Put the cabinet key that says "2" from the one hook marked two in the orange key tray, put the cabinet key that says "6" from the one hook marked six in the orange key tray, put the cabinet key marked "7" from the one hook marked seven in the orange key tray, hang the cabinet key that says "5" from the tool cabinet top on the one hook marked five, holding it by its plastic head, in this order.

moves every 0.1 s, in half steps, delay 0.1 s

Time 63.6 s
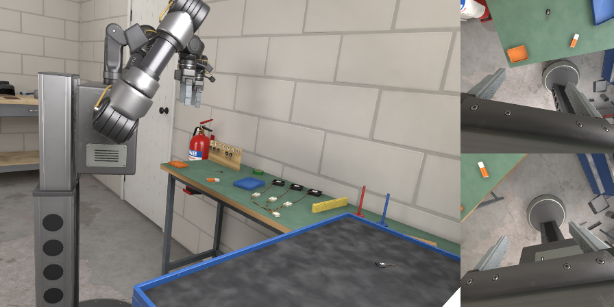C512 R458526576500600500529500404110e465454509 L459536681500600500529500404110e396462666

hold
B501500494
B504500479
R501500498 B508500461
L508500496 B510500449
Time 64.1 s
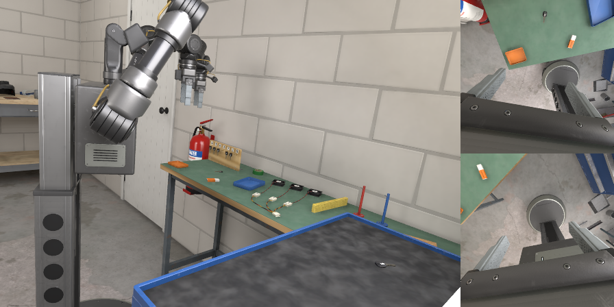C512 R461525573501600500524500403110e464454506 L467536678500600500524500403110e404462666

B511499447
B509500456
B505500475
hold
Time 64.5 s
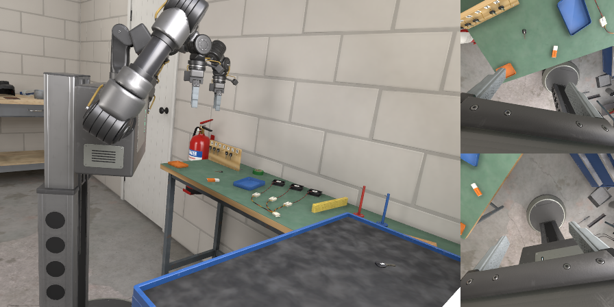C512 R470526563500600500512500401110e463454497 L489536666499600500512500401110e424462664

L488498506
hold
hold
hold
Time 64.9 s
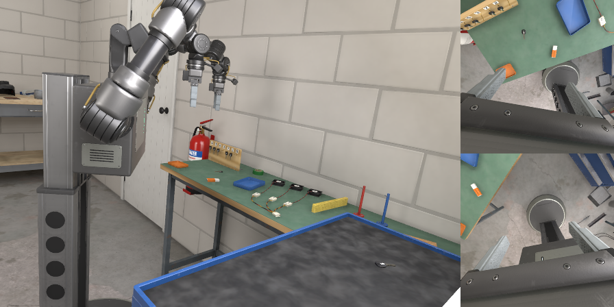C512 R468526564500600500512500401110e463454497 L487536668500600500512500401110e423462664

hold
hold
hold
hold
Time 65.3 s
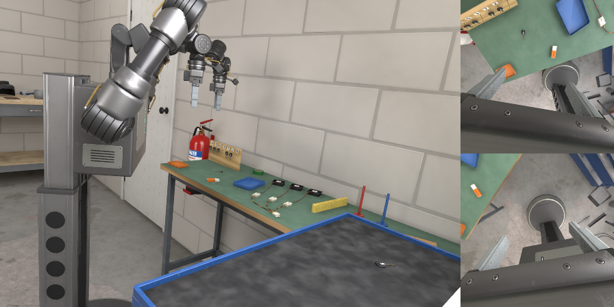C512 R468526564500600500512500401110e463454497 L487536667500600500512500401110e423462664

hold
L505518509505496491460
L508536522508490481460
L509552533513486472460
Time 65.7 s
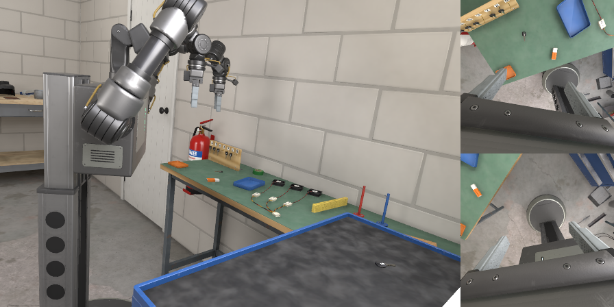C512 R469526563500600500512500401110e463454497 L488539669506600503515502401092e420465668

L510556539514486467460
L511558537515484466460
L512558536515484466466
L513556534515484466500
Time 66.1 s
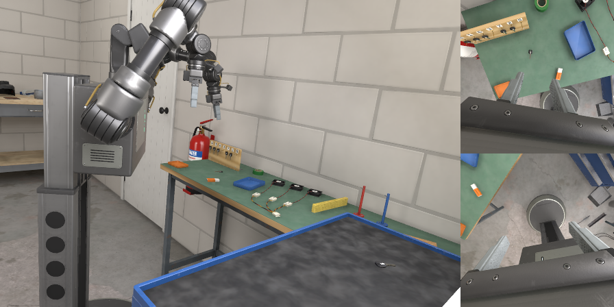C512 R468526564500600500512500401110e463454497 L490551677527595514526507404034e412475680

L512556536515484466500
L512554536515484466500
L511558534515484466500
L511558534518484465500
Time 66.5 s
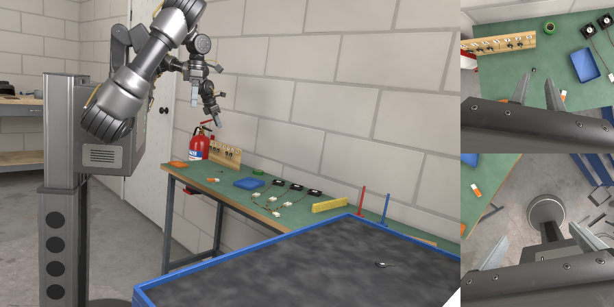C512 R468526564500600500512500401110e463454497 L493562684546585527539509408029e408487689

L513556534518484465500
L512556536515484466500
L512556536515484466500
L512558536515484466500
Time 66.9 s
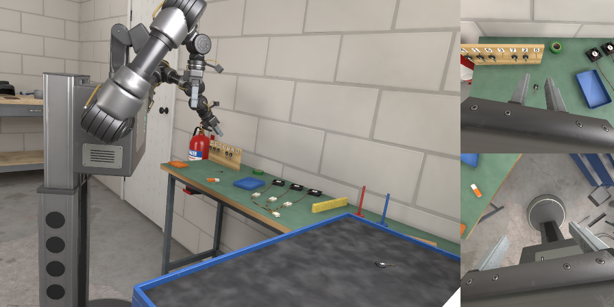C512 R468526564500600500512500401110e463454497 L496573691560568541551507414029e408501695

L512558536517484467500
L512558536515484466500
L512554533515486469500
L508546525511490473500
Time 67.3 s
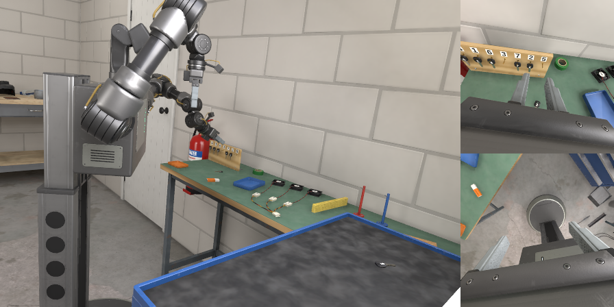C512 R469526564500600500512500401110e463454497 L498585697568549554561503420029e405523701

L504532521510492482500e413676502
L504522514506494487500e430652484
L504512514509494489500e449628474
L504508508e463602475
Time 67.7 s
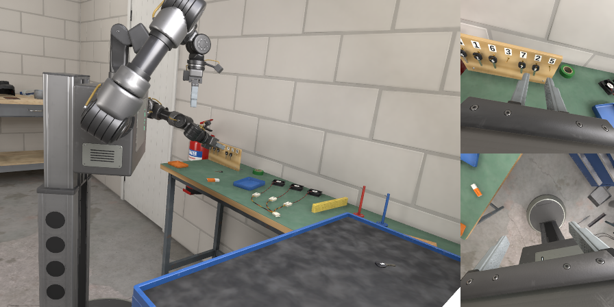C512 R468526564500600500512500401110e463454497 L499591701570540560565500424029e391554699

Le483548486
hold
L502498501501500498500
hold
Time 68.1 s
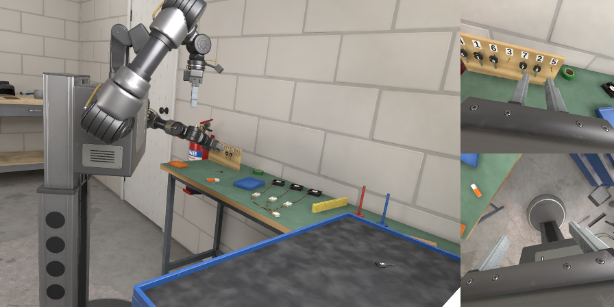C512 R468526564500600500512500401110e463454497 L499591702570538561566500425029e389560698

hold
hold
L512510507
L523520516
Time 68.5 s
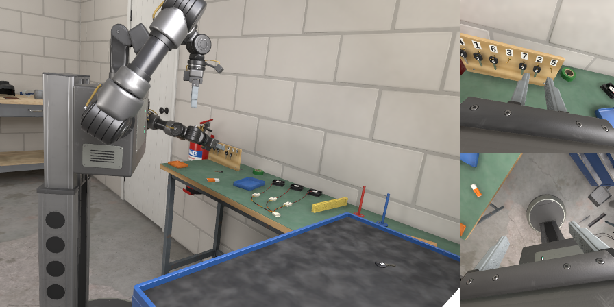C512 R468526564500600500512500401110e463454497 L499592702570537561566500425029e389561697

L531528525
L531532528
L533532527
L532530524e522532489
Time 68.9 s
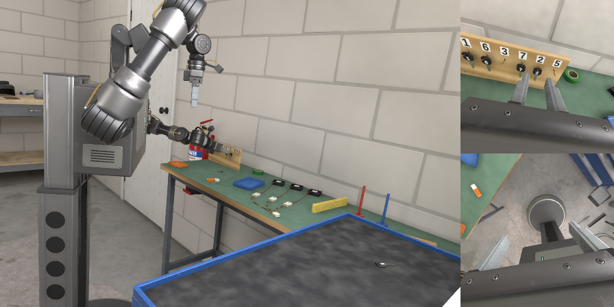C512 R468526564500600500512500401110e463454497 L506598708570537561566500425029e393569695

L531526522
L526518521
L520512516
L516502513
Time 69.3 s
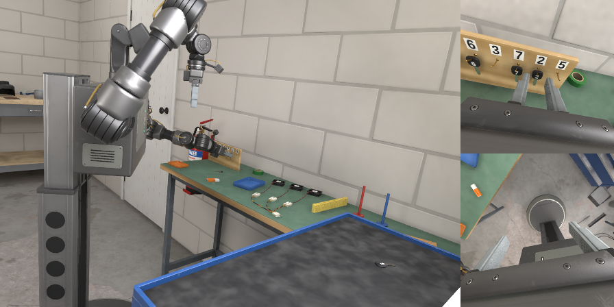C512 R468526564500600500512500401110e463454497 L511602712570537561566500425029e397574693

L509500508
hold
hold
L498498499500500500471
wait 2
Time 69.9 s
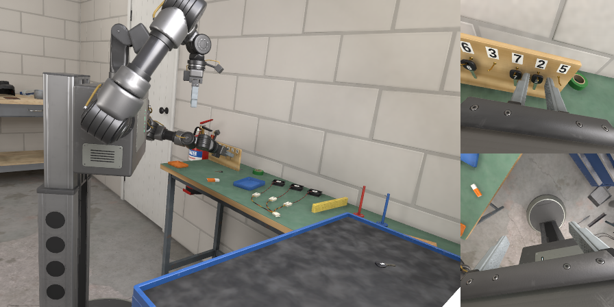C512 R468526564500600500512500401110e463454497 L512602713570537561566500425029e398575693

L501500498
hold
hold
hold
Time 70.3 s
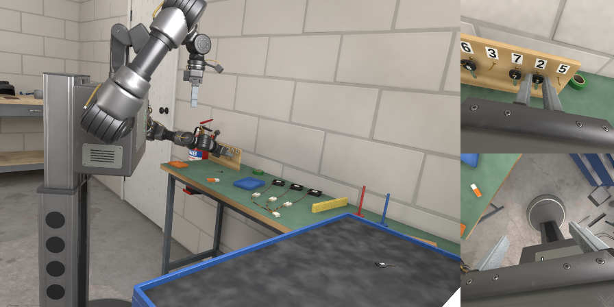C512 R468526564500600500512500401110e463454497 L513602713570537561566500425020e398575693

L500500500
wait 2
L501498498491502508500e506474512
L500498497483502517500e519460518
L497496495478502524500e535460518
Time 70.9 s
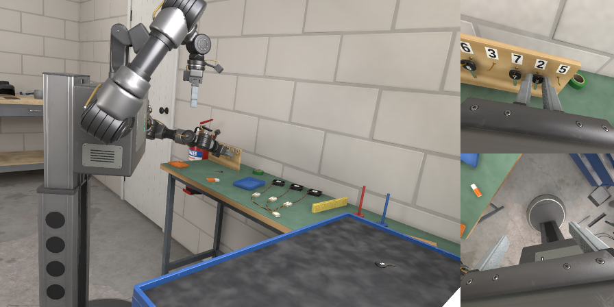C512 R468526564500600500512500401110e463454497 L513601713568544558565500424019e399571695

L494498495479500526500e551480508
L491496492479500526500
L489494491482500522500
L488492490485500516500
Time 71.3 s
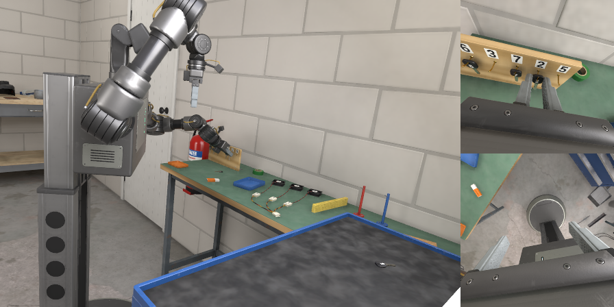C512 R468526564500600500512500401110e463454497 L511601711560562551565500424019e409568696

L488488490487500516500
L487488487487500516500e539472506
L484486482485500519500e534444515
L476484478484500520500e524410522
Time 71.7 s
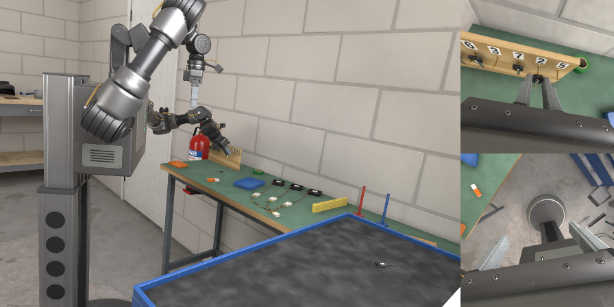C512 R468526564500600500512500401110e463454497 L508599709553572545565500424019e416563697

L450490485482500522500e495406522
L419506491482498519500e455420520
L396522495483500517500
L387528493483500517500
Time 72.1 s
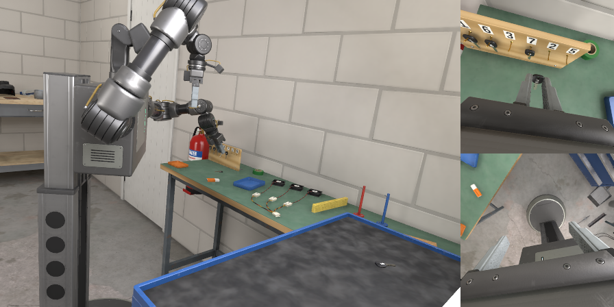C512 R468526564500600500512500401110e463454497 L495599707543582537566500425019e409546701

L387528490481502520500
L392526487477502525500
L402524484473502530500
L413520483472500531500
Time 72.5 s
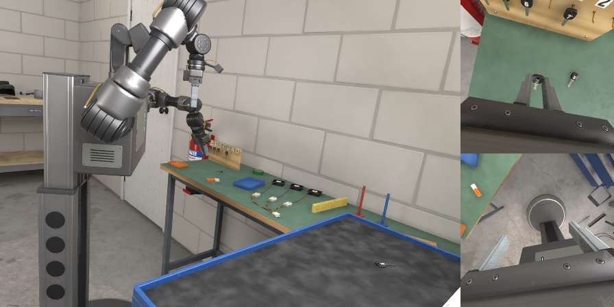C512 R468526564500600500512500401110e463454497 L473605705528593525566500425019e396530702

L427518485472500531500
L435516485472500531500
L447514485474500528500
L459510487480500522500e513512500
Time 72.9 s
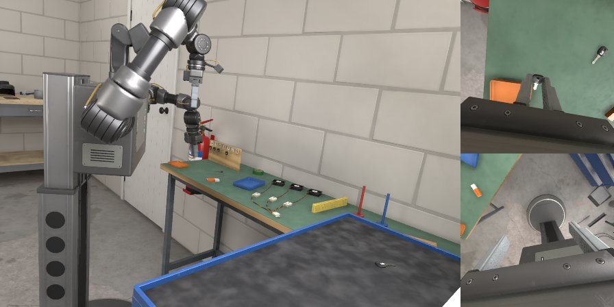C512 R468526564500600500512500401110e463454497 L459608702509599507566500425019e395528701

Re502500501 L469508490485500519500e514498501
L472506490486500517500e516486500
L463508488482500522500e521480499
L456508487477500525500e528466497
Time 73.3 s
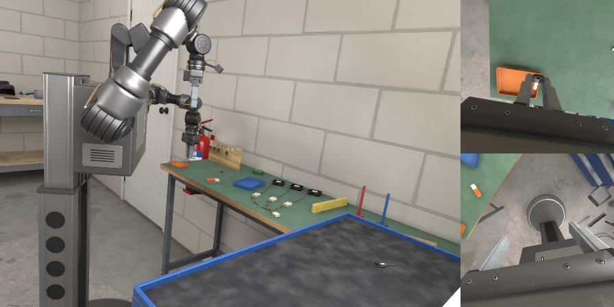C512 R468526564500600500512500401110e463454497 L453609700495600496566500425019e398527702

L453510485476500527500e538456495
L456510487477500525500e542452493
L469506490483500517500
L485502496491500508500
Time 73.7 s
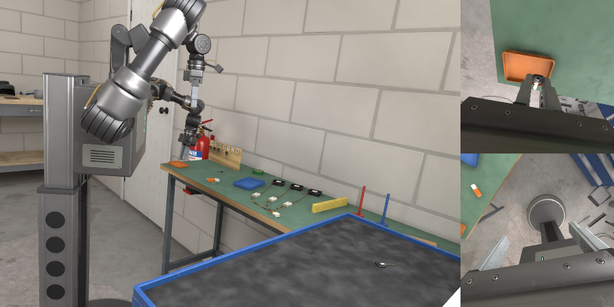C512 R468526564500600500512500401110e463454497 L445611698479596481567500425019e405519700

L497500497
hold
hold
L500512497500502503500e518486497
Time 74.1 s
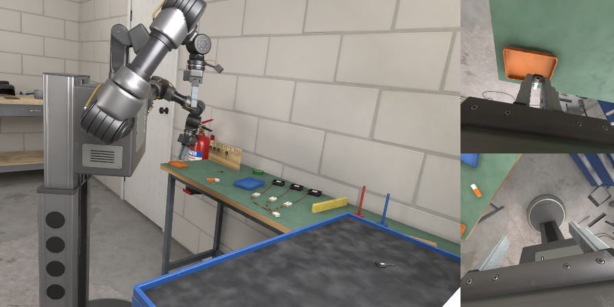C512 R468526564500600500512500401110e463454497 L444611698478596480566499425019e406518700

L500526497501504506500e532482495
L498530499e535488495
L500528497500502503500
L498524499
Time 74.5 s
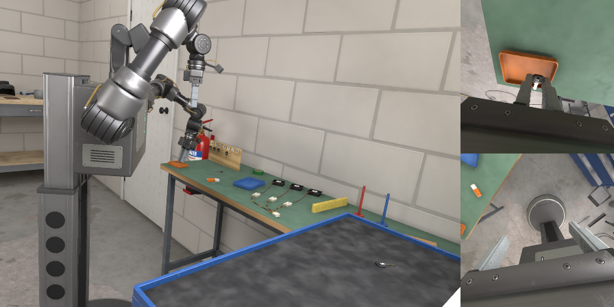C512 R469526564500600500512500401110e463454497 L444617697475595480565502424019e412516700

L498520499500500500510
L502512501498500499507
hold
L500500500
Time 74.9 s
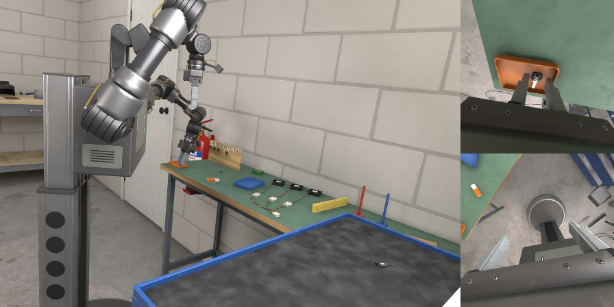C512 R468526564500600500512500401110e463454497 L444619697475595480565501424026e413517700

hold
hold
hold
L502480501e497482497
L505460504504500498503e492464494
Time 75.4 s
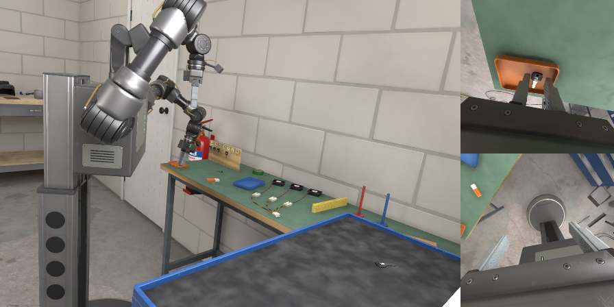C512 R468526564500600500512500401110e463454497 L444619697475595480565501424026e413517700

L518452512513500487500e474464494
L530460520519500477500
L538474526523500472500
L540484530524500471500
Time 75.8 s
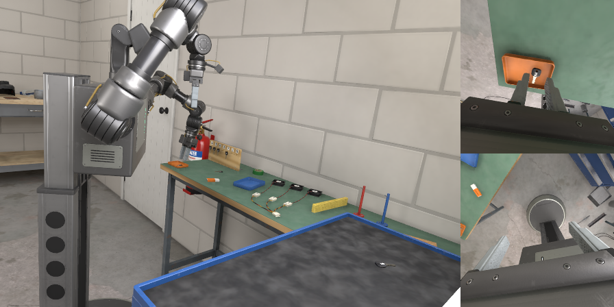C512 R468526564500600500512500401110e463454497 L448611700485598489565501424029e405512699

L542490531527500470500
L541490528527500470500
L540488527528500469500
L538488529527500467500
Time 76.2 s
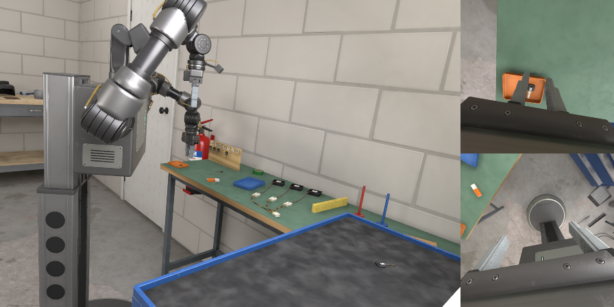C512 R468526564500600500512500401110e463454497 L456609706505600506565502424029e397511699

L538488529525500469500
L538490529525500469500
L540490527528502469500
L540488527528502469500
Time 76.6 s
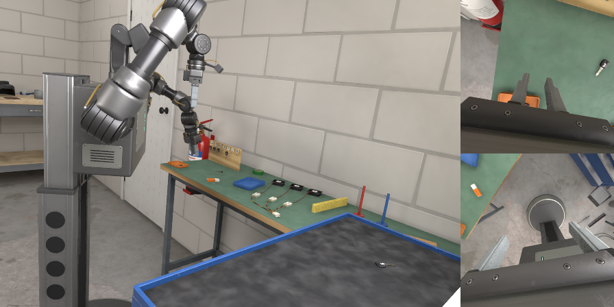C512 R468526564500600500512500401110e463454497 L464607712526594524565501424029e393510698

L537488527528500469500
L537488527527500467500
L540490527527500467500
L540490527525500469500
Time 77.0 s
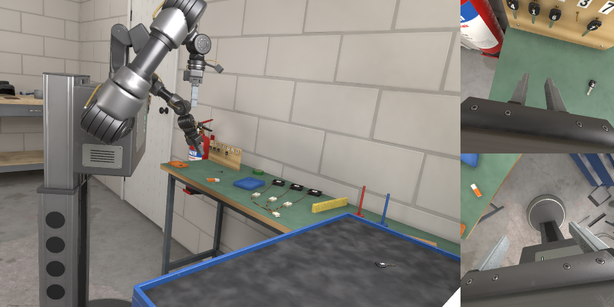C512 R468526564500600500512500401110e463454497 L472604717545580540565501424029e390512698

L541490528525500469500
L540488530528502469500
L541490528528502469500
L540490530527500470500
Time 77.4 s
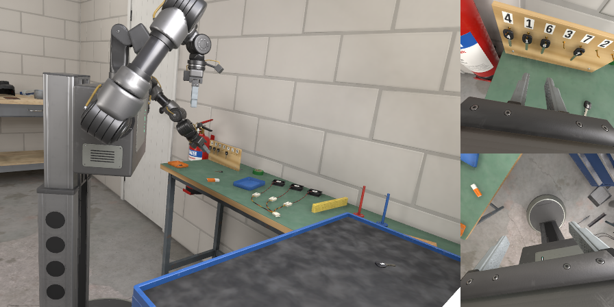C512 R468526564500600500512500401110e463454497 L480602723560560553565501424029e390518700

L540490527524500471500
L534490525521500474500
L521494515515500481500
hold
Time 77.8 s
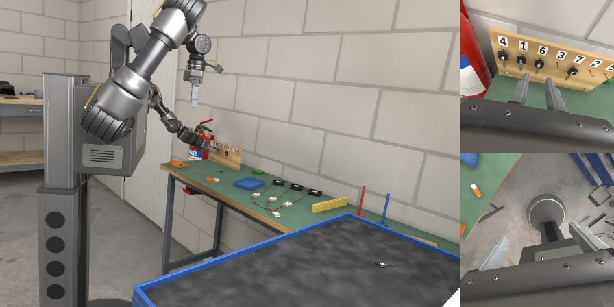C512 R468526564500600500512500401110e463454497 L487600729569540560566500425029e392528701

L502498501
hold
hold
L514504509
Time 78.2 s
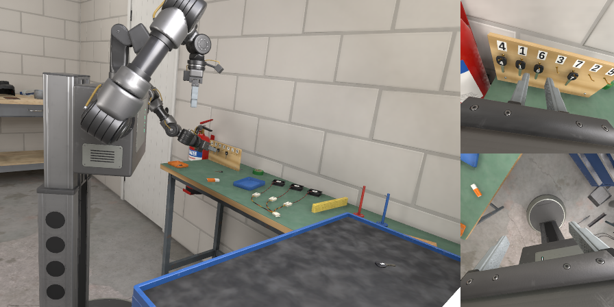C512 R468526564500600500512500401110e463454497 L487600729570537561566500425029e392529701

L523508519
L526508521
L522506518
L519502515500502500500
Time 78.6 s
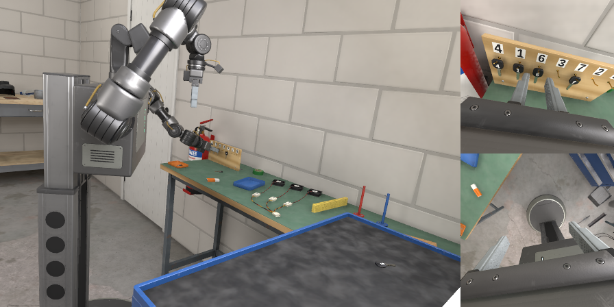C512 R468526564500600500512500401110e463454497 L491602732570537561566500425029e394533702

L514500514
L509498508
hold
hold
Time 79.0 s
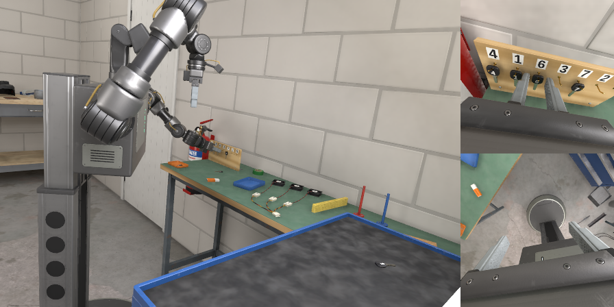C512 R468526564500600500512500401110e463454497 L494602735570537560565500424029e395534702

L500498500500500500471
hold
hold
hold
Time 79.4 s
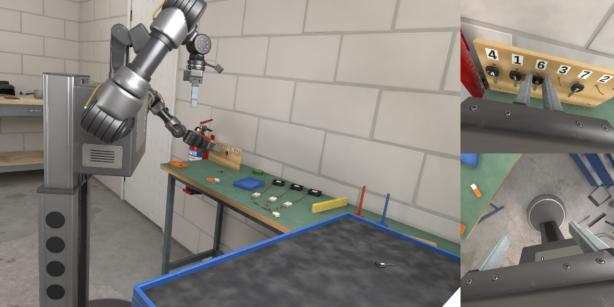C512 R468526564500600500512500401110e463454497 L494602735570537560565500424019e395534702

hold
L498500499
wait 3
L500498497490500512500
L497498495480498525500
L494496492473498530500
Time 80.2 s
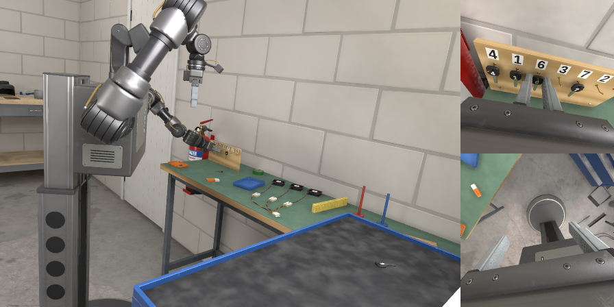C512 R468526564500600500512500401110e463454497 L494602734569543559565500424019e394531702

L489496491474498528500
L488492490480500525500
L486490491485500519500
L488490490487500516500
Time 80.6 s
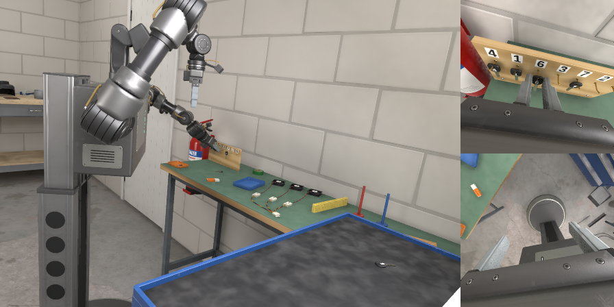C512 R468526564500600500512500401110e463454497 L492601733559563551566500425019e393528701

L486490489487500516500
L478486480482500522500
L465484474477500525500
L447494467473498530500
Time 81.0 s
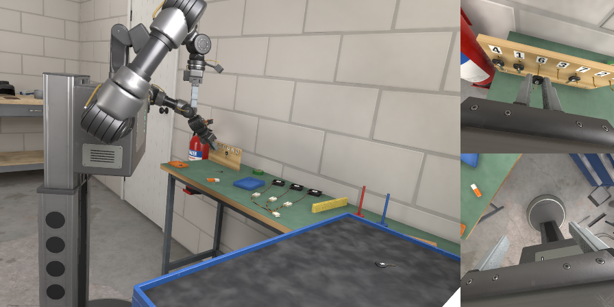C512 R468526564500600500512500401110e463454497 L488598730550574544565500424019e393528701

L434508464472498531500
L427518463472500534500
L427522463472500531500
L425524462471500533500
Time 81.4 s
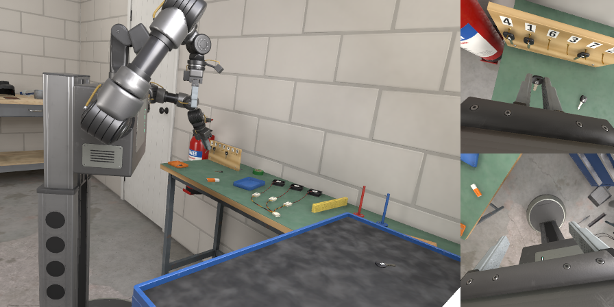C512 R468526564500600500512500401110e463454497 L475600723533590529566500425019e393526701

L425522462471498533500
L425522462471500533500e510500500
L427522463472500531500e513496500
L425524462472500534500e514496501
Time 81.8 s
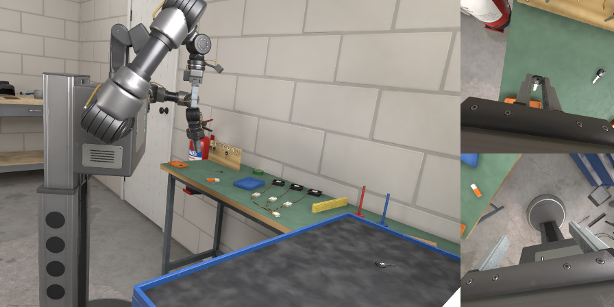C512 R468526564500600500512500401110e463454497 L461604715512599510566500425019e394525701

L428522462472498531500e517496501
L425524462472498531500e518488500
L427522463472500531500e520478498
L434520467476500527500e523480498
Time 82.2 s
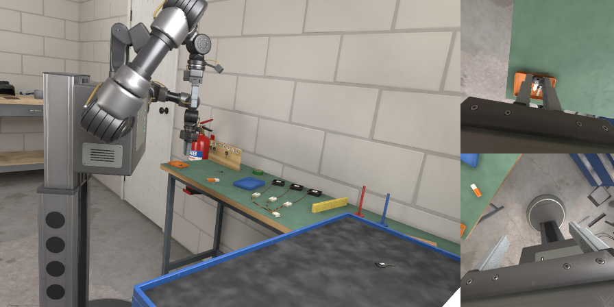C512 R468526564500600500512500401110e463454497 L446609708491599492567500426019e397523701

L449514474481500520500e520482498
L470506486490500512500
hold
L498500499499500502500
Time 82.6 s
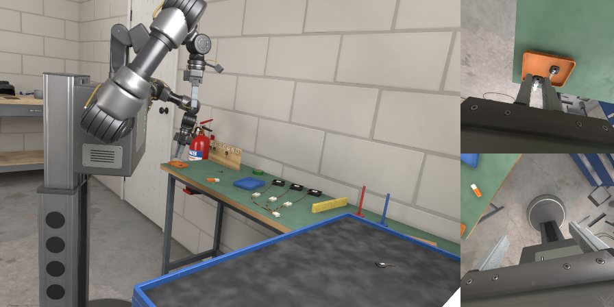C512 R468526564500600500512500401110e463454497 L437611704478596481567500426019e400521701

hold
hold
L500498500
hold
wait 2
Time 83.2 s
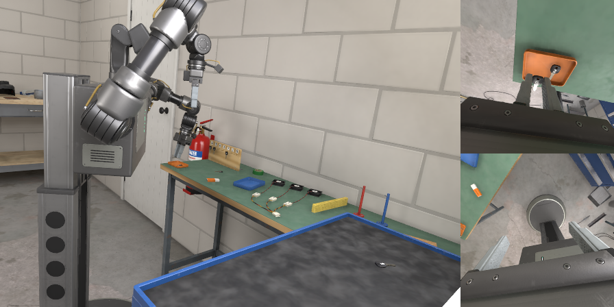C512 R468526564500600500512500401110e463454497 L437611704478595480567500426019e400521701

hold
L500512500500502500500e506494499
L500524500503504500500e511492499
L497532500e513498500
L500530500e510502500
L500526500e510502500
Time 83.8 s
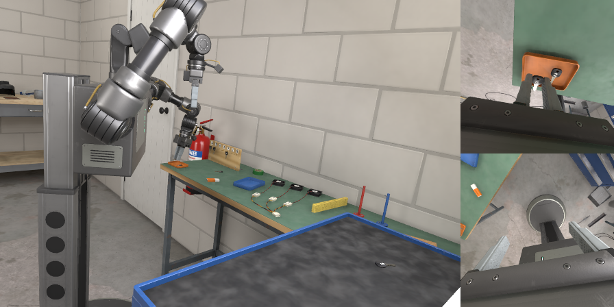C512 R468526564500600500512500401110e463454497 L437616704477596482566501425019e402520701

L500522500500502500510e510502500
L500512500500502500507e506498499
hold
hold
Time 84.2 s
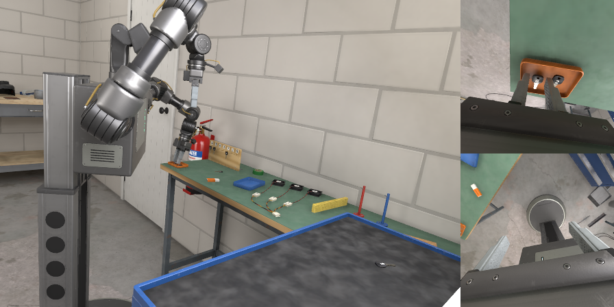C512 R468526564500600500512500401110e463454497 L437620704477596482565501424027e404520701

hold
hold
L503480500501500498500e501474496
L507460501503500497503e502452491
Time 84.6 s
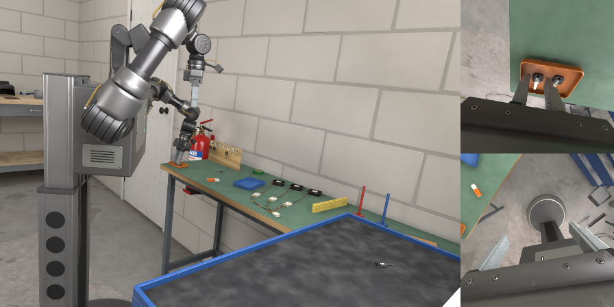C512 R468526564500600500512500401110e463454497 L437619704477596482565501424026e404519701

L523450503510500488500e489444488
L540460504516500480500
L555472509523500472500
L558484511524500471500
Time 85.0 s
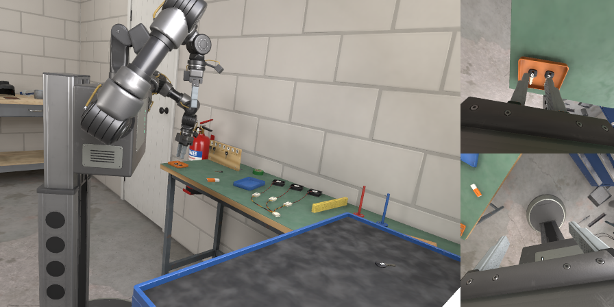C512 R468526564500600500512500401110e463454497 L444610705489599492565501424029e400510699

L561490511525500469500
L561490511527500470500
L561488508528500469500
L558488508525500469500
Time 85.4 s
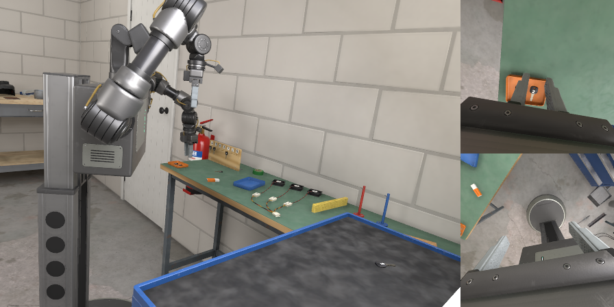C512 R468526564500600500512500401110e463454497 L456608707510599510566501425029e396510698

L558488508525500469500
L558488511527500467500
L556490510527500467500
L556490510525500469500
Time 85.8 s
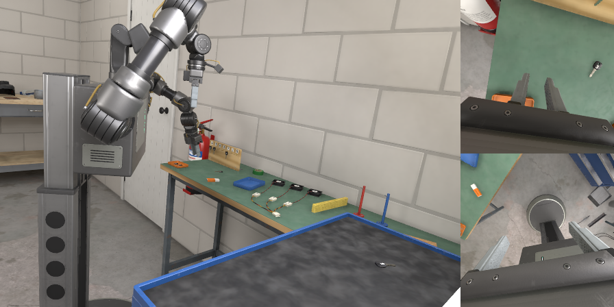C512 R468526564500600500512500401110e463454497 L467606709530591527566500425029e393511699

L556490507527500470500
L558488508528500469500
L558488508528502469500
L558488508525502469500
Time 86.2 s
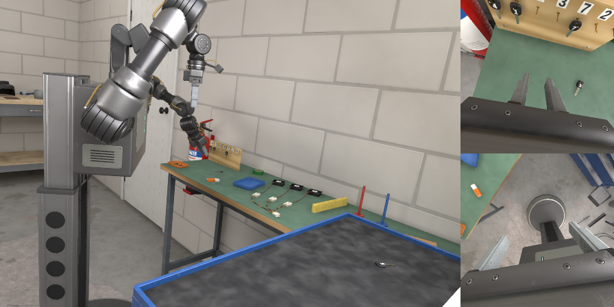C512 R468526564500600500512500401110e463454497 L479604711548577542566500425029e394518700

L559490507525500469500
L561488508527500467500
L562490509528500469500
L561488511528500469500
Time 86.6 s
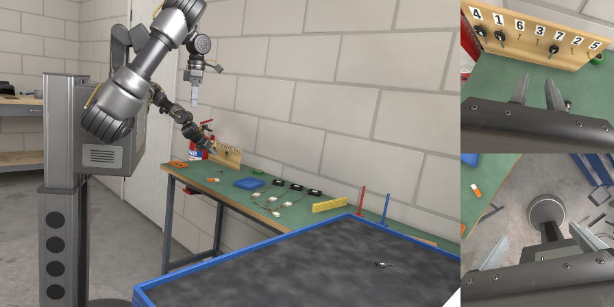C512 R468526564500600500512500401110e463454497 L491602713562556554566500425029e395528701

L555490509524500471500
L545490508520500475500
L526494506514500486500
L510496503
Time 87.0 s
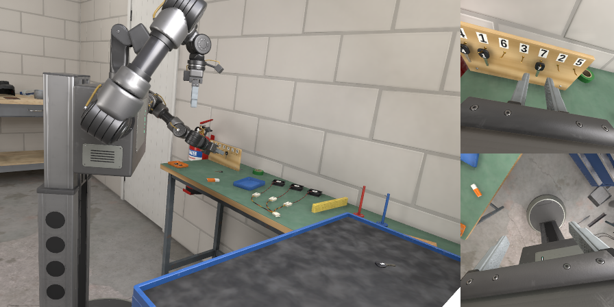C512 R468526564500600500512500401110e463454497 L499600714569539561566499425029e398541702

hold
hold
hold
L512504510
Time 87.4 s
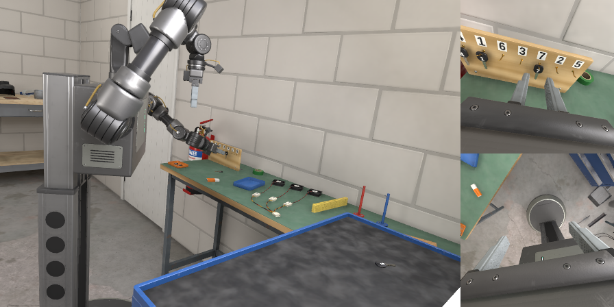C512 R468526564500600500512500401110e463454497 L500600715570537561566500425029e398541702

L523508519500502500500
L528508523
L523506519
L520502516
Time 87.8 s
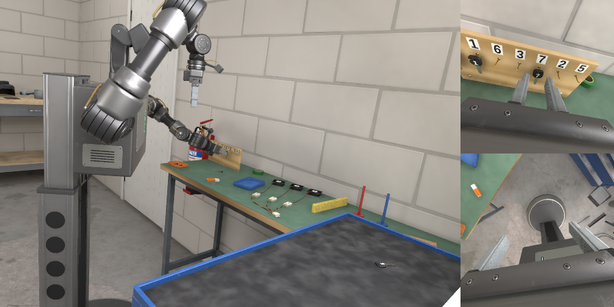C512 R468526564500600500512500401110e463454497 L504602719570537561565500424029e399545701

L517500511
L509500508
hold
hold
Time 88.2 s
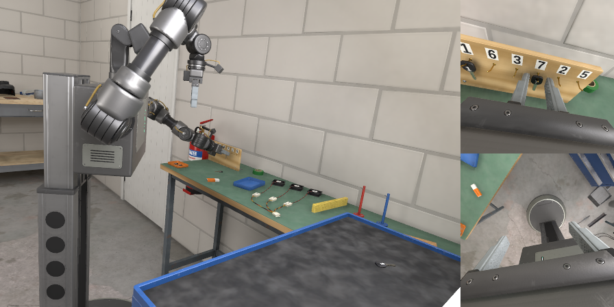C512 R468526564500600500512500401110e463454497 L507602720570537561565500424029e400547701

L498498499500500500471
hold
hold
L500500500
hold
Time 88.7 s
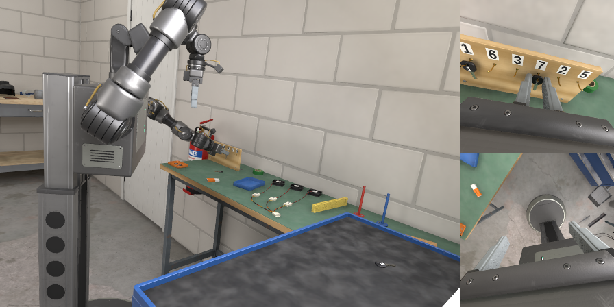C512 R468526564500600500512500401110e463454497 L506602720570537561565500424019e400547701

hold
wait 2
L501498496491500511500
L498496493482500522500
L494496492476500527500
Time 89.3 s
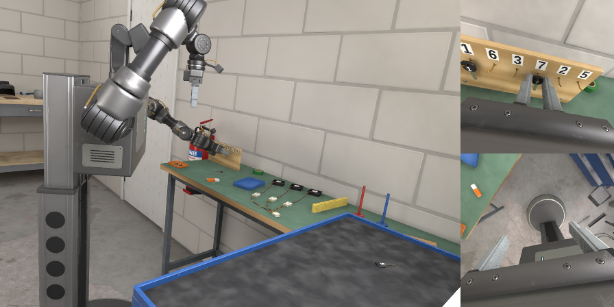C512 R468526564500600500512500401110e463454498 L507601720569542559565500424019e400544702

L491496492474500528500
L489494491478500524500
L488492490484500520500
L489490491487500516500
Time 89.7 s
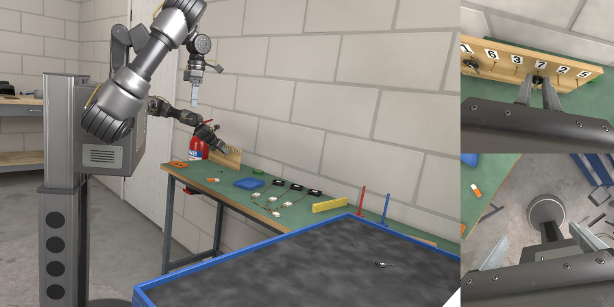C512 R468526564500600500512500401110e463454497 L505601718560562551565500424019e402544702

L488490490487498516500
L481486485485498519500
L470484480482500522500
L444494480480500522500
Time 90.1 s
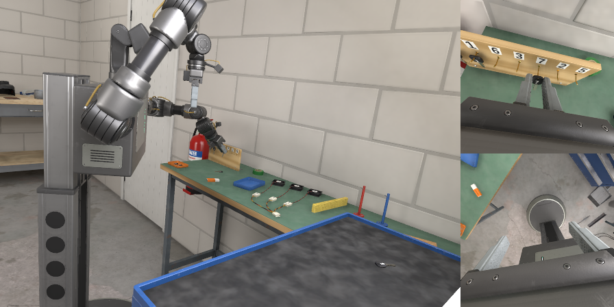C512 R468526564500600500512500401110e463454497 L501598716552573545565500424019e406545701

L420510484481498520500
L400522490482498522500
L391528491481498520500
L392528490477498525500
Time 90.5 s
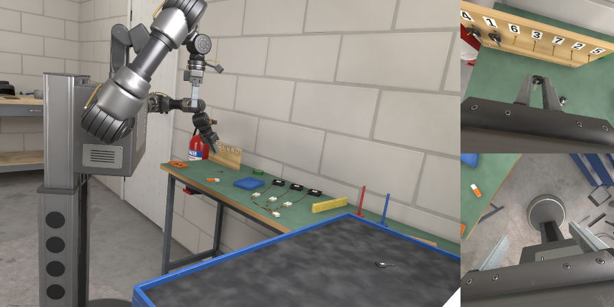C512 R468526564500600500512500401110e463454497 L485600713540584536566500425019e397532702

L400526486473498527500
L416522483472498528500
L426520483472498528500
L434520483472498531500
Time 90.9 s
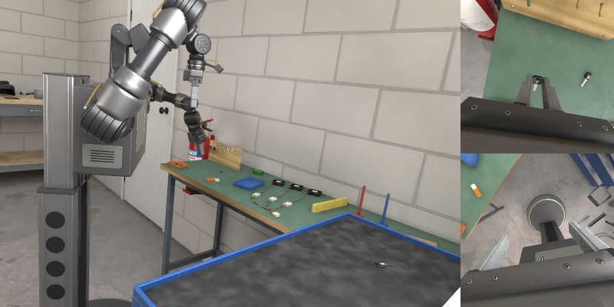C512 R468526564500600500512500401110e463454497 L467605711524595520568499426019e392523701

L440518485472498531500
L447516483472498531500e525524505
L451512484473498530500e527522504
L456510485476496527500e526508503
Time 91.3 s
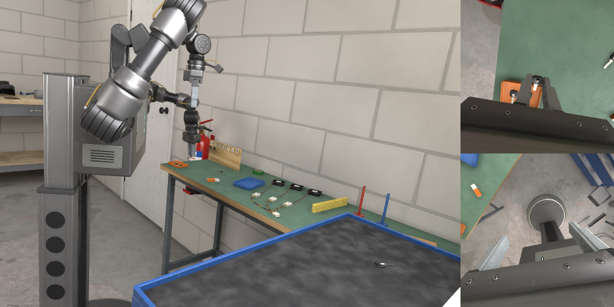C512 R468526564500600500512500401110e463454497 L455608708503600502569499428019e396526701

L462508487480496522500e526492500
L466508488481498520500e528486500
L466508488481500520500e535474498
L465508487480498522500e542464496
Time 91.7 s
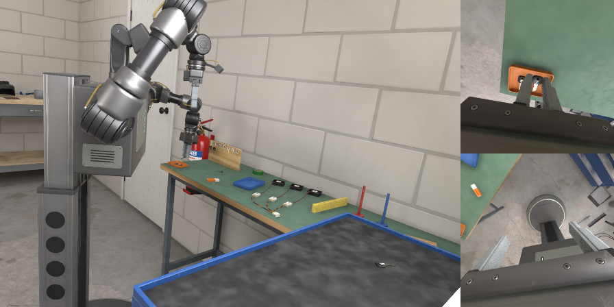C512 R468526564500600500512500401110e463454497 L448610705488598487570499429019e401523701

L475506490486498514500e532470495
Le515486497
L498500499499500502500
hold
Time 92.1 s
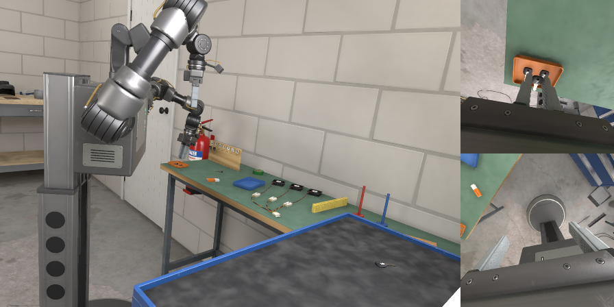C512 R468526564500600500512500401110e463454498 L444611703480596479571500430019e405519701

hold
hold
L499514502500502500500e508498499
L499526502e521490496
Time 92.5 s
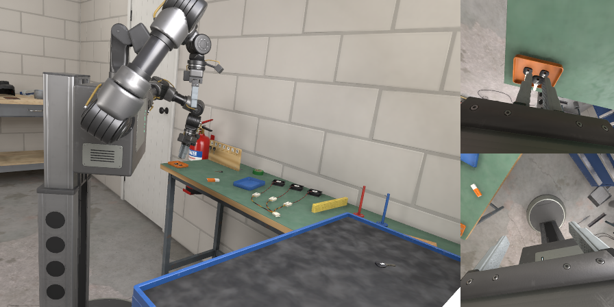C512 R468526564500600500512500401110e463454498 L444612703479596479571500430019e406519701

L500532500500502503500e527488496
L501528498e523496498
L501524498e517498498
L502520501500502500510e511498499
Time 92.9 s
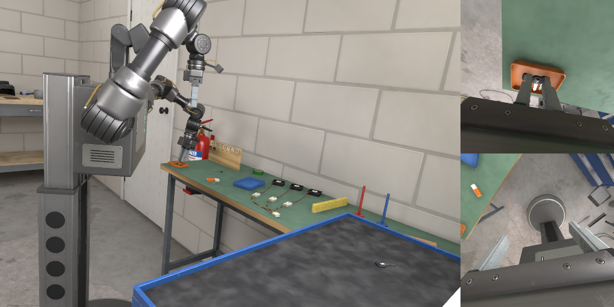C512 R468526564500600500512500401110e463454497 L444618703477595479570501429019e411517700

L500512500500502500507e508498499
L500504500e503498500
Le497498500
hold
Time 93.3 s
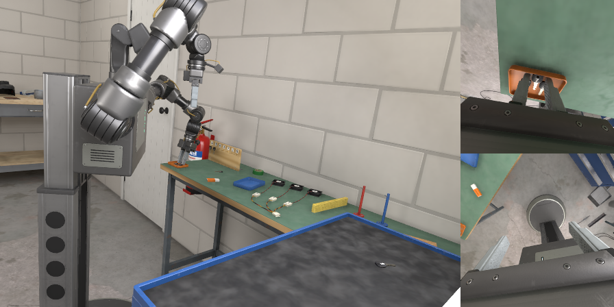C512 R468526564500600500512500401110e463454498 L444620704477595479570501428026e413517700

hold
L500478500
L501454498500502500506
L512430494498512496500e496444486
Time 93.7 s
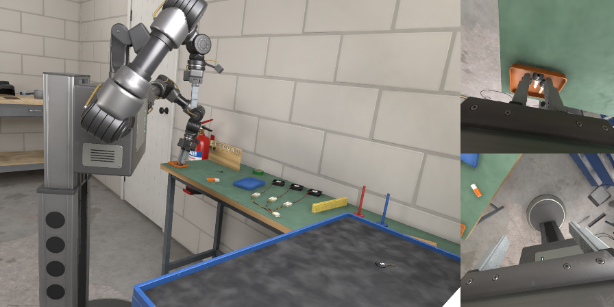C512 R468526564500600500512500401110e464454497 L444616704477595479569501428027e411515700

L521422486496524492500e506428479
L535428479492540488500
L546442473490552484500
L550454474490556484500
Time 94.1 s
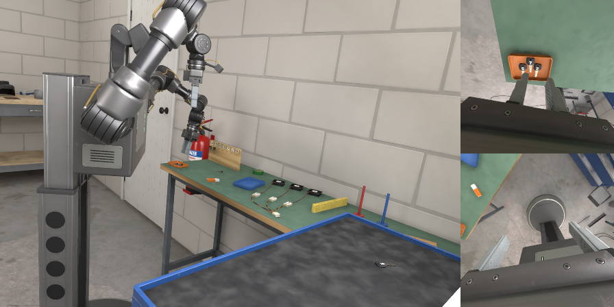C512 R468526564500600500512500401110e463454497 L450602700480596481549493413032e413503696

L550458474490558484500
L551458472488558483500
L552456470490558481500
L552456470491558482500
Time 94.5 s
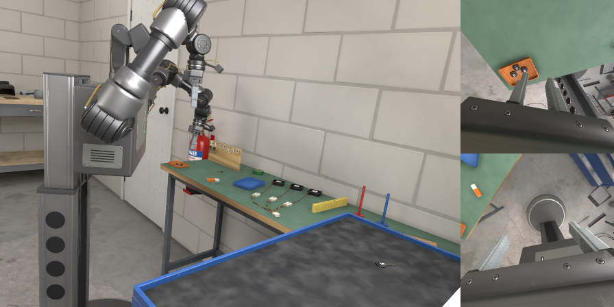C512 R468526564500600500512500401110e463454498 L460594695484597481510483402032e418496692

L552456470491558482500e524470481
L551458472493558484500e524472481
L553458473494558482500
L550458474494558482500
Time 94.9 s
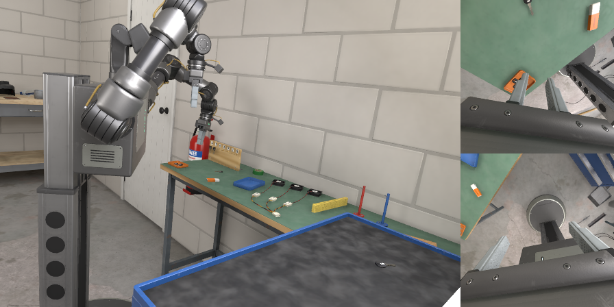C512 R468526564500600500512500401110e463454498 L471585689488598482469479407032e423489688

L550458471493558484500
L551456472495558483500
L551458472495558483500
L551456472495560483500
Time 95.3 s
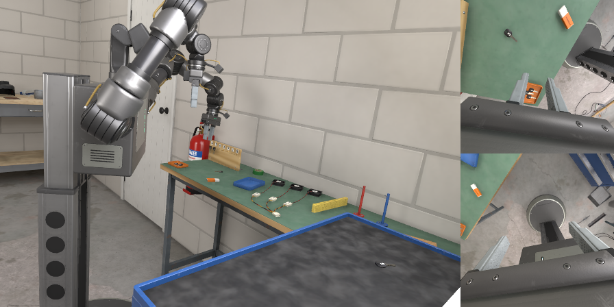C512 R468526564500600500512500401110e463454498 L481577684492598483433482428032e428483682

L552456470495560483500
L550456471497558485500
L550458471498558483500
L551458472498560483500e521480474
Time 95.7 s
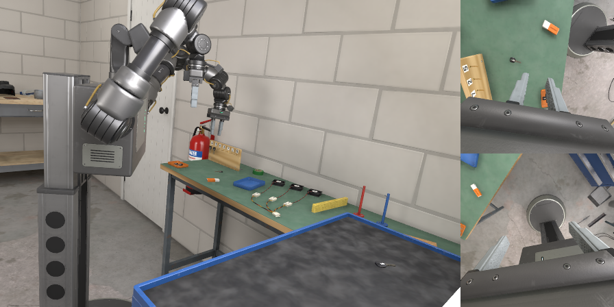C512 R468526564500600500512500401110e463454498 L491568678495598483408489462032e433477675

L550458474498558483500e520490482
L545462477499552486500e517496488
L538468479497542487500e516502493
L521482486498526493500e510504498
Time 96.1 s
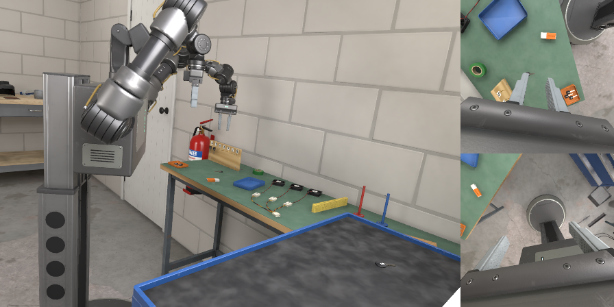C512 R468526564500600500512500401110e463454498 L500560673499599483400499498032e437475672

hold
hold
hold
L500500500
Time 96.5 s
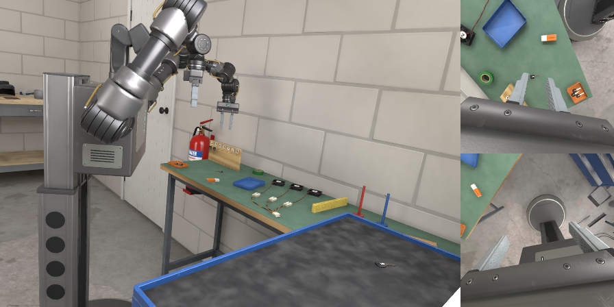C512 R468526564500600500512500401110e463454497 L501560673500598483400500502032e437476672

hold
B501500496
B504500490
B507500482
B509500474
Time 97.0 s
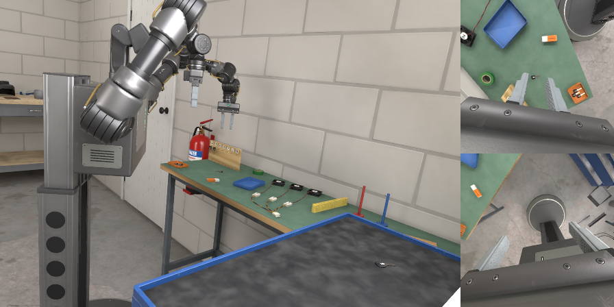C512 R469525563500600500510500401110e464454496 L503559671500598482400500504032e442476671

L505500497 B512500466
B515499459
B517499452
R503500497 L503500497 B519499446
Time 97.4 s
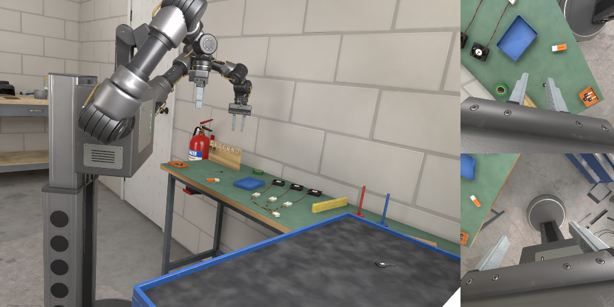C512 R476526556500600500500500400110e464454489 L522559660498598483401500514032e462476665

B521499441
R500500497 B524498434
L503500497 B526498430
B528498425
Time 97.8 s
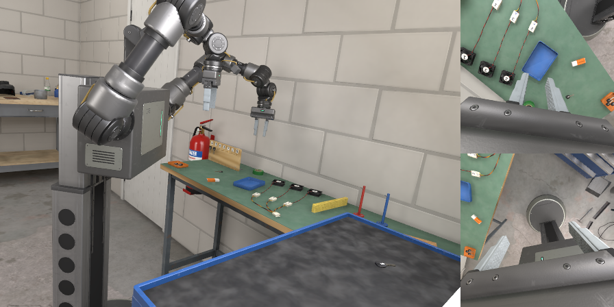C512 R487526541500600500483500401110e463454477 L549560636495598483405500531032e493476651

B528498423
B529498418
B531497414
B532497413
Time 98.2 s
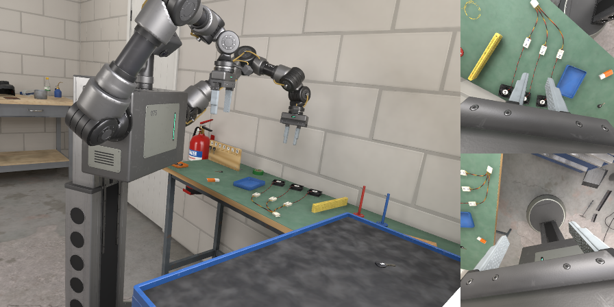C512 R496526520500600500462500408110e458454463 L579560598491598485414500551032e528476625

L501500496 B533497411
B533497413
B532497412
B532497413
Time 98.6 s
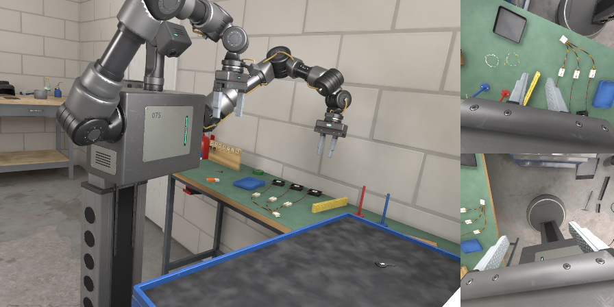C512 R502526494500600500439500421110e450454448 L601560549487598488430500571032e558476588

B532497414
B531497415
B530497417
B529497420
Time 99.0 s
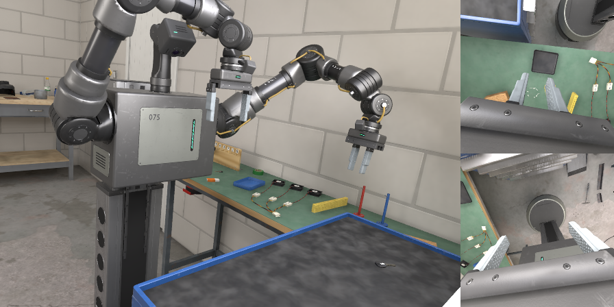C512 R500526469500600500421500438110e438454437 L609560497485598491450500586032e578476545

B528498427
B526498429
B524498434
L499498504 B523498437
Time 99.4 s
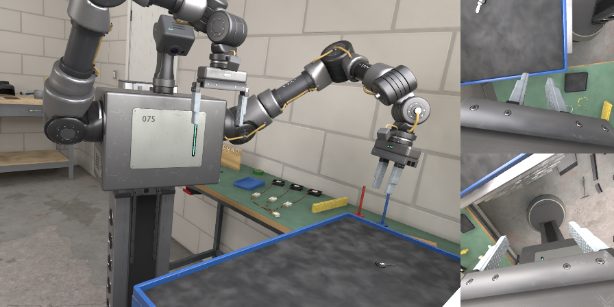C512 R493526448500600500410500456110e427454430 L607560452483598495469500595032e586476508

B521498445
B518498451
B515499458
B513499464
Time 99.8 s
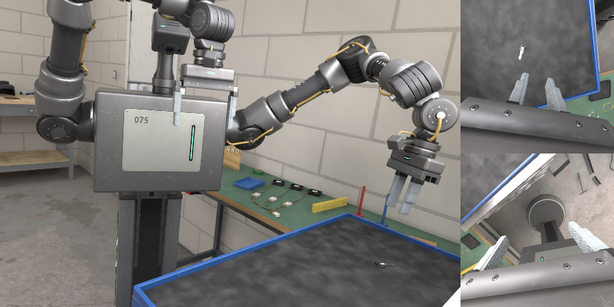C512 R486526433500600500404500471110e419454427 L598560420483598498484500599032e587476481

B510499471
L500500503 B507499478
B505499485
R502498504 L503498505
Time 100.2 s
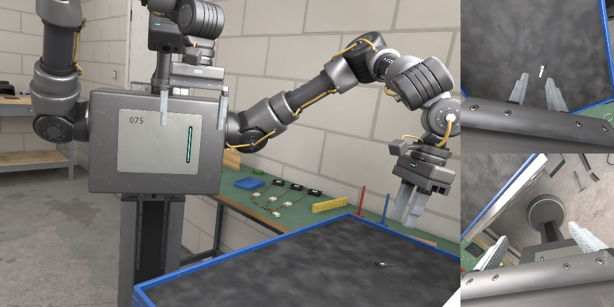C512 R481526427500600500403500478110e415454425 L593560406483598499492500600032e586476469

L502498504
hold
hold
hold
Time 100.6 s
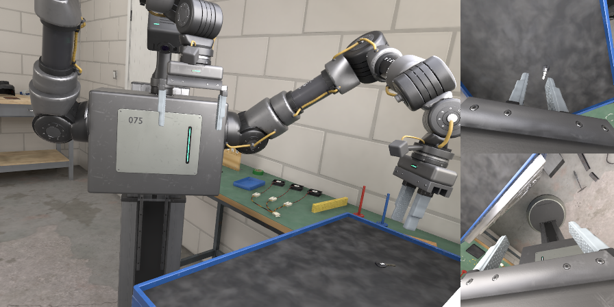C512 R481525427500600500402500478110e415454426 L593560406483598499492500600032e586476468

hold
L498520506501500493500 B500500500
L496542517501500483500
L494570529501500473500
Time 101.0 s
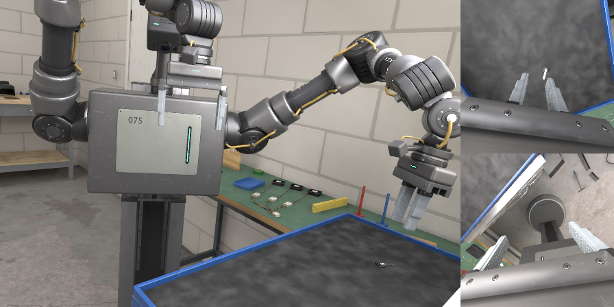C512 R481526427500600500402500478110e415454426 L592562406486599499492500600032e587476469

L495582532502502468500e517520501
L494576529503502471500e521528494
L495556522502500478500e515524491
L497530510500500487500
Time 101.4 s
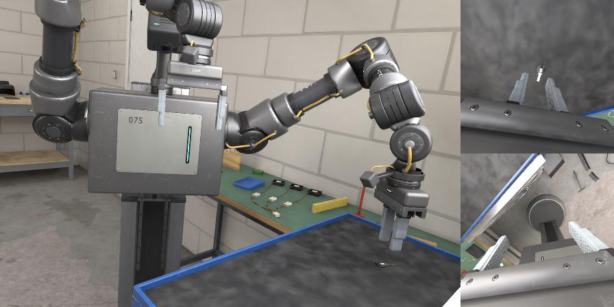C512 R481525427500600500402500478110e415454426 L591577412505600500493500600032e590481468

hold
hold
hold
hold
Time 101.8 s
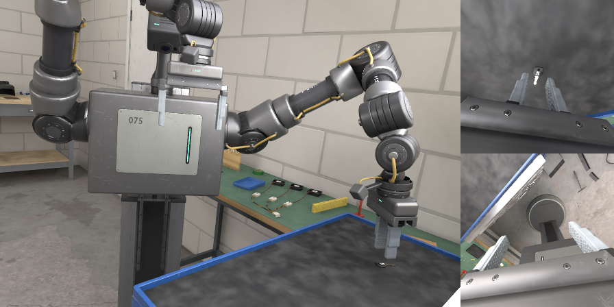C512 R481525427500600500402500478110e415454426 L591579413509600500493500600032e590481468

L500514500
L502528501
L500534503
L499526502
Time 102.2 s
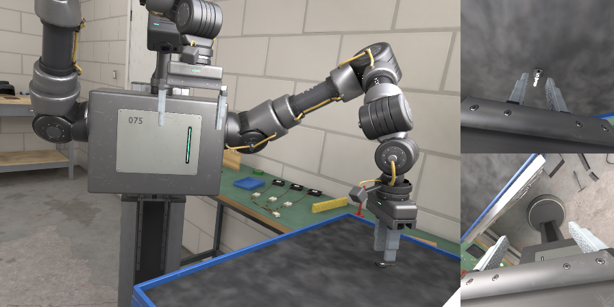C512 R481525427500600500402500478110e415454426 L591583413509600501493500600032e591483466

L498520499
L500518500
hold
L499504502
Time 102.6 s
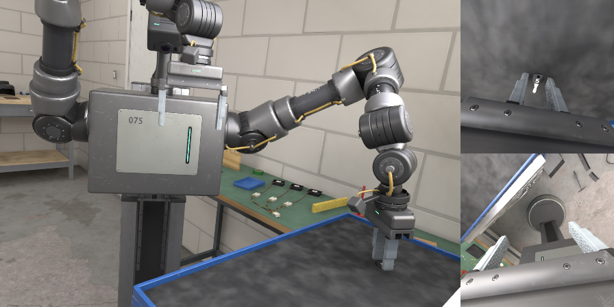C512 R481525427500600500402500478110e415454426 L591587413509600501493500600032e592485465

L500502500500500500468
hold
hold
hold
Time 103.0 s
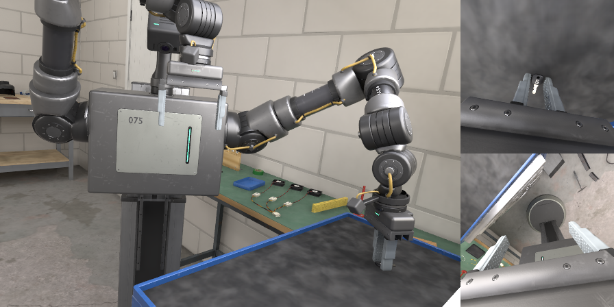C512 R481525427500600500402500478110e415454426 L591587413509600501493500600019e592485465

hold
hold
L500480500
L502458501500498500500
L508436509496488499500
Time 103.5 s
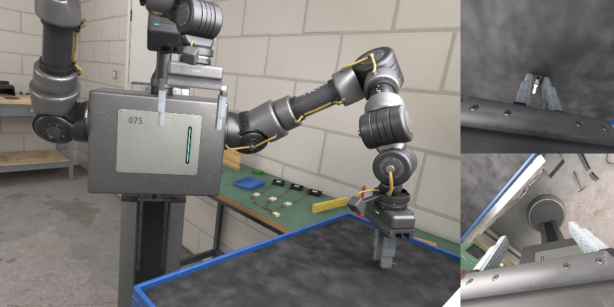C512 R481526427500600500402500478110e415454426 L591583413508600501493500600019e591483467

L516432521493474496500
L528448536488460496500
L539468544484450495500
L543484548483444496500
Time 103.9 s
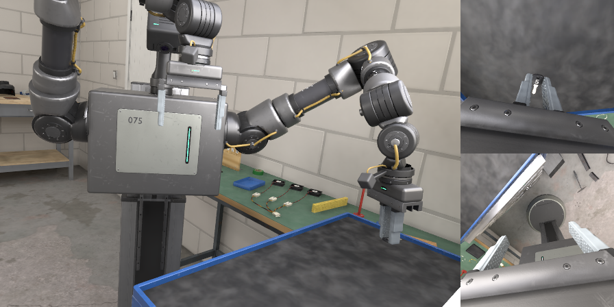C512 R481525427500600500402500478110e415454426 L596573419512599495469509595019e593480480

L543488548481442498500
L542488550480442496500
L541488548480444496500
L542486550478444498500e514522578
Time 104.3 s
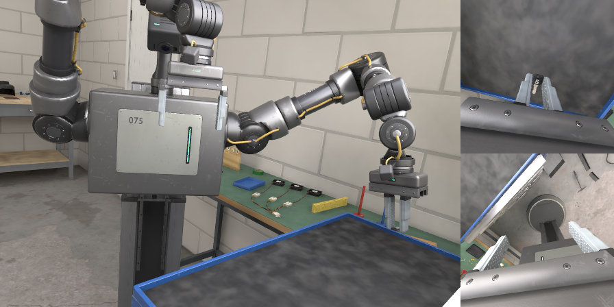C512 R481525427500600500402500478110e415454426 L605570428517598486435522573019e599486496

L542488550480444499500e506514575
L542488550479444501500e496506574
L541488548477444502500e495510576
L542486550475444503500e495522579
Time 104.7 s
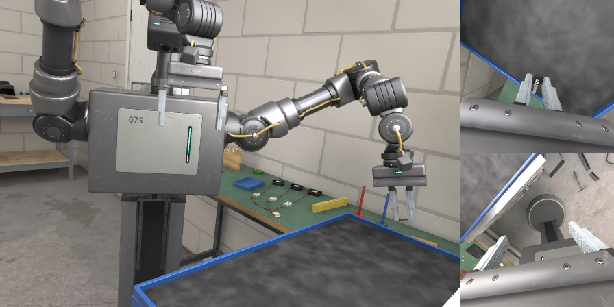C512 R481526427500600500402500478110e415454426 L613568438523595479413529539019e599488512

L541486548475446503500
L542488550475446505500
L543488548474446507500
L543486548472446509500
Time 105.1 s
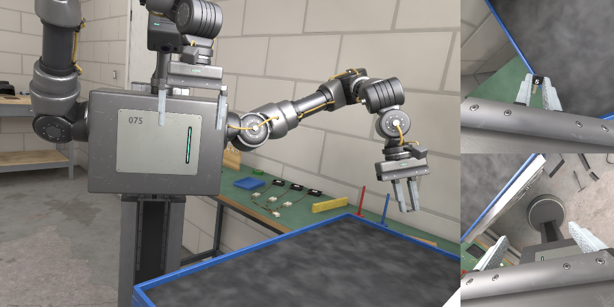C512 R481525427500600500402500478110e415454426 L622566448528592472404529499019e598495527

L541486548472448509500
L541484551470448509500
L541486548470450509500
L541486548471450510500
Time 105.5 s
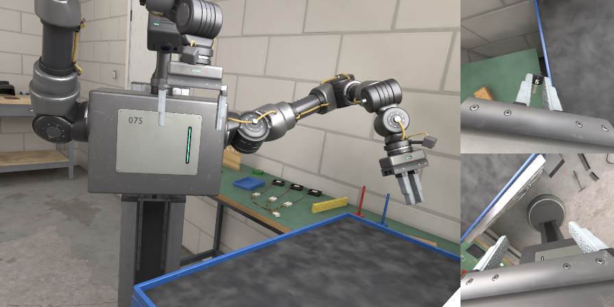C512 R481525427500600500402500478110e415454426 L630563457534587465410519460019e593499541

L542488547470450512500
L537488543471456510500
L529490537477464507500
L518492522486478504500
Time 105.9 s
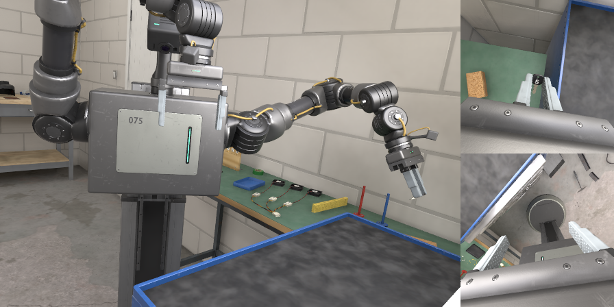C512 R481525427500600500402500478110e415454426 L637561466540582460426503433019e588502551

hold
hold
hold
L498500499500500500500
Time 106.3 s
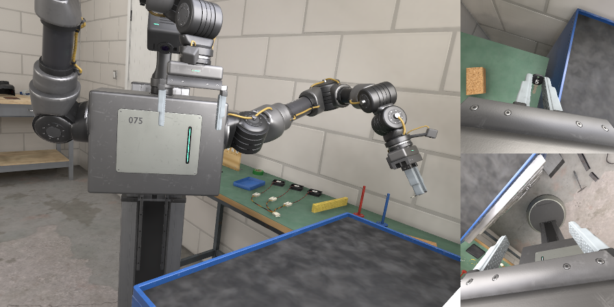C512 R481526427500600500402500478110e415454426 L639560467541582459429500430019e588502552

hold
B500500504
B500500510
B500500518
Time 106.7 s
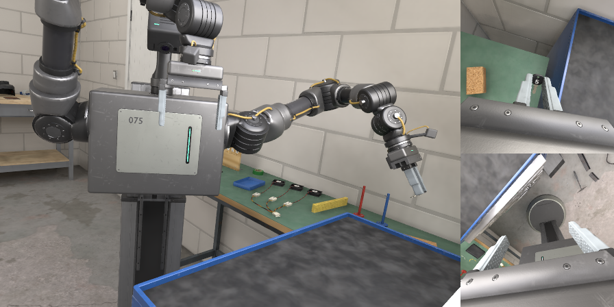C512 R482525427500600500403500477110e415454425 L639560469541582460430500429019e587503554

B500500525
L502500504 B500500532
B500500539
R502500501 L499498504 B500500547
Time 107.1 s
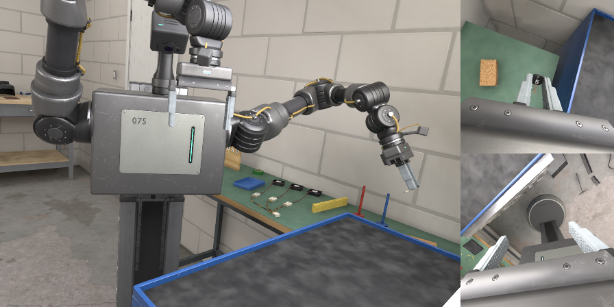C512 R488525430500600500405500469110e422454423 L641560486544582464436500423019e582503565

B500500552
B500500558
B500500564
L499500502 B500500570
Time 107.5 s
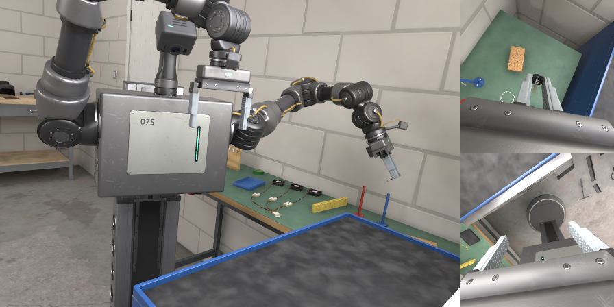C512 R499526438500600500411500454110e435454419 L640560517550582471449500414019e569502586

B500500573
L499500502500498500500 B500500578
B501500580
B501500584
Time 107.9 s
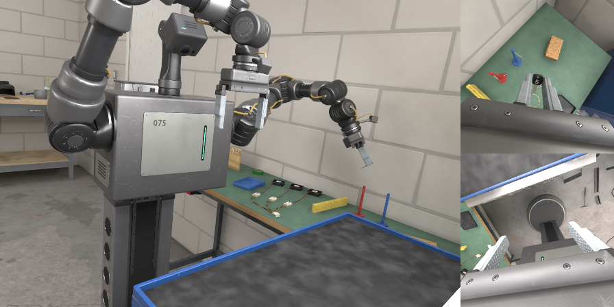C512 R511526450500600500423500436110e453454418 L632560558555582483470500405019e548502609

B500500587
L499500502 B500500589
B500500589
L499498502 B500500591
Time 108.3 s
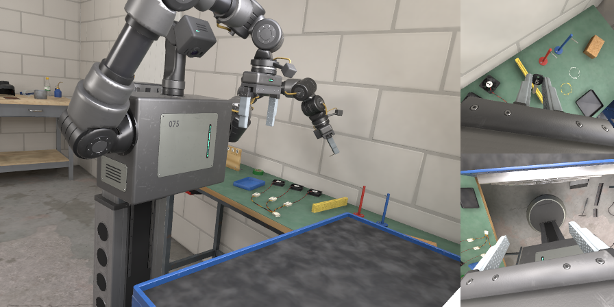C512 R522526466500600500441500419110e473454421 L612560601557582497494500400019e517502630

B500500591
B500500589
B500500586
B500500587
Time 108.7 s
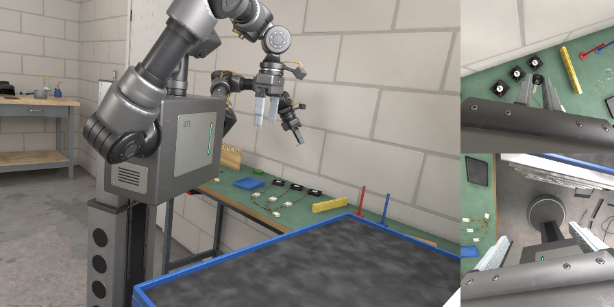C512 R528526485500600500464500407110e492454429 L582560639556582511520500402019e483502643

B501500584
B500500579
B500500575
B500500572
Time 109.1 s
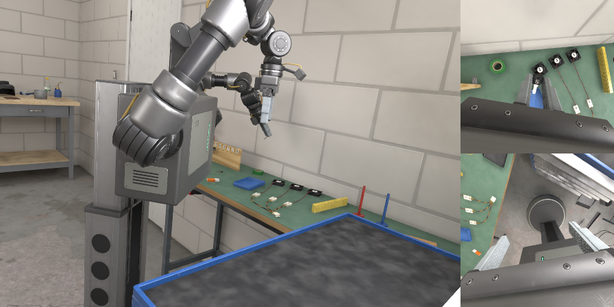C512 R529526504500600500486500401110e507454441 L546560665552582524542500409019e449502646

B500500565
L501500498 B500500561
B500500555
L503498497 B500500549
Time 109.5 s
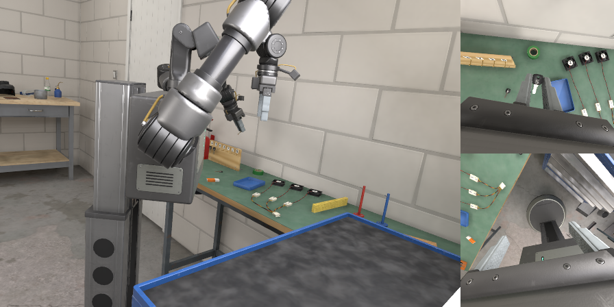C512 R527526518500600500504500400110e517454452 L515560679547582533557500418019e423503644

B500500542
B500500536
L501500498 B500500528
B500500521
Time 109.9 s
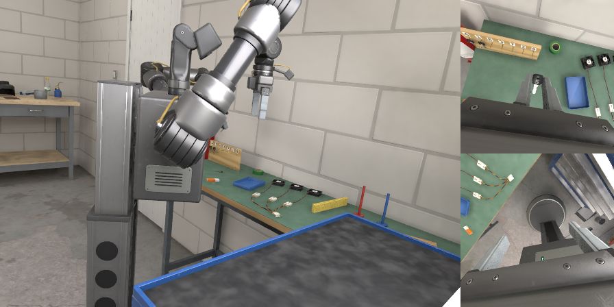C512 R525526526500600500514500401110e521454459 L496560685543582538565500424019e408502640

R500500497 L503500500 B501500513
L504498498500502500500
R503500497
hold
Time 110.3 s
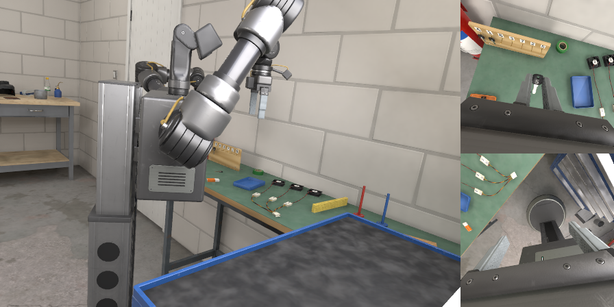C512 R525526527500600500517500401110e523454460 L493560686543582538567500425019e405503639

hold
hold
hold
hold
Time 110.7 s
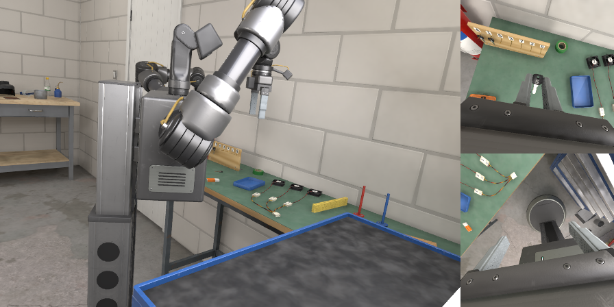C512 R525525527500600500517500401110e523454460 L493560686543582538566500425019e405503639

L511518506504500495500
L520540514510500490500
L532568524515500484500
L542586531519502480500
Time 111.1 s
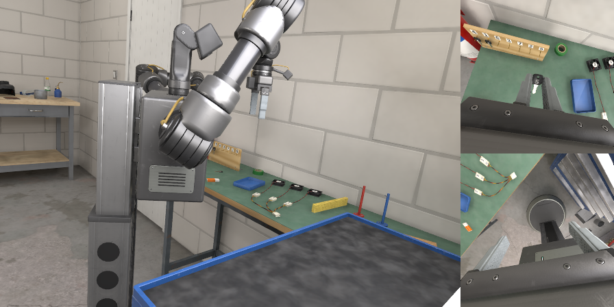C512 R525525527500600500517500401110e523454460 L496567688547577543566501425019e405508642

L549598535522502476500
L549600535522502476500
L547594531522500476500
L546588529520500478500
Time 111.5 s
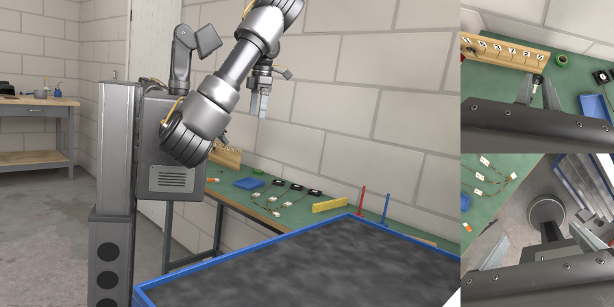C512 R525526527500600500517500401110e523454460 L506587695559562552566501425019e407523646

L535568526517500483500
L528548523512500489500
L523530519509500492500
L522520518505500494500
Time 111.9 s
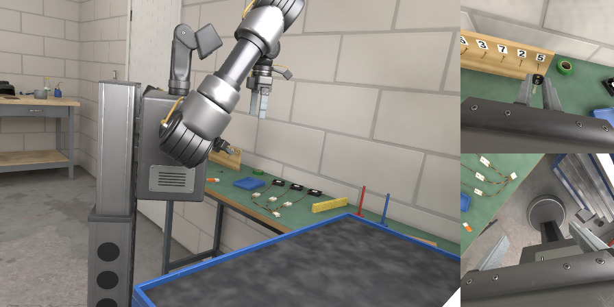C512 R525526527500600500517500401110e523454460 L513597700564552557566501425019e413530651

L514512511504500495500
L506504505
hold
hold
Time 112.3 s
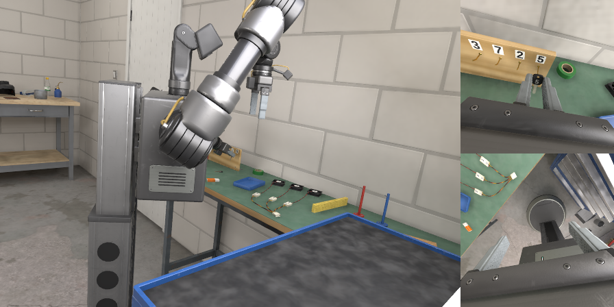C512 R525526527500600500517500401110e523454460 L514599702565550558566501425019e415531652

hold
L503500503
L508502506
L509504508500500497500
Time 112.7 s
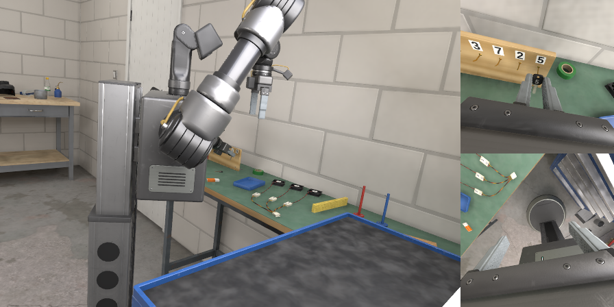C512 R525526527500600500517500401110e523454460 L515599702565550558566501425019e415531652

L508506506504500495500
L505506507505500494500
L508506506505500494500
L508504506505500494500
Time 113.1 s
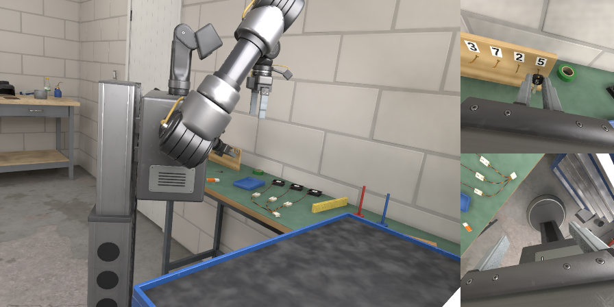C512 R525526527500600500517500401110e523454460 L517600704567546559566501425019e417533653

L508504506506500492500
L508504506508500491500
L508502506509500489500
L506502502508500494500
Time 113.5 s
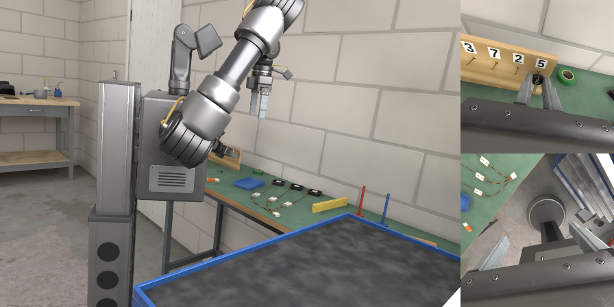C512 R525526527500600500517500401110e523454460 L518601705569539561566500425019e420534655

L502500501
L500498500501500498500
hold
hold
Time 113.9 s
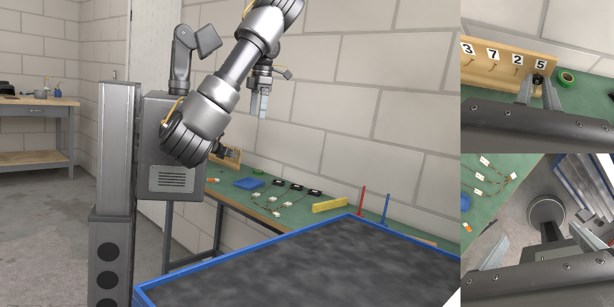C512 R525526527500600500517500401110e523454460 L518601705570537562566501425019e421535655

hold
L500500500500500500514
hold
hold
hold
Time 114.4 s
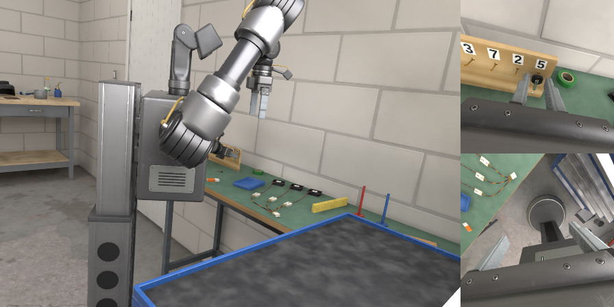C512 R525526527500600500517500401110e523454460 L518601706570537562566501425033e421535655

L495500493
L484500485
L473496476
L469492472e464498484
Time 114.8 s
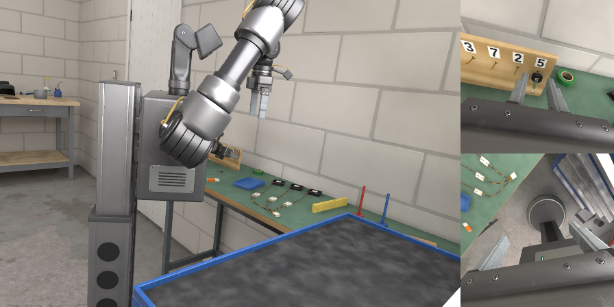C512 R525526527500600500517500401110e523454460 L517601704570537562566501425033e419534654

L461484466
L452474458500500500500
L444466452
L442462448
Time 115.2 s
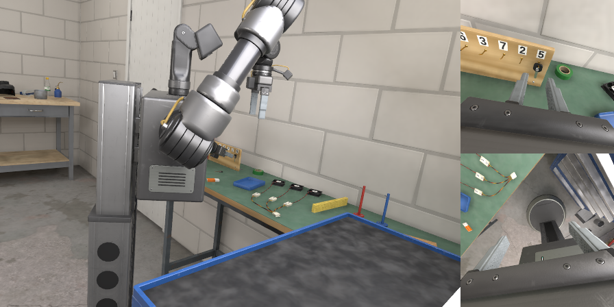C512 R525526527500600500517500401110e523454460 L508598696570537562566501425033e408531648

L448464453
L458474463
L475484480
L491494492
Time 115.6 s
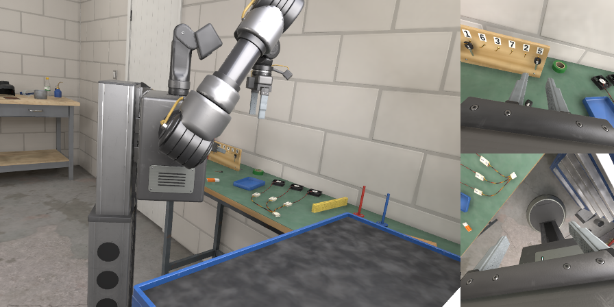C512 R525525527500600500517500401110e523454460 L498591688570537562566501425033e399527641

L500498497
hold
hold
hold
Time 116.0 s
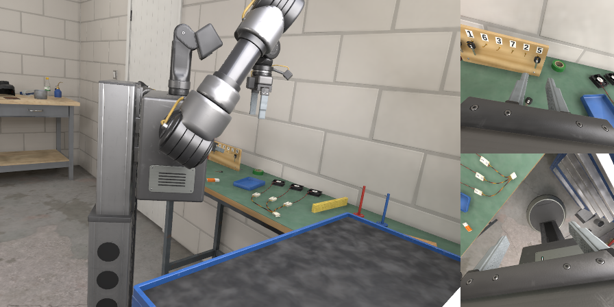C512 R525526527500600500517500401110e523454460 L498591687570537562566501425033e398527641

hold
hold
hold
hold
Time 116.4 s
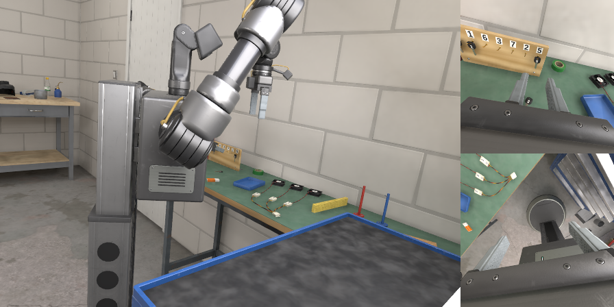C512 R525526527500600500517500401110e523454460 L498591687570537562566501425033e398527641

hold
hold
L500500500
hold
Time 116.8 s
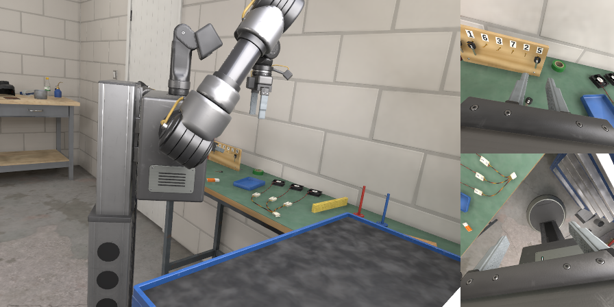C512 R525526527500600500517500401110e523454460 L498591687570537562566501425033e398527641

done
